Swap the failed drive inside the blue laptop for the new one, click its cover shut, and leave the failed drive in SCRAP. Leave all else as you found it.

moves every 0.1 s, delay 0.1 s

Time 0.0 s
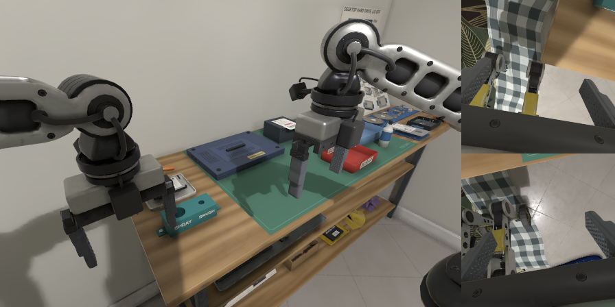C528 R539556332500600500580500561110e602530311 L464570311500600500580500561110e419506255 E463529

hold
B500500498
B500500493
B500500485
B500500478
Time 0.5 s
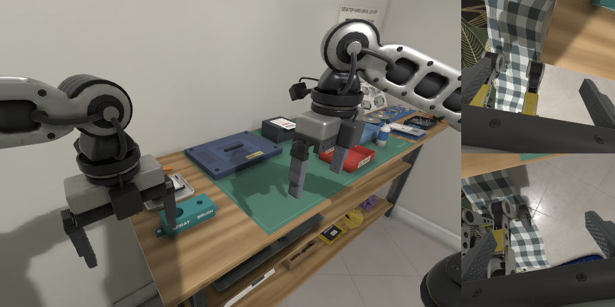C528 R539556332500600500580500561110e602530312 L464570311500600500580500561110e419506254 E463529

B500500471
R501500500 B500500464
L501500500 B500500457
B500500450
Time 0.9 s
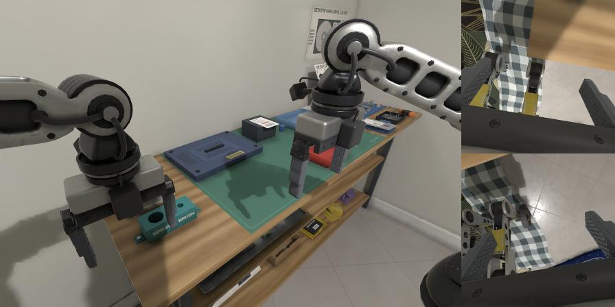C528 R540556332500600500580500561110e601530312 L464570311500600500580500561110e418506253 E463529

B500500445
B500500440
B500500435
R501500500 B500500430
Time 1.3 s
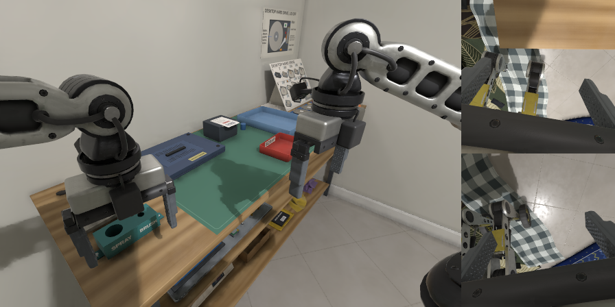C528 R540556332500600500580500561110e600530313 L464570311500600500580500561110e418506253 E463529

B500500426
B500500423
L501500501 B500500420
B500500418
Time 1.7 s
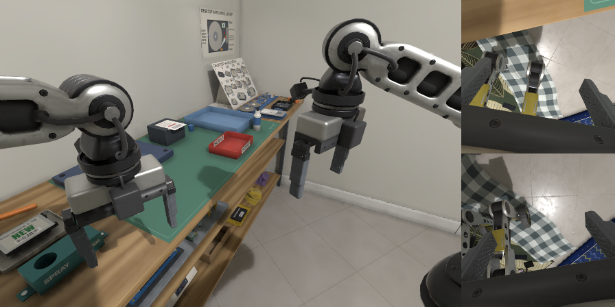C528 R540556332500600500580500561110e600529313 L464570311500600500580500561110e418506252 E463529

B500500417
B500500417
R500500499 B500500416
B500500417
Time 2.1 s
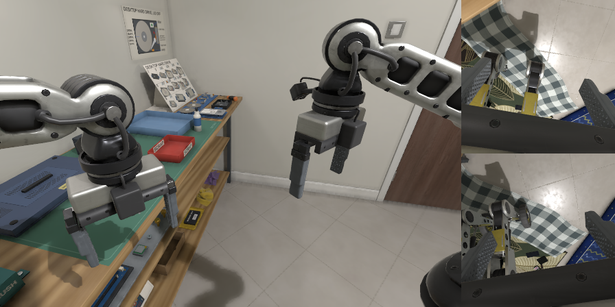C528 R540556332500600500580500561110e600529313 L464570311500600500580500561110e418506252 E463529

B500500418
B500500420
B500500423
B500500426
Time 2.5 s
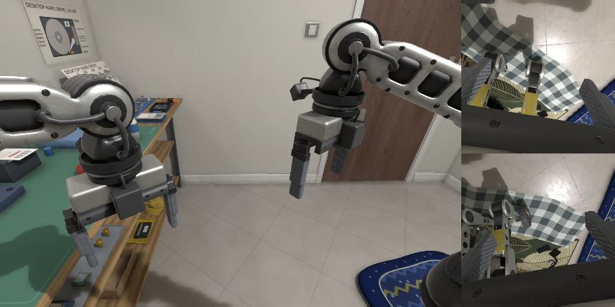C528 R540556332500600500580500561110e600529313 L464570311500600500580500561110e418506253 E463529

B500500430
B500500434
L499500499 B500500439
B500500444
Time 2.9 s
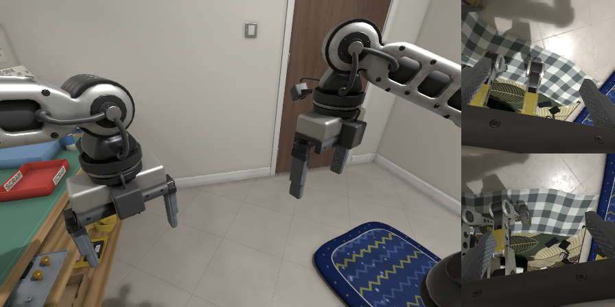C528 R540556332500600500580500561110e601529312 L464570311500600500580500561110e419506253 E463529

B500500450
B500500457
R499500500 B500500463
B500500470
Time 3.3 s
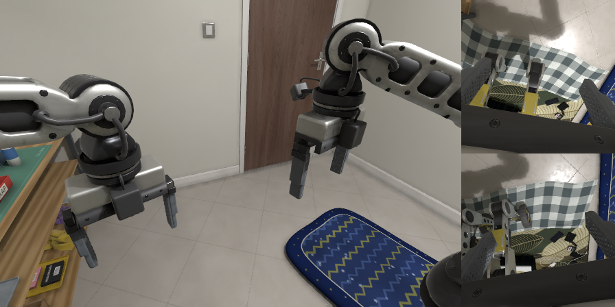C528 R540556332500600500580500561110e601529311 L464570311500600500580500561110e419506254 E463529

B500500477
R500500501 L499500500 B500500484
R499500501 B500500492
B502500498
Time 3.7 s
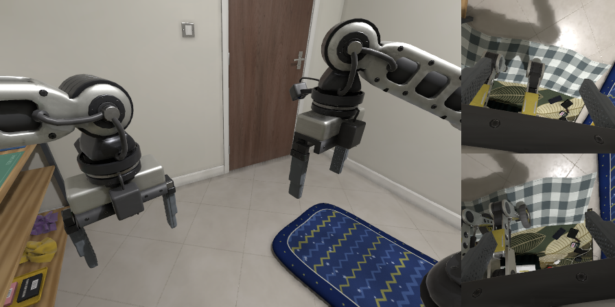C528 R539556332500600500580500561110e602530311 L464570311500600500580500561110e419506255 E463529

B507500500
R500500500 B515500500
B524500500
B533500500
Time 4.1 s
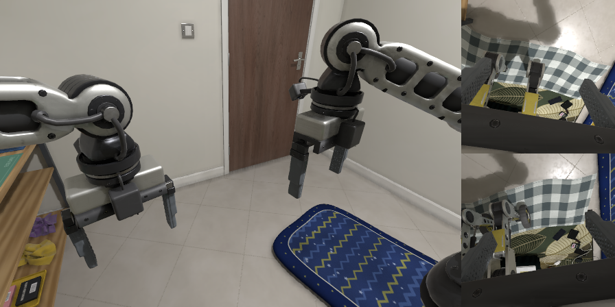C528 R539556332500600500580500561110e603530310 L464570311500600500580500561110e420506254 E463529

B540500499
B546500499
B552500500
B557500500
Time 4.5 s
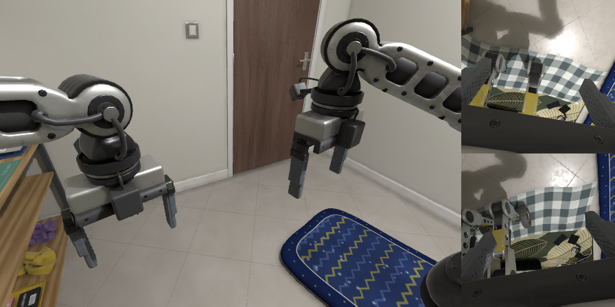C528 R539556332500600500580500561110e604530309 L464570311500600500580500561110e421506253 E463529

B562500499
B565500499
B568500499
B570500500
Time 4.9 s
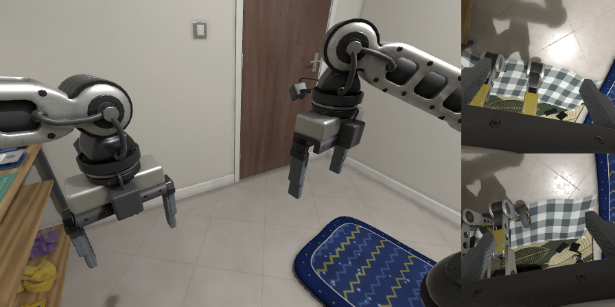C528 R539556332500600500580500561110e604530308 L464570311500600500580500561110e421506252 E463529

B570500500
B570500499
B569500499
B567500499
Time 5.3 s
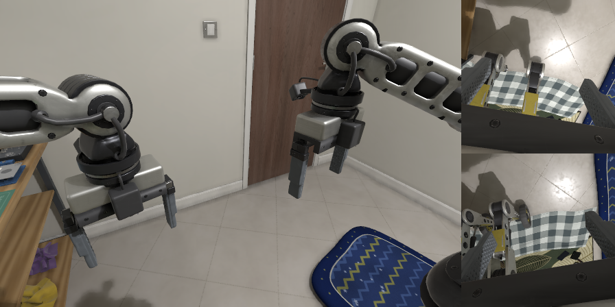C528 R539556332500600500580500561110e604530308 L464570311500600500580500561110e421506252 E463529

B563500500
B559500500
B554500500
B549500499
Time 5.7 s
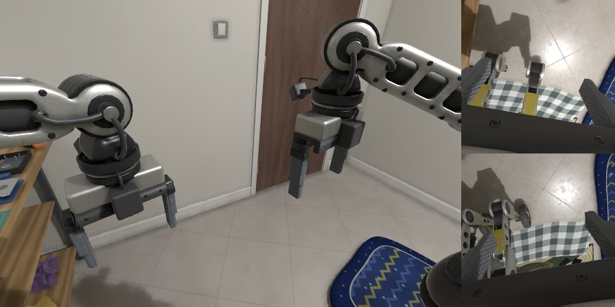C528 R539556332500600500580500561110e604530309 L464570311500600500580500561110e421506252 E463529

B543500499
B535500500
B527500500
B520500500
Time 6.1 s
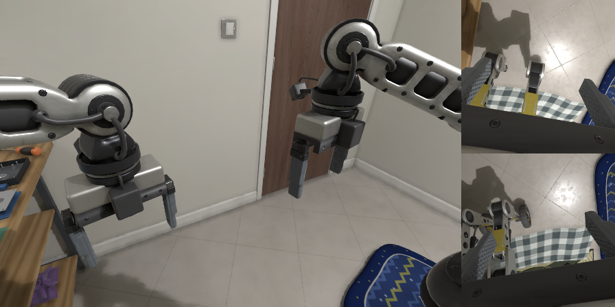C528 R539556332500600500580500561110e603530310 L464570311500600500580500561110e420506254 E463529

B512500500
B504500501
B500500508
B499500519
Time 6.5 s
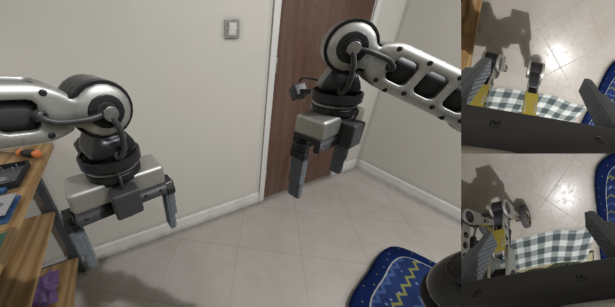C528 R539556332500600500580500561110e602530311 L464570311500600500580500561110e419506255 E463529

L499500500 B500500532
R499500500 B501500544
R499500500 B501500554
L499500500 B500500562
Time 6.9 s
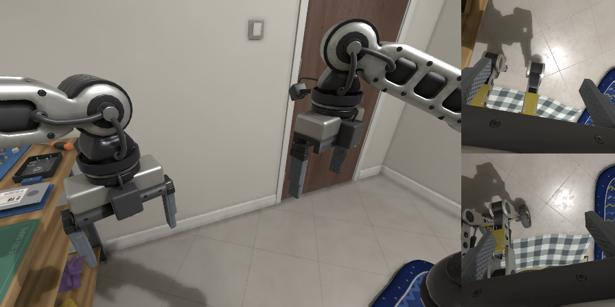C528 R539556332500600500579500561110e604530309 L463570311500600500580500561110e420506257 E463529

R499500500 B500500568
L499500499 B500500573
B500500576
B500500577
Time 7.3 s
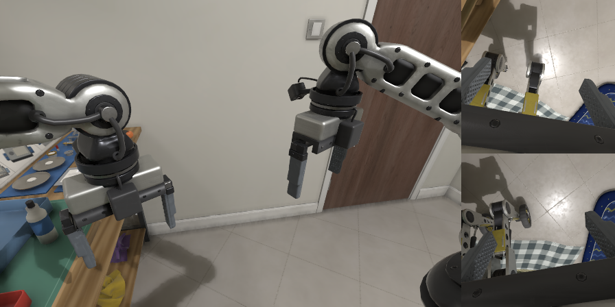C528 R539557332500600500579500561110e604531309 L463570311500600500580500561110e420506257 E463529

B500500575
B500500572
B500500566
B500500558
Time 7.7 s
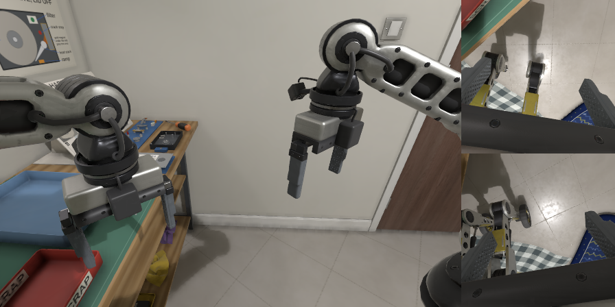C528 R539556332500600500580500561110e604531310 L463570311500600500580500561110e419506257 E463529

B500500549
L501500500 B500500539
R501500500 B500500528
B500500515
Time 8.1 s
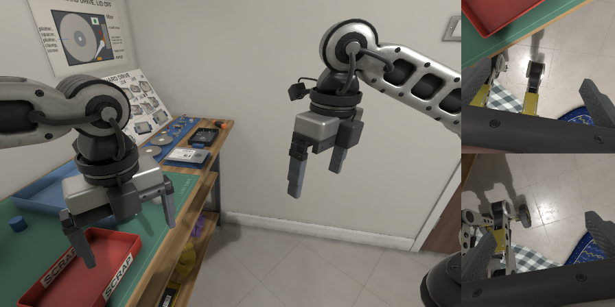C528 R539556332500600500580500561110e602531311 L463570311500600500580500561110e419506256 E463529

L501500501
R501500500
hold
hold
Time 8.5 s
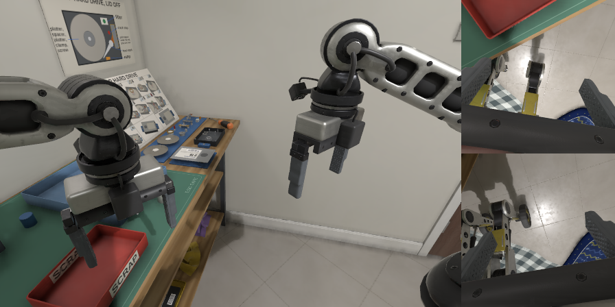C528 R539556332500600500580500561110e602530311 L464570311500600500580500561110e419506255 E463529

hold
E501500
E513503
E538507
E570513
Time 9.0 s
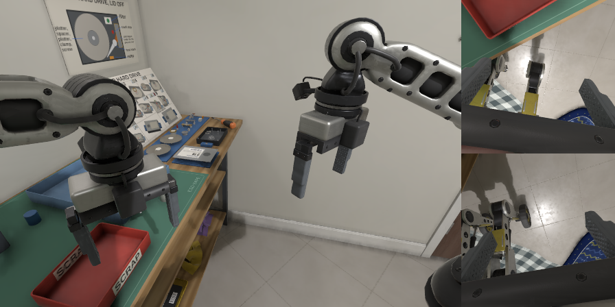C528 R542556331500600500581500558110e604530308 L466570312500600500581500558110e420506257 E465529

E601519
E627525
E644528
E651529
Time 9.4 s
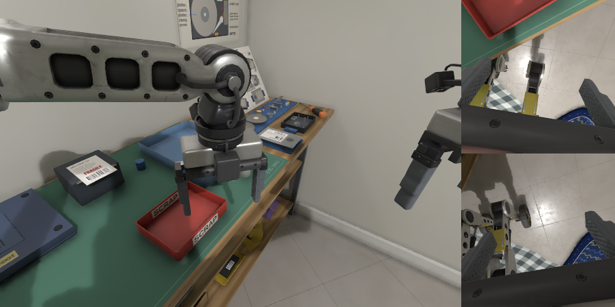C533 R582555305500600500598500518110e629528258 L505568320500600500598500518110e440504290 E490534

E646528
E630525
E605520
E572513
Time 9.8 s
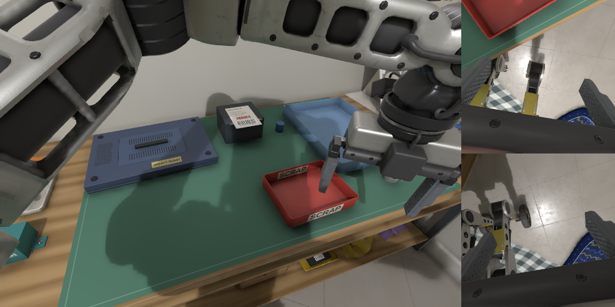C540 R611552246500600500591500458110e622526181 L557566303500600500591500458110e486502316 E525541

hold
hold
hold
hold
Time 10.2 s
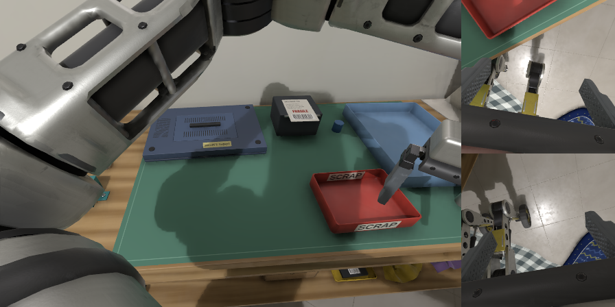C542 R612551226500600500582500442110e611525160 L569565292500600500582500442110e503501318 E536542

hold
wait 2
L500500500500485500500
L500500500500469500500
L500500500500463500500
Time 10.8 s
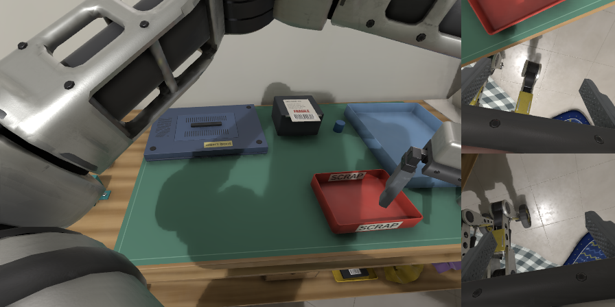C542 R612551226500600500581500442110e611525160 L570565292500600500589500455110e503501318 E536542

L500500500500463500460
L500500500500463500460
L498500502500464500460e497490496
L486503516500471500460
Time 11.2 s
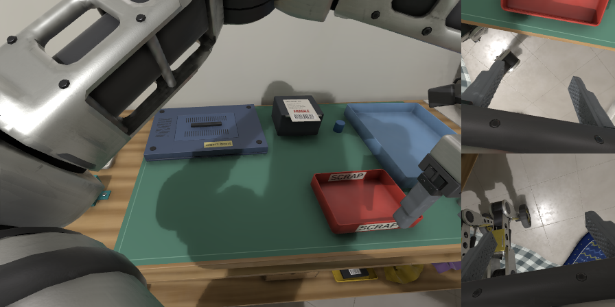C542 R612551226500600500581500442110e611525160 L569565292500600500600500510070e503498316 E536542

L472505532500479500462
L466507540500482500500
L466507540500483500500
L466506539500483500500e463497517
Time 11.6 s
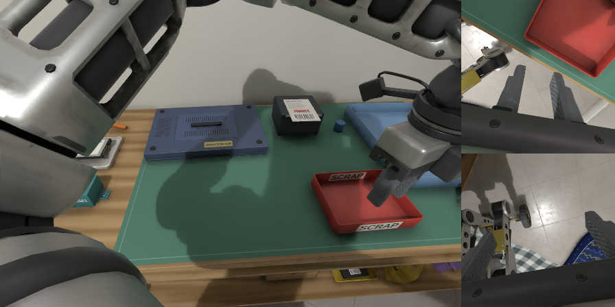C542 R612551226500600500581500442110e611525159 L558568305500600500591500542032e492496322 E536543

L466506540500483500500e463497514
L466507539500483500500
L466507539500483500500
L465507539500483501500
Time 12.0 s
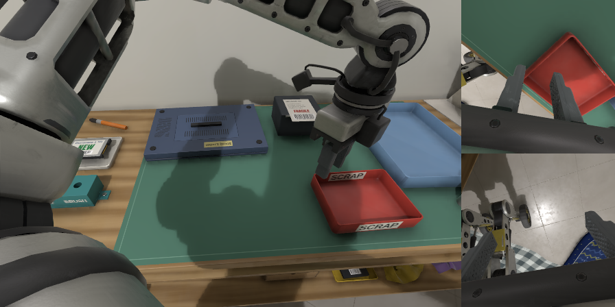C542 R612551226500600500581500442110e611525160 L543570322501600500577500564032e475495329 E536542

L466507540500482501500
L466507539500482501500e468504505
L466506539500483500500
L466506539501483500500e468514506
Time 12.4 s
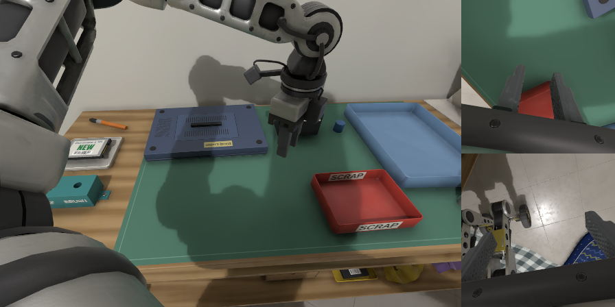C542 R612551226500600500581500442110e611525160 L528574339500600499557500582032e460498333 E536543

L466506540501483500500e469517505
L466507540500483500500e471520504
L466507540500483501500e475520503
L466507540500482501500e480514501
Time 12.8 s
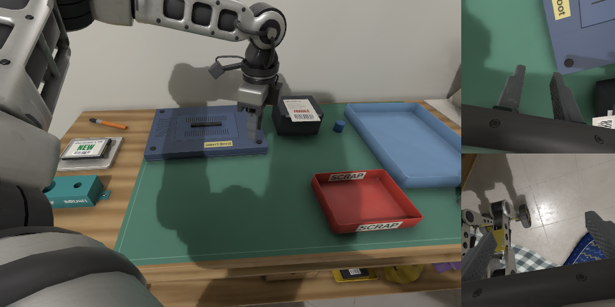C542 R612551226500600500581500442110e611525160 L512576356501600500534500594032e446505335 E536543

L467507539500482500500
L467506539501483500500e485514500
L467506538501483500500
L471506533500485500500
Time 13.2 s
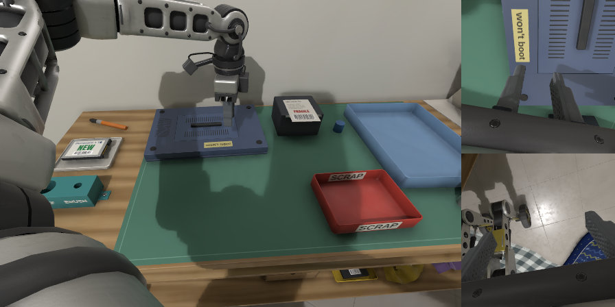C542 R612552226500600500581500442110e611525159 L498579374500600500508500600032e439511335 E536542

L476505527500488501500
L483504520501492501500
L488502514501494500500
L493501508500496500500
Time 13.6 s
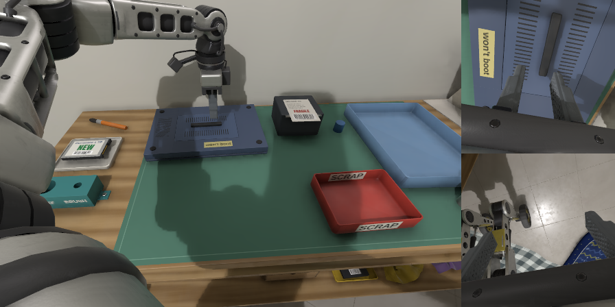C542 R612551226500600500581500442110e611525159 L488581384500600500492500600032e437514335 E536542

L497500504
L500500502
hold
hold
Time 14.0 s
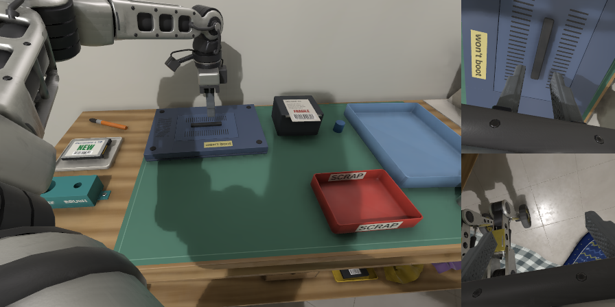C542 R612551226500600500581500442110e611525160 L487581386500600500490500599032e437515335 E536542

hold
L492514499
L485526499
L487526499
L496518500
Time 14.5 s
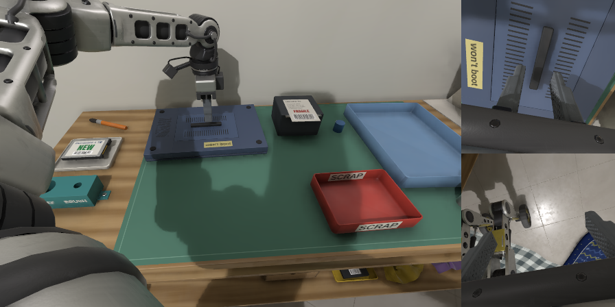C542 R612551226500600500581500442110e611525160 L483587386500600500490500599032e435517335 E536542

L500511500
L500506500
hold
hold
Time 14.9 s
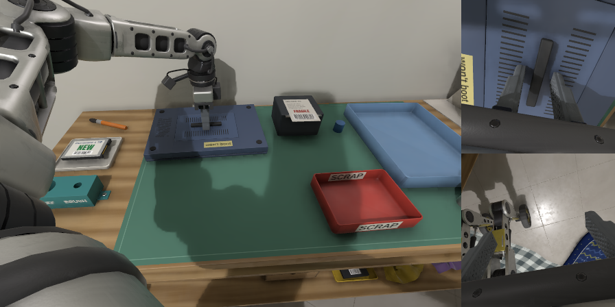C542 R612551226500600500581500442110e611525160 L482593386500600500490500599032e434519335 E536542

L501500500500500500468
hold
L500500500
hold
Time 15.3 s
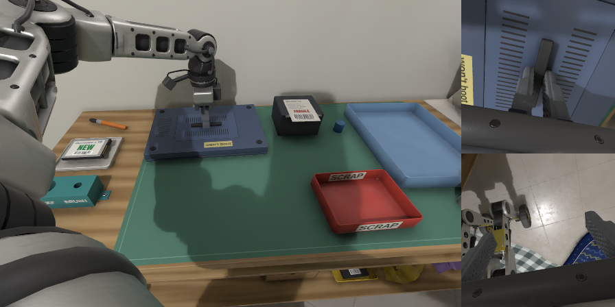C542 R612551226500600500581500442110e611525160 L483593386500600500490500599012e434519335 E536542

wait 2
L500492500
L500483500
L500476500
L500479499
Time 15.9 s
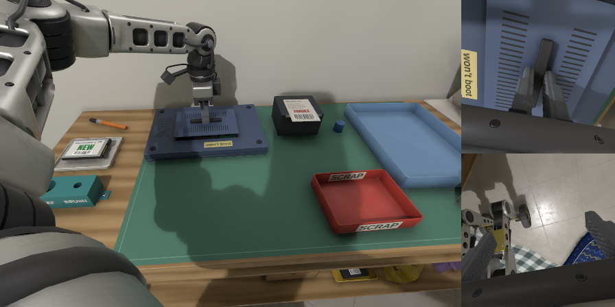C542 R612551226500600500581500442110e611525160 L482588386500600500490500599013e434518335 E536543

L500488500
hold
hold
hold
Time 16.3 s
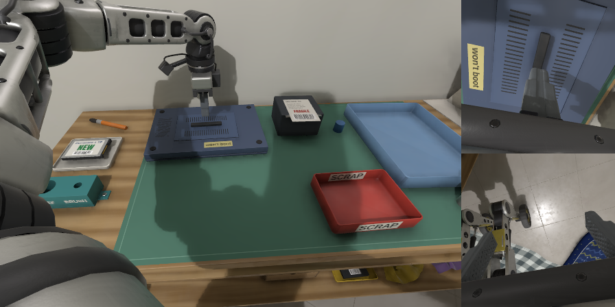C542 R612551226500600500581500442110e611525160 L482584386500600500490500599000e433517334 E536542

L500509499500500500532
L500517499
L500519499
L500516500e502503501
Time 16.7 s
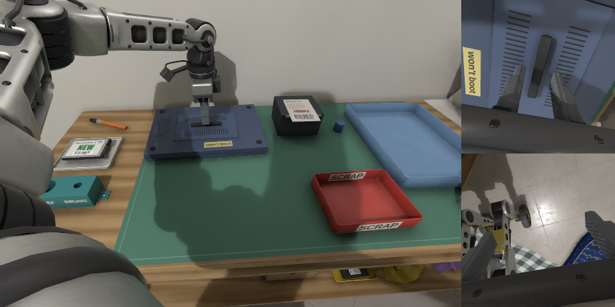C542 R612551226500600500581500442110e611525159 L482588385500600500490500599032e433518335 E536542

L500511500e501501500
L500505500
L500502500
hold
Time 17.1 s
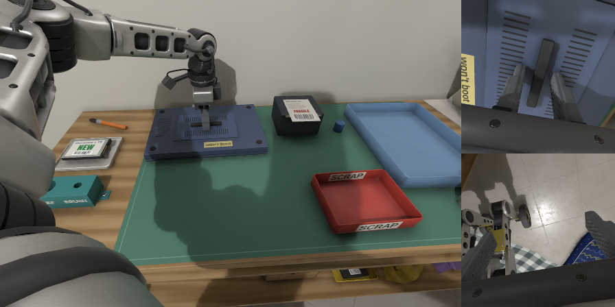C542 R612551226500600500581500442110e611525160 L483592385500600500490500599032e434519335 E536542

L500500500501500500468
hold
L500500500500500500500
hold
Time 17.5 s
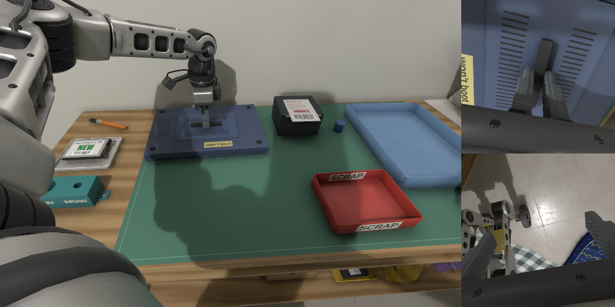C542 R612551226500600500581500442110e611525159 L483592385500600500490500599012e434519335 E536542

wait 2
L500493499
L500485499
L500479500
L500479500
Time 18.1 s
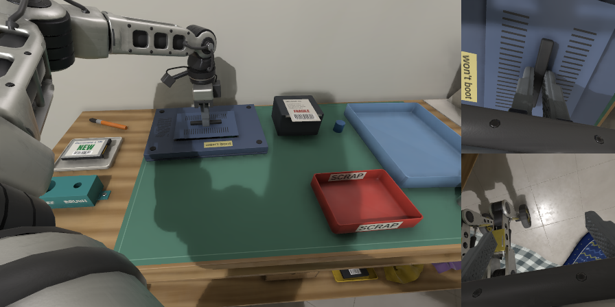C542 R612551226500600500581500442110e611525160 L483589385500600500490500599012e433518335 E536543

L500487500
L500495500
hold
hold
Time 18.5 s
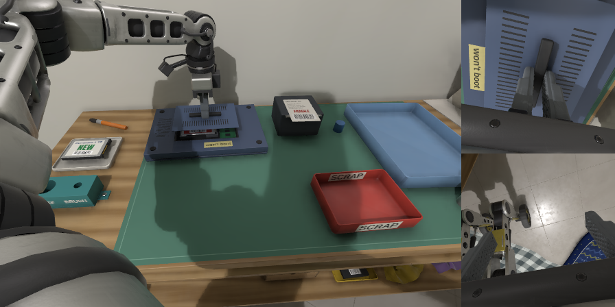C542 R612551226500600500581500442110e611525160 L482584385500600500490500599012e433516334 E536542

L502500478
L503501456
L502500448
L502500448
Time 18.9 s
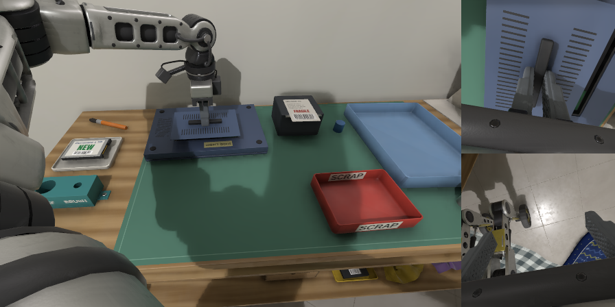C542 R612551226500600500581500442110e611525160 L483584373500600501490499599012e427516332 E536542

L503500448
L503500447
L503500447
L503505450
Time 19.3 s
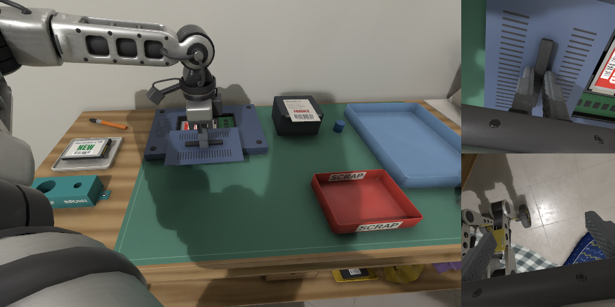C542 R612551226500600500581500442110e611525160 L485584351500600501490499599012e418518327 E536542

L502519461
L502533473
L501533486
L500524495
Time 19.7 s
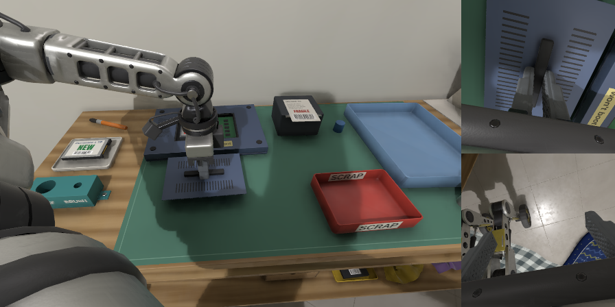C542 R612551226500600500581500442110e611525160 L486593336499600500490500599012e416521326 E536542

L500514500
L500507500e498507500
L500502500
hold
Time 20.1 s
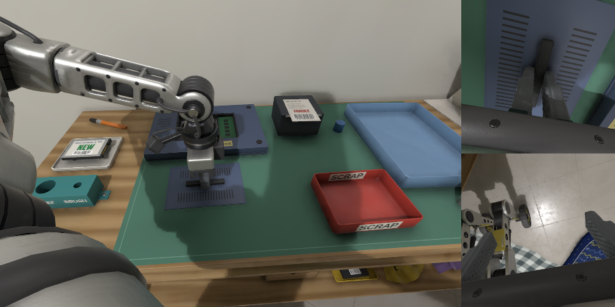C542 R612551226500600500581500442110e611525160 L486598335500600500490500599012e417523327 E536542

hold
L500501500500500500520
hold
hold
hold
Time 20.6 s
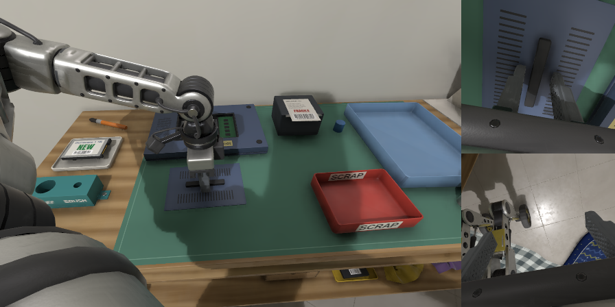C542 R612551226500600500581500442110e611526160 L486599335500600500490500599032e417524327 E536542

L500490500
L500471501
L499463511
L497471526
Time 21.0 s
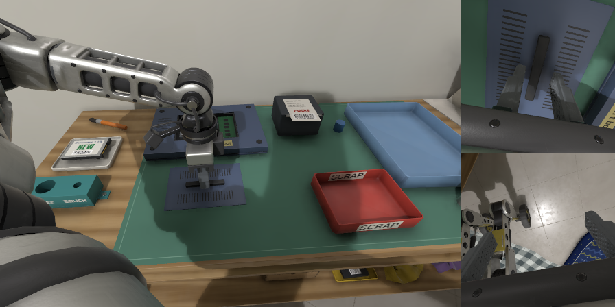C542 R612551226500600500581500442110e611526160 L486593335500600500490500599032e416523326 E536543

L497484539500500500540
L497494545500500500540
L497498547500500500538
L496500547e514494508
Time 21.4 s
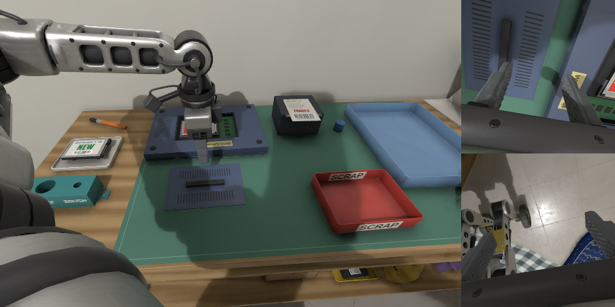C542 R612551226500600500581500442110e611526160 L485584350500600500490500599073e417521327 E536542

L496500547
L497499547
L497500543
L497500536
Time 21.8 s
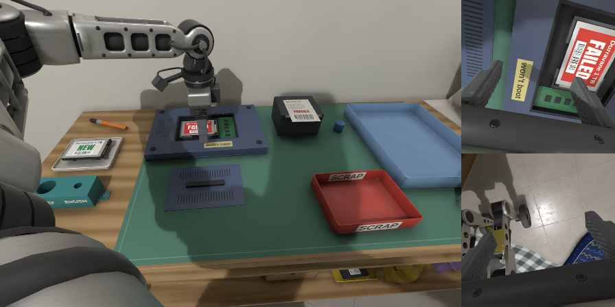C542 R612552226500600500581500442110e611525159 L483585371500600500490500599085e424520331 E536542

L498500528
L499500520
L499500513
L499500507
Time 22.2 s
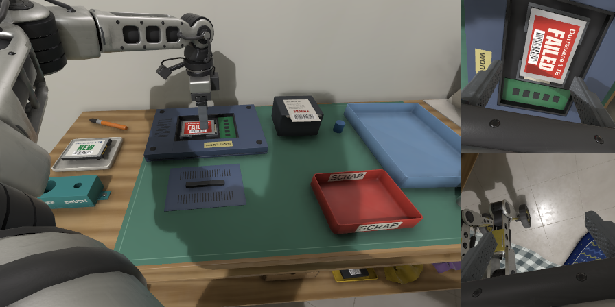C542 R612552226500600500581500442110e610525159 L482585383500600500490500599085e430520334 E536542

L500500503
L500500501
hold
hold
L491514499
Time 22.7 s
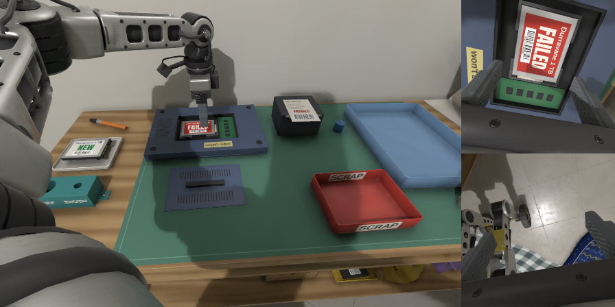C542 R612552226500600500581500442110e611525159 L482585385500600500490500599085e431520334 E536542

L484526499500499500500
L487526499
L496518499
L500511499
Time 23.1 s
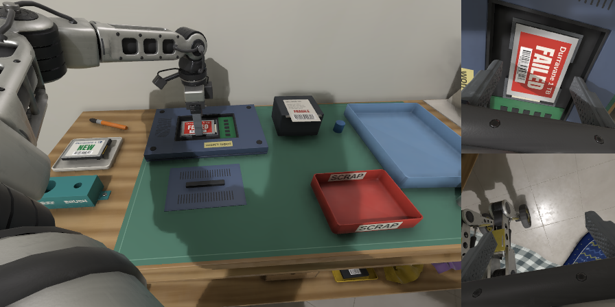C542 R612551226500600500581500442110e611525159 L477593385500600500489500599085e429523333 E536543

L500506500
hold
hold
L500500500500500500471
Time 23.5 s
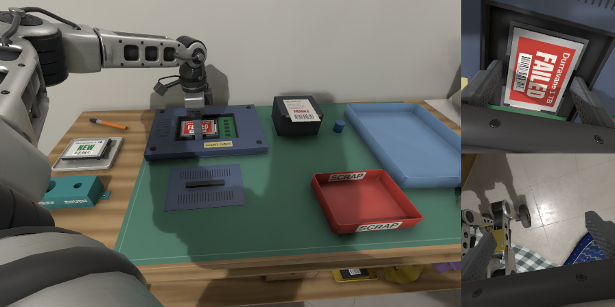C542 R612552226500600500581500442110e611525159 L477596385500600500489500599085e429524333 E536542

hold
hold
hold
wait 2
L500488500
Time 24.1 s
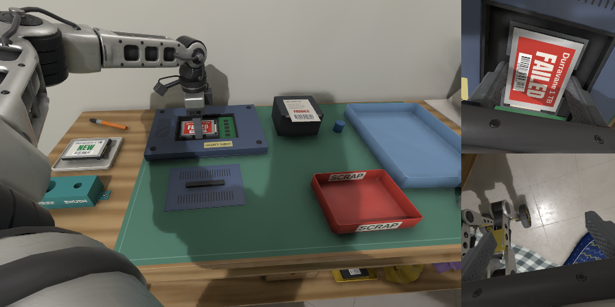C542 R612552226500600500581500442110e611525159 L477596385500600500489500599070e429524333 E536542

L500477500
L500471500e499489499
L500474500e500488499
L500484500
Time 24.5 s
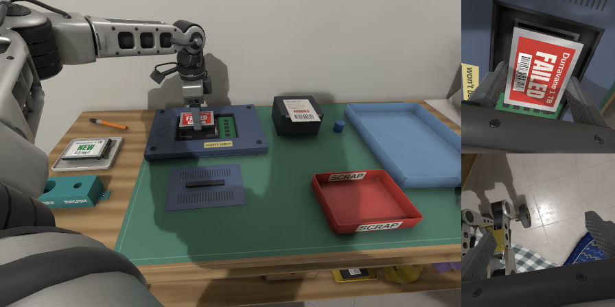C542 R612552226500600500581500442110e611525159 L477587385500600500489500599070e428521333 E536542

L500494500
hold
hold
L519500488
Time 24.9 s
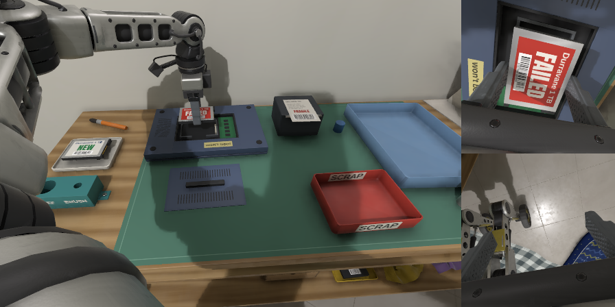C542 R612552226500600500581500442110e611525159 L477584385500600500489500599070e428519332 E536542

L538500476
L546500470500501501500
L546500471
L545500471
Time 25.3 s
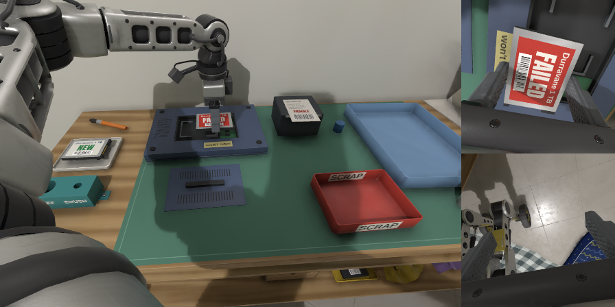C542 R612552226500600500581500442110e610525159 L492584375499600500489500599070e432518334 E536542

L545499471e527493506
L545499471500501499500e529492505
L545500471
L545500471
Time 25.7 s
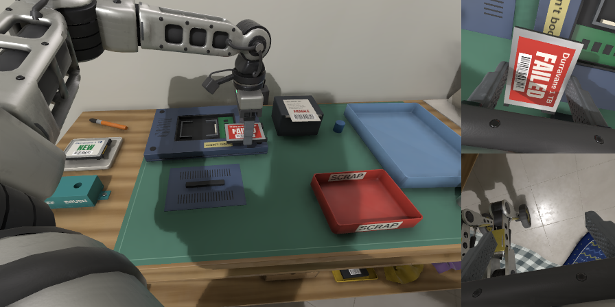C542 R612552226500600500581500442110e611525160 L512584363500600500490500600070e444516337 E536542

L545500471
L545500471500501500500
L545499471
L544499471e541497495
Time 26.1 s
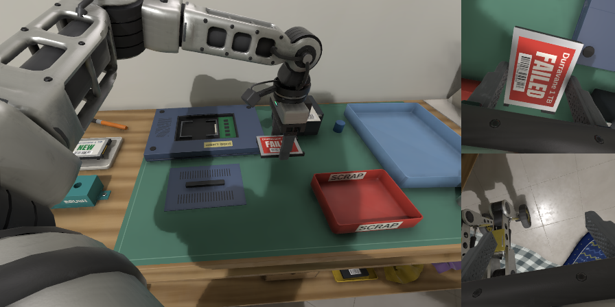C542 R612551226500600500581500442110e611525160 L532584350500600500491500600070e460515338 E536542

L544500472e542497492
L545500472
L545500471
L545499471500501500500
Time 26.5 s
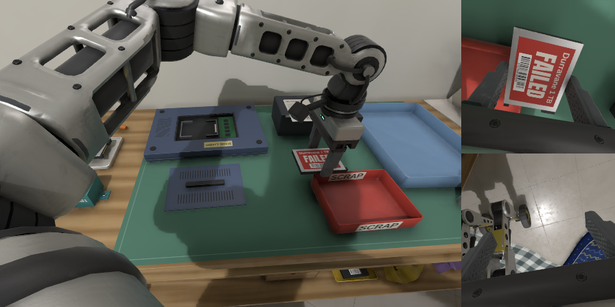C542 R612551226500600500581500442110e611525160 L552584338500600500491500600070e479514335 E536542

L543499472
L538500476
L531500480
L522500485
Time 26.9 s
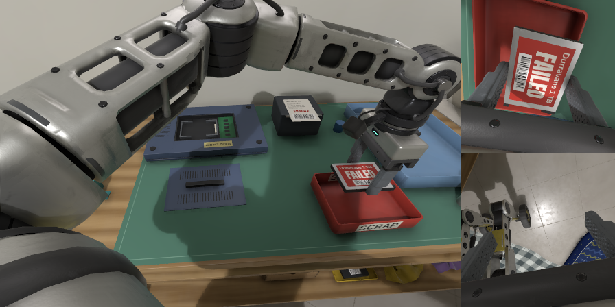C542 R612551226500600500581500442110e611525160 L569584327499600500492500600070e497516327 E536542

L516499490
L509499495
L504500497
L501500499
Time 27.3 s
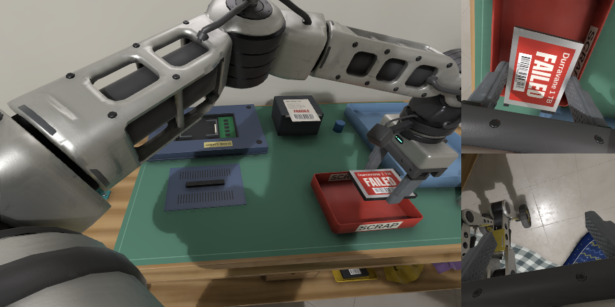C542 R612551226500600500581500442110e611525160 L575584323499600500492500600070e504518323 E536542

hold
hold
L490510499500499499500
L482521498500498499500
L486528499500498499500
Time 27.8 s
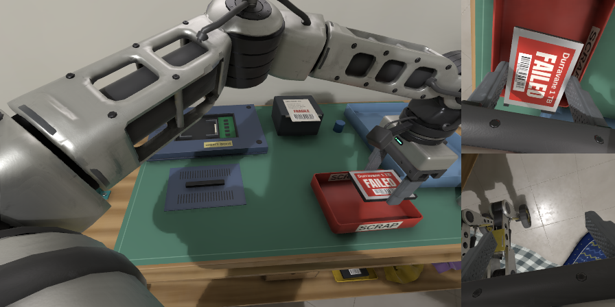C542 R612551226500600500581500442110e611525160 L574586323500600500491500600070e503518324 E536542

L495528500
L499520500
L499511500
L500505500
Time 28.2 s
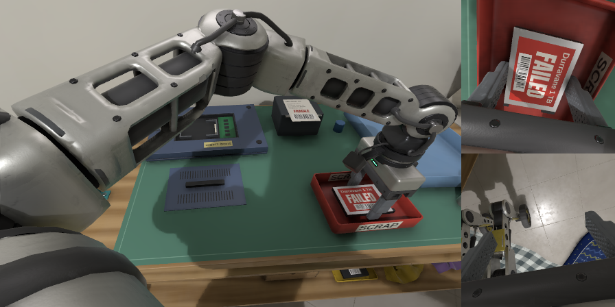C542 R612551226500600500581500442110e611525160 L570597322501600500490500599070e500523326 E536542

L500504500500500500514
L500502500500500500511
hold
hold
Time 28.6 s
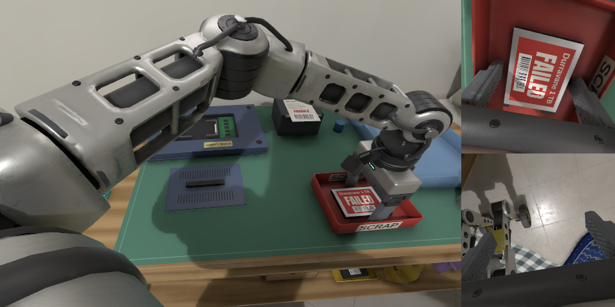C542 R612551226500600500581500442110e611525160 L570598322501600500489500599082e501524326 E536542

hold
hold
L497479501
L491460502500500501504e489475504
L475464507e475473511
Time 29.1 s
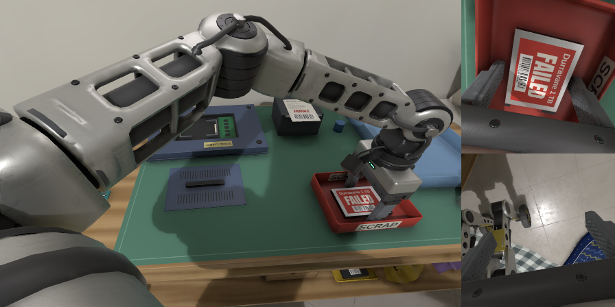C542 R612551226500600500581500442110e611525159 L570595322501600500490500599081e499522327 E536542

L459482510e461481518
L450494513e453488520
L448498513
L448500513500501501500
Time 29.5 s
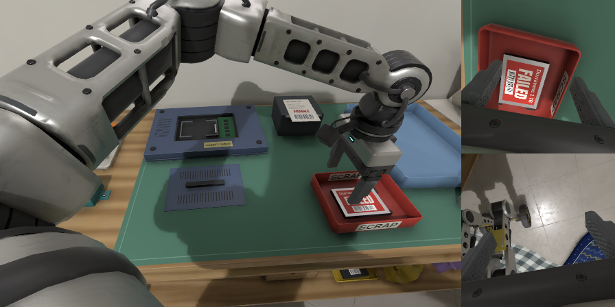C542 R612552226500600500581500442110e611525159 L555585326501600500490500599085e484513333 E536543

L448500513
L447500513
L447500513499500500500
L448500513499501500500
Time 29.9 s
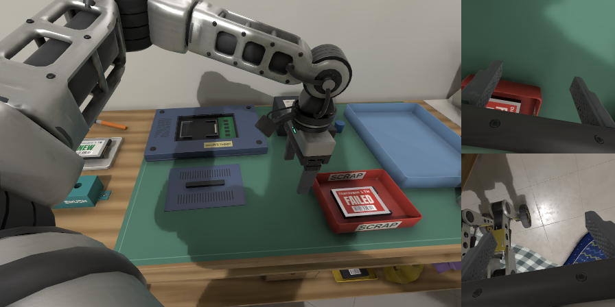C542 R612552226500600500581500442110e610525159 L532585331500600501490499600085e462512338 E536542

L449500513e449503495
L449500513e450504491
L448500513e449507487
L448500513
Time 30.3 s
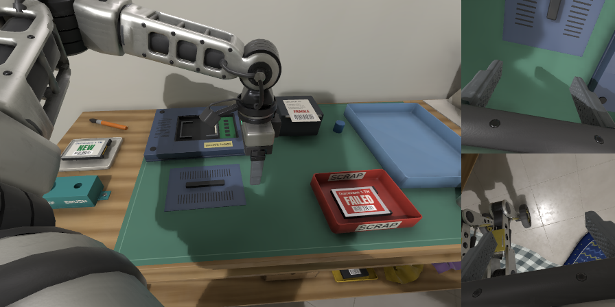C542 R612552226500600500581500442110e610525159 L509585337501600500491500600085e438514335 E536542

L448500512500501501500
L449500513
L449500513
L448499513
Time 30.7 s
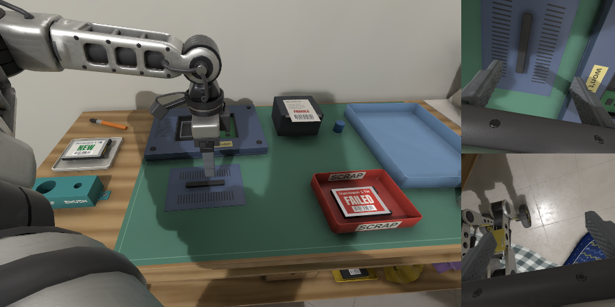C542 R612552226500600500581500442110e610525159 L487585342501600500492500600085e417520326 E536542

L448499513
L449500513
L449500514
L448499514500501501500e479522470
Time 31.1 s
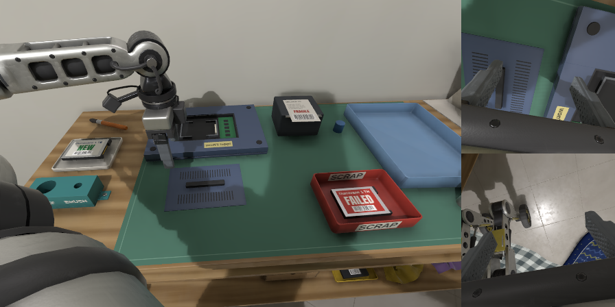C542 R612552226500600500581500442110e610525159 L464584347501600500492500600085e401529313 E536542

L448499514
L449500513
L448500513
L448500513e493513482
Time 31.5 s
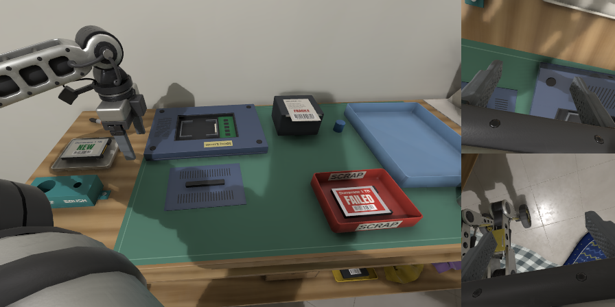C542 R612551226500600500581500442110e611525160 L441584353500600500493500600085e393537300 E536543

L450499513500501500500
L456499511
L464500509
L474500507
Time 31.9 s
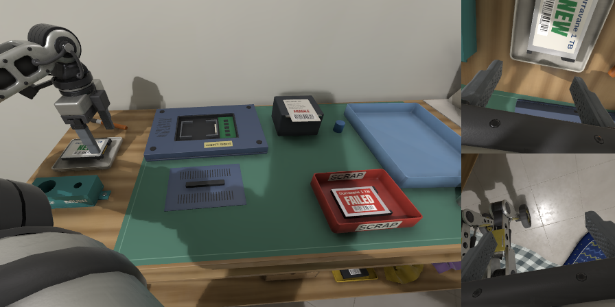C542 R612551226500600500581500442110e611525159 L420584358501600499494501600085e390542293 E536542

L482500506
L490500503
L496499502
hold
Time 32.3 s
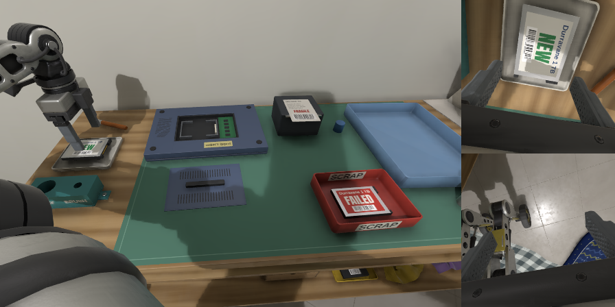C542 R612551226500600500581500442110e611525159 L411584360501600500494501600085e390541292 E536542

hold
L500500500
hold
L498502500e500504498
L491514500500499500500e499506495
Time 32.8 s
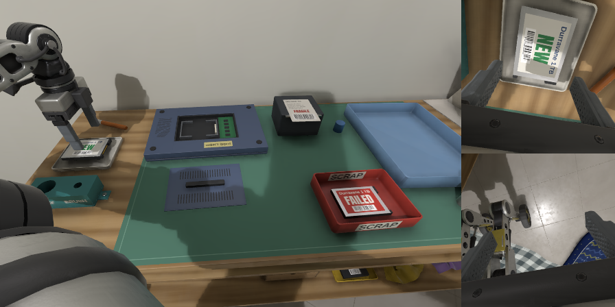C542 R612551226500600500581500442110e611525159 L411584360500600500494500600085e390541292 E536542

L485525500500497500500e498506492
L488525499
L496518500
L500511500
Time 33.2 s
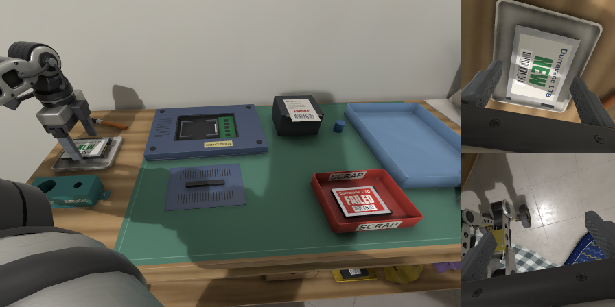C542 R612551226500600500581500442110e611525160 L406593360500600500492500600085e389543290 E536542

L500506500
hold
hold
L500500500500500500471
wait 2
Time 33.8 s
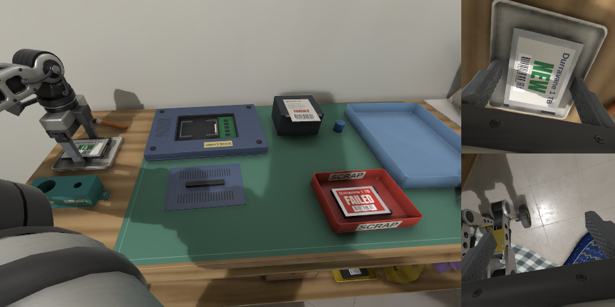C542 R612551226500600500581500442110e611525160 L406595360500600500492500600085e389543290 E536542

hold
hold
hold
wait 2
L500492500
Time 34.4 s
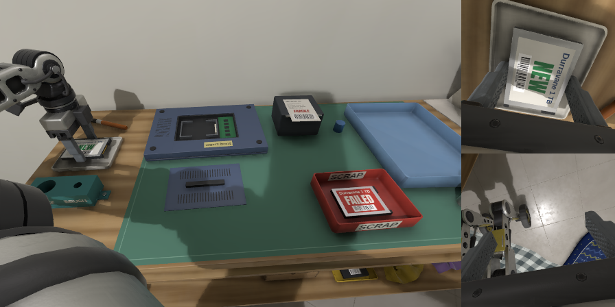C542 R612551226500600500581500442110e611525160 L406595360500600500492500600070e389543290 E536542

L500485500
L501480500
L500480500
L500487500e501502501
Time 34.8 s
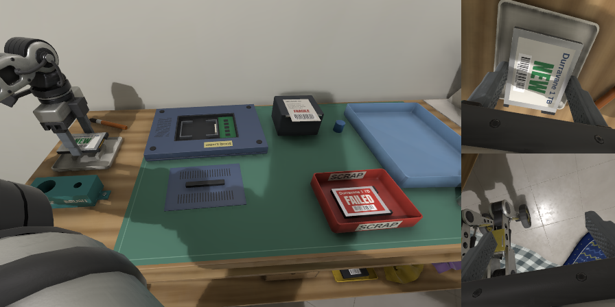C542 R612551226500600500581500442110e611525160 L406589360501600500492500600070e389542290 E536542

hold
hold
hold
L511488504
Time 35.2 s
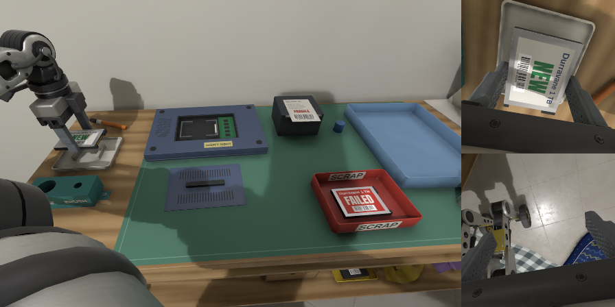C542 R612552226500600500581500442110e611525159 L406587360500600500492500600070e389543291 E536542

L524479508
L537484512500500501500
L544496515
L548502516
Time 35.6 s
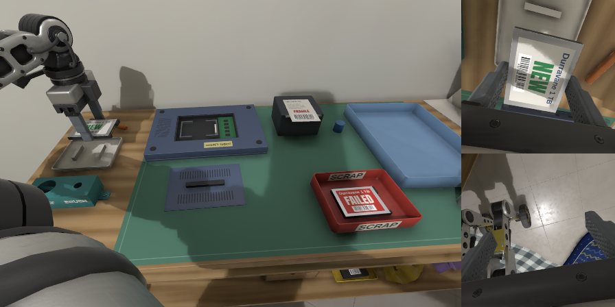C542 R612552226500600500581500442110e611525160 L418581364500600500492500600070e391539297 E536542

L548502515501499499500
L548501515
L548502515
L548502516
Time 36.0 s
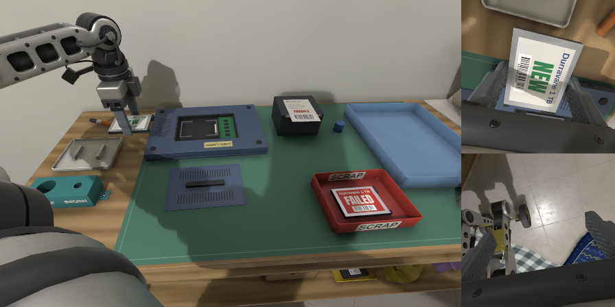C542 R612552226500600500581500442110e611525159 L439582371500600500491500600070e398531309 E536542

L547502516
L547502515500499500500e533481528
L548501515e537480527
L548500516e539485525
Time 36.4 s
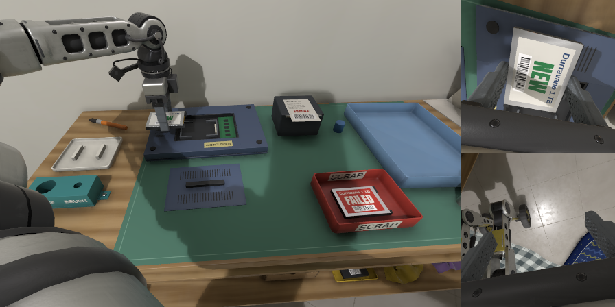C542 R612551226500600500581500442110e611525159 L460583378499600500490500599070e411523322 E536542

L547502515
L540503513
L532504510
L519508506
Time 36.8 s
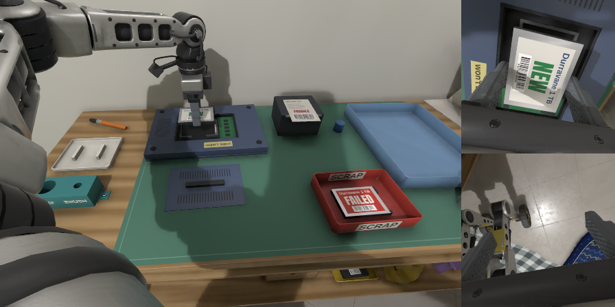C542 R612552226500600500581500442110e610525159 L478584384500600500490500599070e428518332 E536542

L507511503
L501509501
L500504500
L500501500
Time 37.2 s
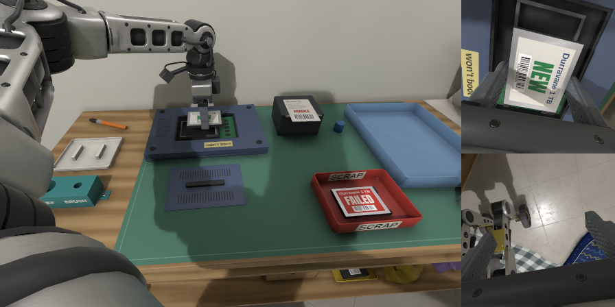C542 R612551226500600500581500442110e611525159 L482588385500600500490500599070e433519335 E536542

hold
hold
L491508500503500498500
L484515500506500496500
L487514500
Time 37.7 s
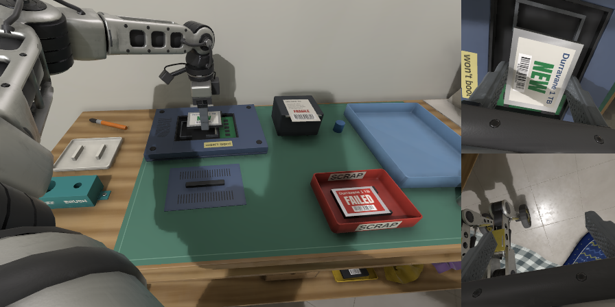C542 R612552226500600500581500442110e610525159 L481590386501600502490498599070e431520334 E536542

L496509499
L498505497
L495503494
hold
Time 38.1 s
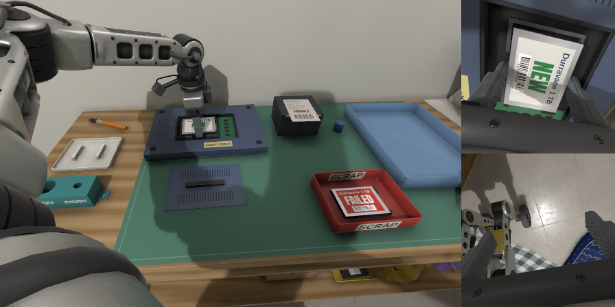C542 R612552226500600500581500442110e610525159 L477594385503600506490495599070e426522332 E536543

L498503497497500502500
L499505497495500503500
L499506498495500503500
L500506499
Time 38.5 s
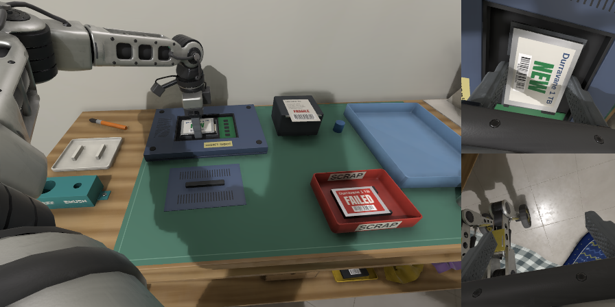C542 R612552226500600500581500442110e610525159 L477595385502600503489497599070e427522332 E536542

L501505500498500501500
hold
hold
L500503500500500500514
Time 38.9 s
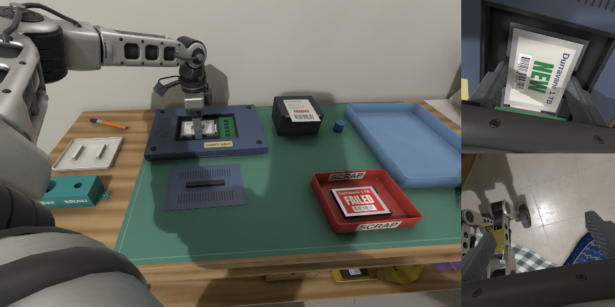C542 R612552226500600500581500442110e611525160 L477596385500600500489500599070e429523334 E536542

L500503500500500500513
hold
hold
L500499500
L501481495
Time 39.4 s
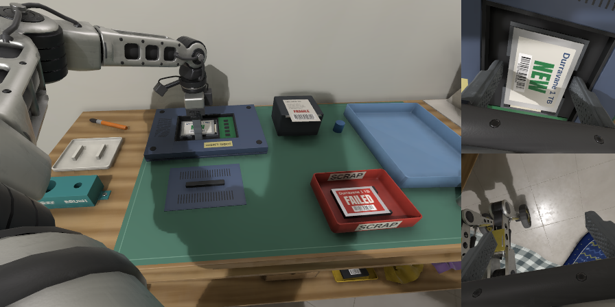C542 R612552226500600500581500442110e611525160 L477596385500600500489500599083e429523334 E536542

L504463487e490485494
L508468471
L512487455500500501460
L513498447500500501460
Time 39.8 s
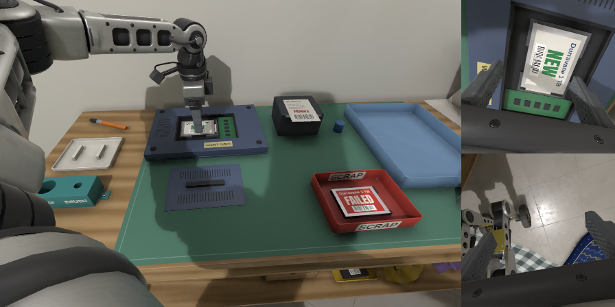C542 R612552226500600500581500442110e611525160 L479585378501600500489500599083e425519331 E536542

L514500446500500500460
L514500445499500500486
L514501447499500500500
L512502454
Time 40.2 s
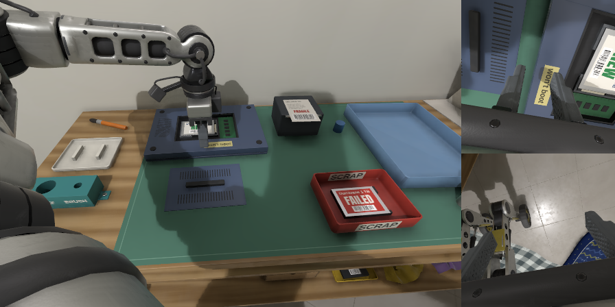C542 R612552226500600500581500442110e611525159 L485585355500600501489499599033e419519328 E536542

L510503462e503497501
L507505472e505497502
L505506482e504499502
L503506490e501499501
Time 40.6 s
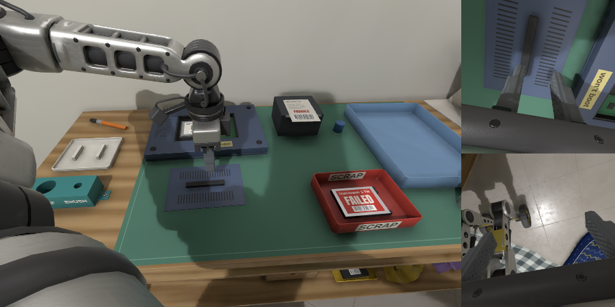C542 R612552226500600500581500442110e610525159 L489586339500600501489499599033e419519328 E536543

L501503495e500500500
L501501499
hold
hold
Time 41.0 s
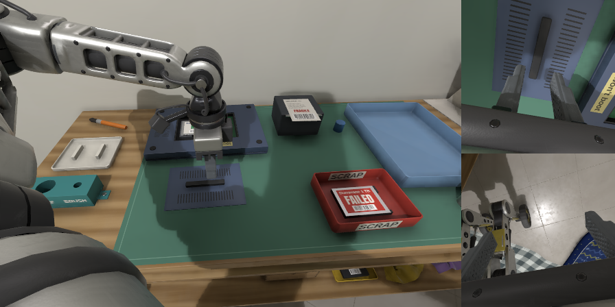C542 R612551226500600500581500442110e611526160 L490587336500600500489500599033e420518328 E536543

hold
L492514498
L485526496
L488526497
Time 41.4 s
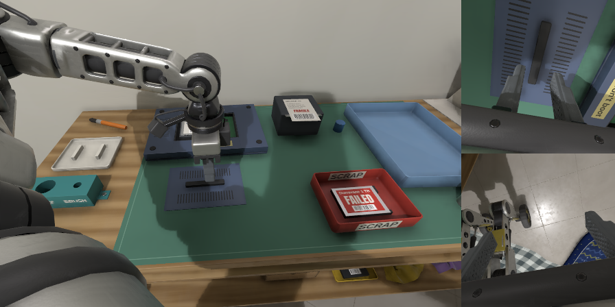C542 R612551226500600500581500442110e611526160 L488591335500600500489500599033e419519328 E536542

L496518499
L499511500
L500505500e498506500
L500502500
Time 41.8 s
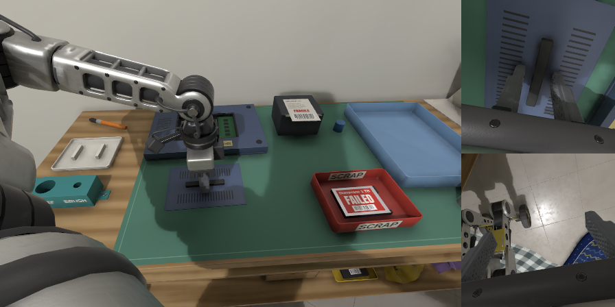C542 R612551226500600500581500442110e611526160 L486598335500600500489500599033e417522327 E536542

hold
hold
L500500500500500500468
hold
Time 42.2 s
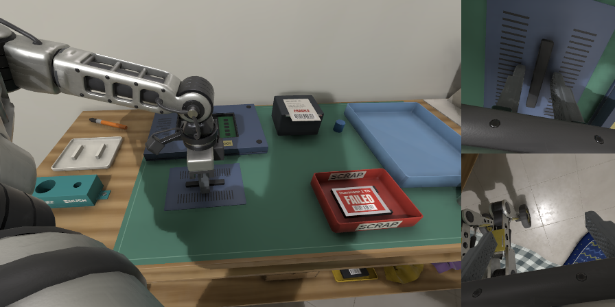C542 R612551226500600500581500442110e611526160 L486598335500600500489500599032e417524327 E536542

hold
hold
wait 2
L500479502
L500460506
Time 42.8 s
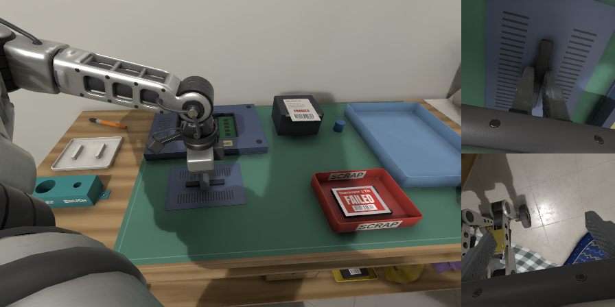C542 R612551226500600500581500442110e611526160 L486598335499600500489500599012e417524327 E536542

L499462519
L498476535
L497488546
L497496550
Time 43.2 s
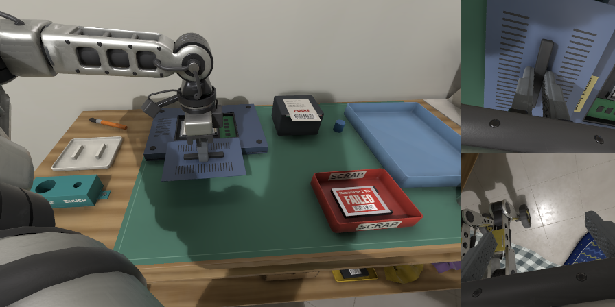C542 R612551226500600500581500442110e611526160 L485584346500600500489500599012e416521326 E536542

L497500550e514494508
L497501550
L497500551
L497501550
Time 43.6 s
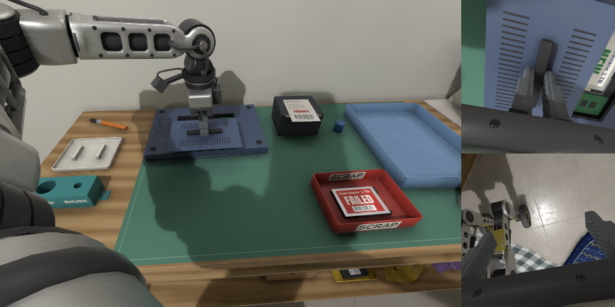C542 R612552226500600500581500442110e611525159 L484584367500600499489501599012e422520330 E536542

L498501543501501500500
L498503534
L499508520
L500512509
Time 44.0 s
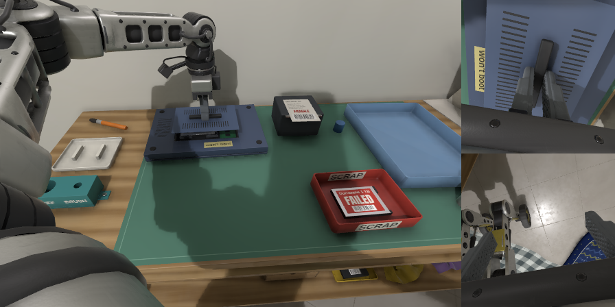C542 R612552226500600500581500442110e611525159 L482585384500600500490500599012e431520334 E536542

L500509503
L500505501
hold
hold
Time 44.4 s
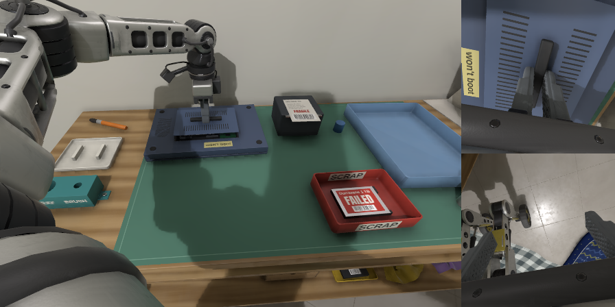C542 R612551226500600500581500442110e611525159 L483588386500600500490500600012e433521335 E536542

hold
L500506501501500499500
L501511502
L501511501
L500508500501500500500
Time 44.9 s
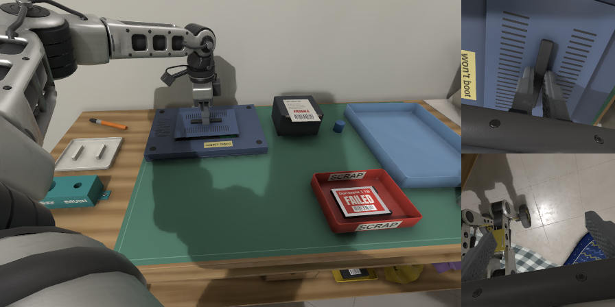C542 R612551226500600500581500442110e611525159 L483591386501600501490499599012e433522335 E536542

L497504497
L496502494
L498503496499500500500
L499504497498500501500
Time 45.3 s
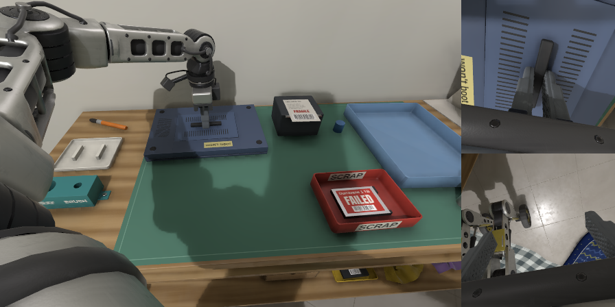C542 R612552226500600500581500442110e611525159 L482592385501600502490498599012e431523334 E536542

L500505499498500501500
L500505500
hold
L500504499
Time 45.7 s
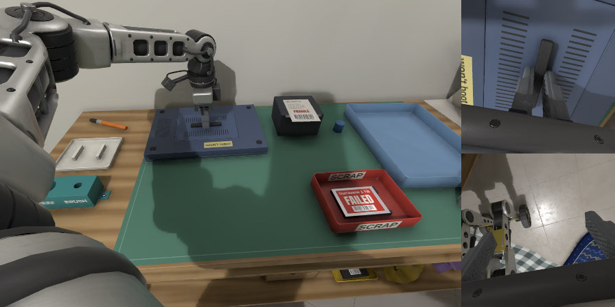C542 R612552226500600500581500442110e610525160 L482593386500600501490499599012e433523335 E536542

hold
hold
L500501499
L500498499
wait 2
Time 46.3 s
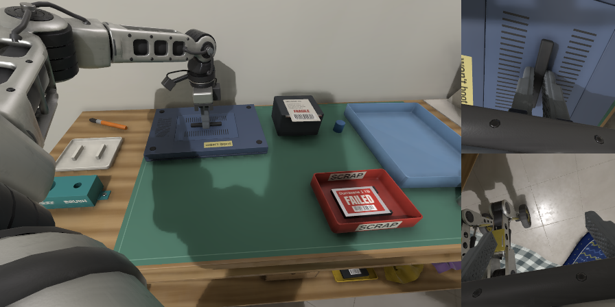C542 R612551226500600500581500442110e611525159 L482593385500600501489499599012e432523335 E536543

hold
L500499500499500500522
L500497499
L499483497e497492498
L498468494e492485495
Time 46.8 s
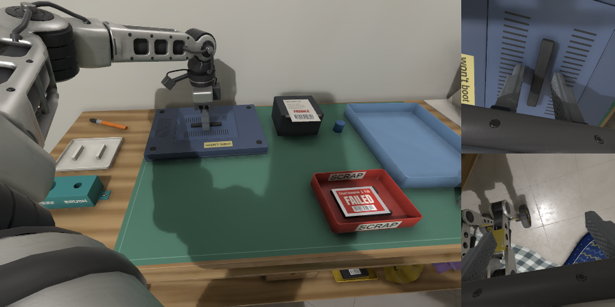C542 R612551226500600500581500442110e611525159 L482592385500600500490500599034e433523335 E536542

L496465484
L495472473500500500526
L494479472
L495485477
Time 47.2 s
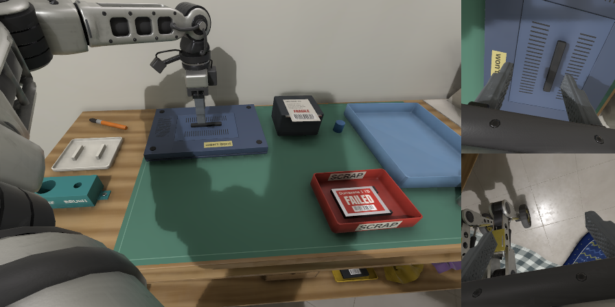C542 R612551226500600500581500442110e611525160 L481578377500600500490500599060e426518332 E536543

L497491484
R500500500 L498495491
L499497496
hold
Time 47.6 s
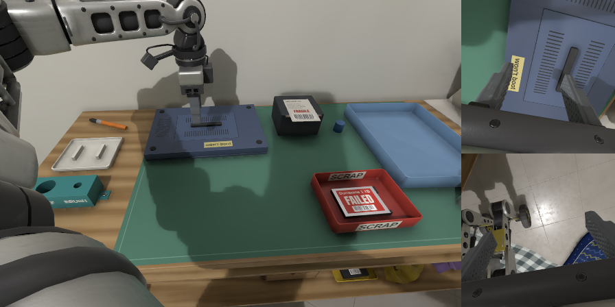C542 R612551226500600500581500442110e611525159 L479574371500600500490500599060e421518329 E536542

hold
hold
hold
hold
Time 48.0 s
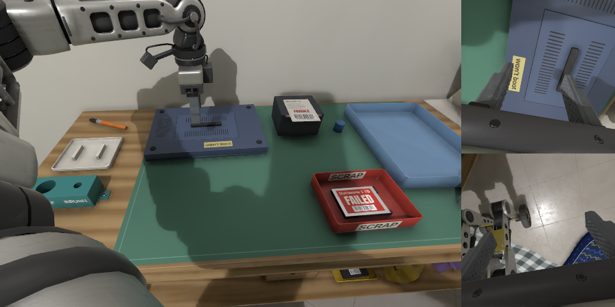C542 R612551226500600500581500442110e611525159 L479574371500600500490500599060e421518329 E536542

hold
hold
hold
hold
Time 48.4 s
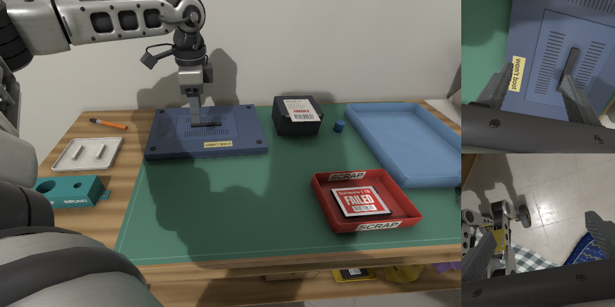C542 R612551226500600500581500442110e611525159 L479574371500600500490500599060e421518329 E536542

done
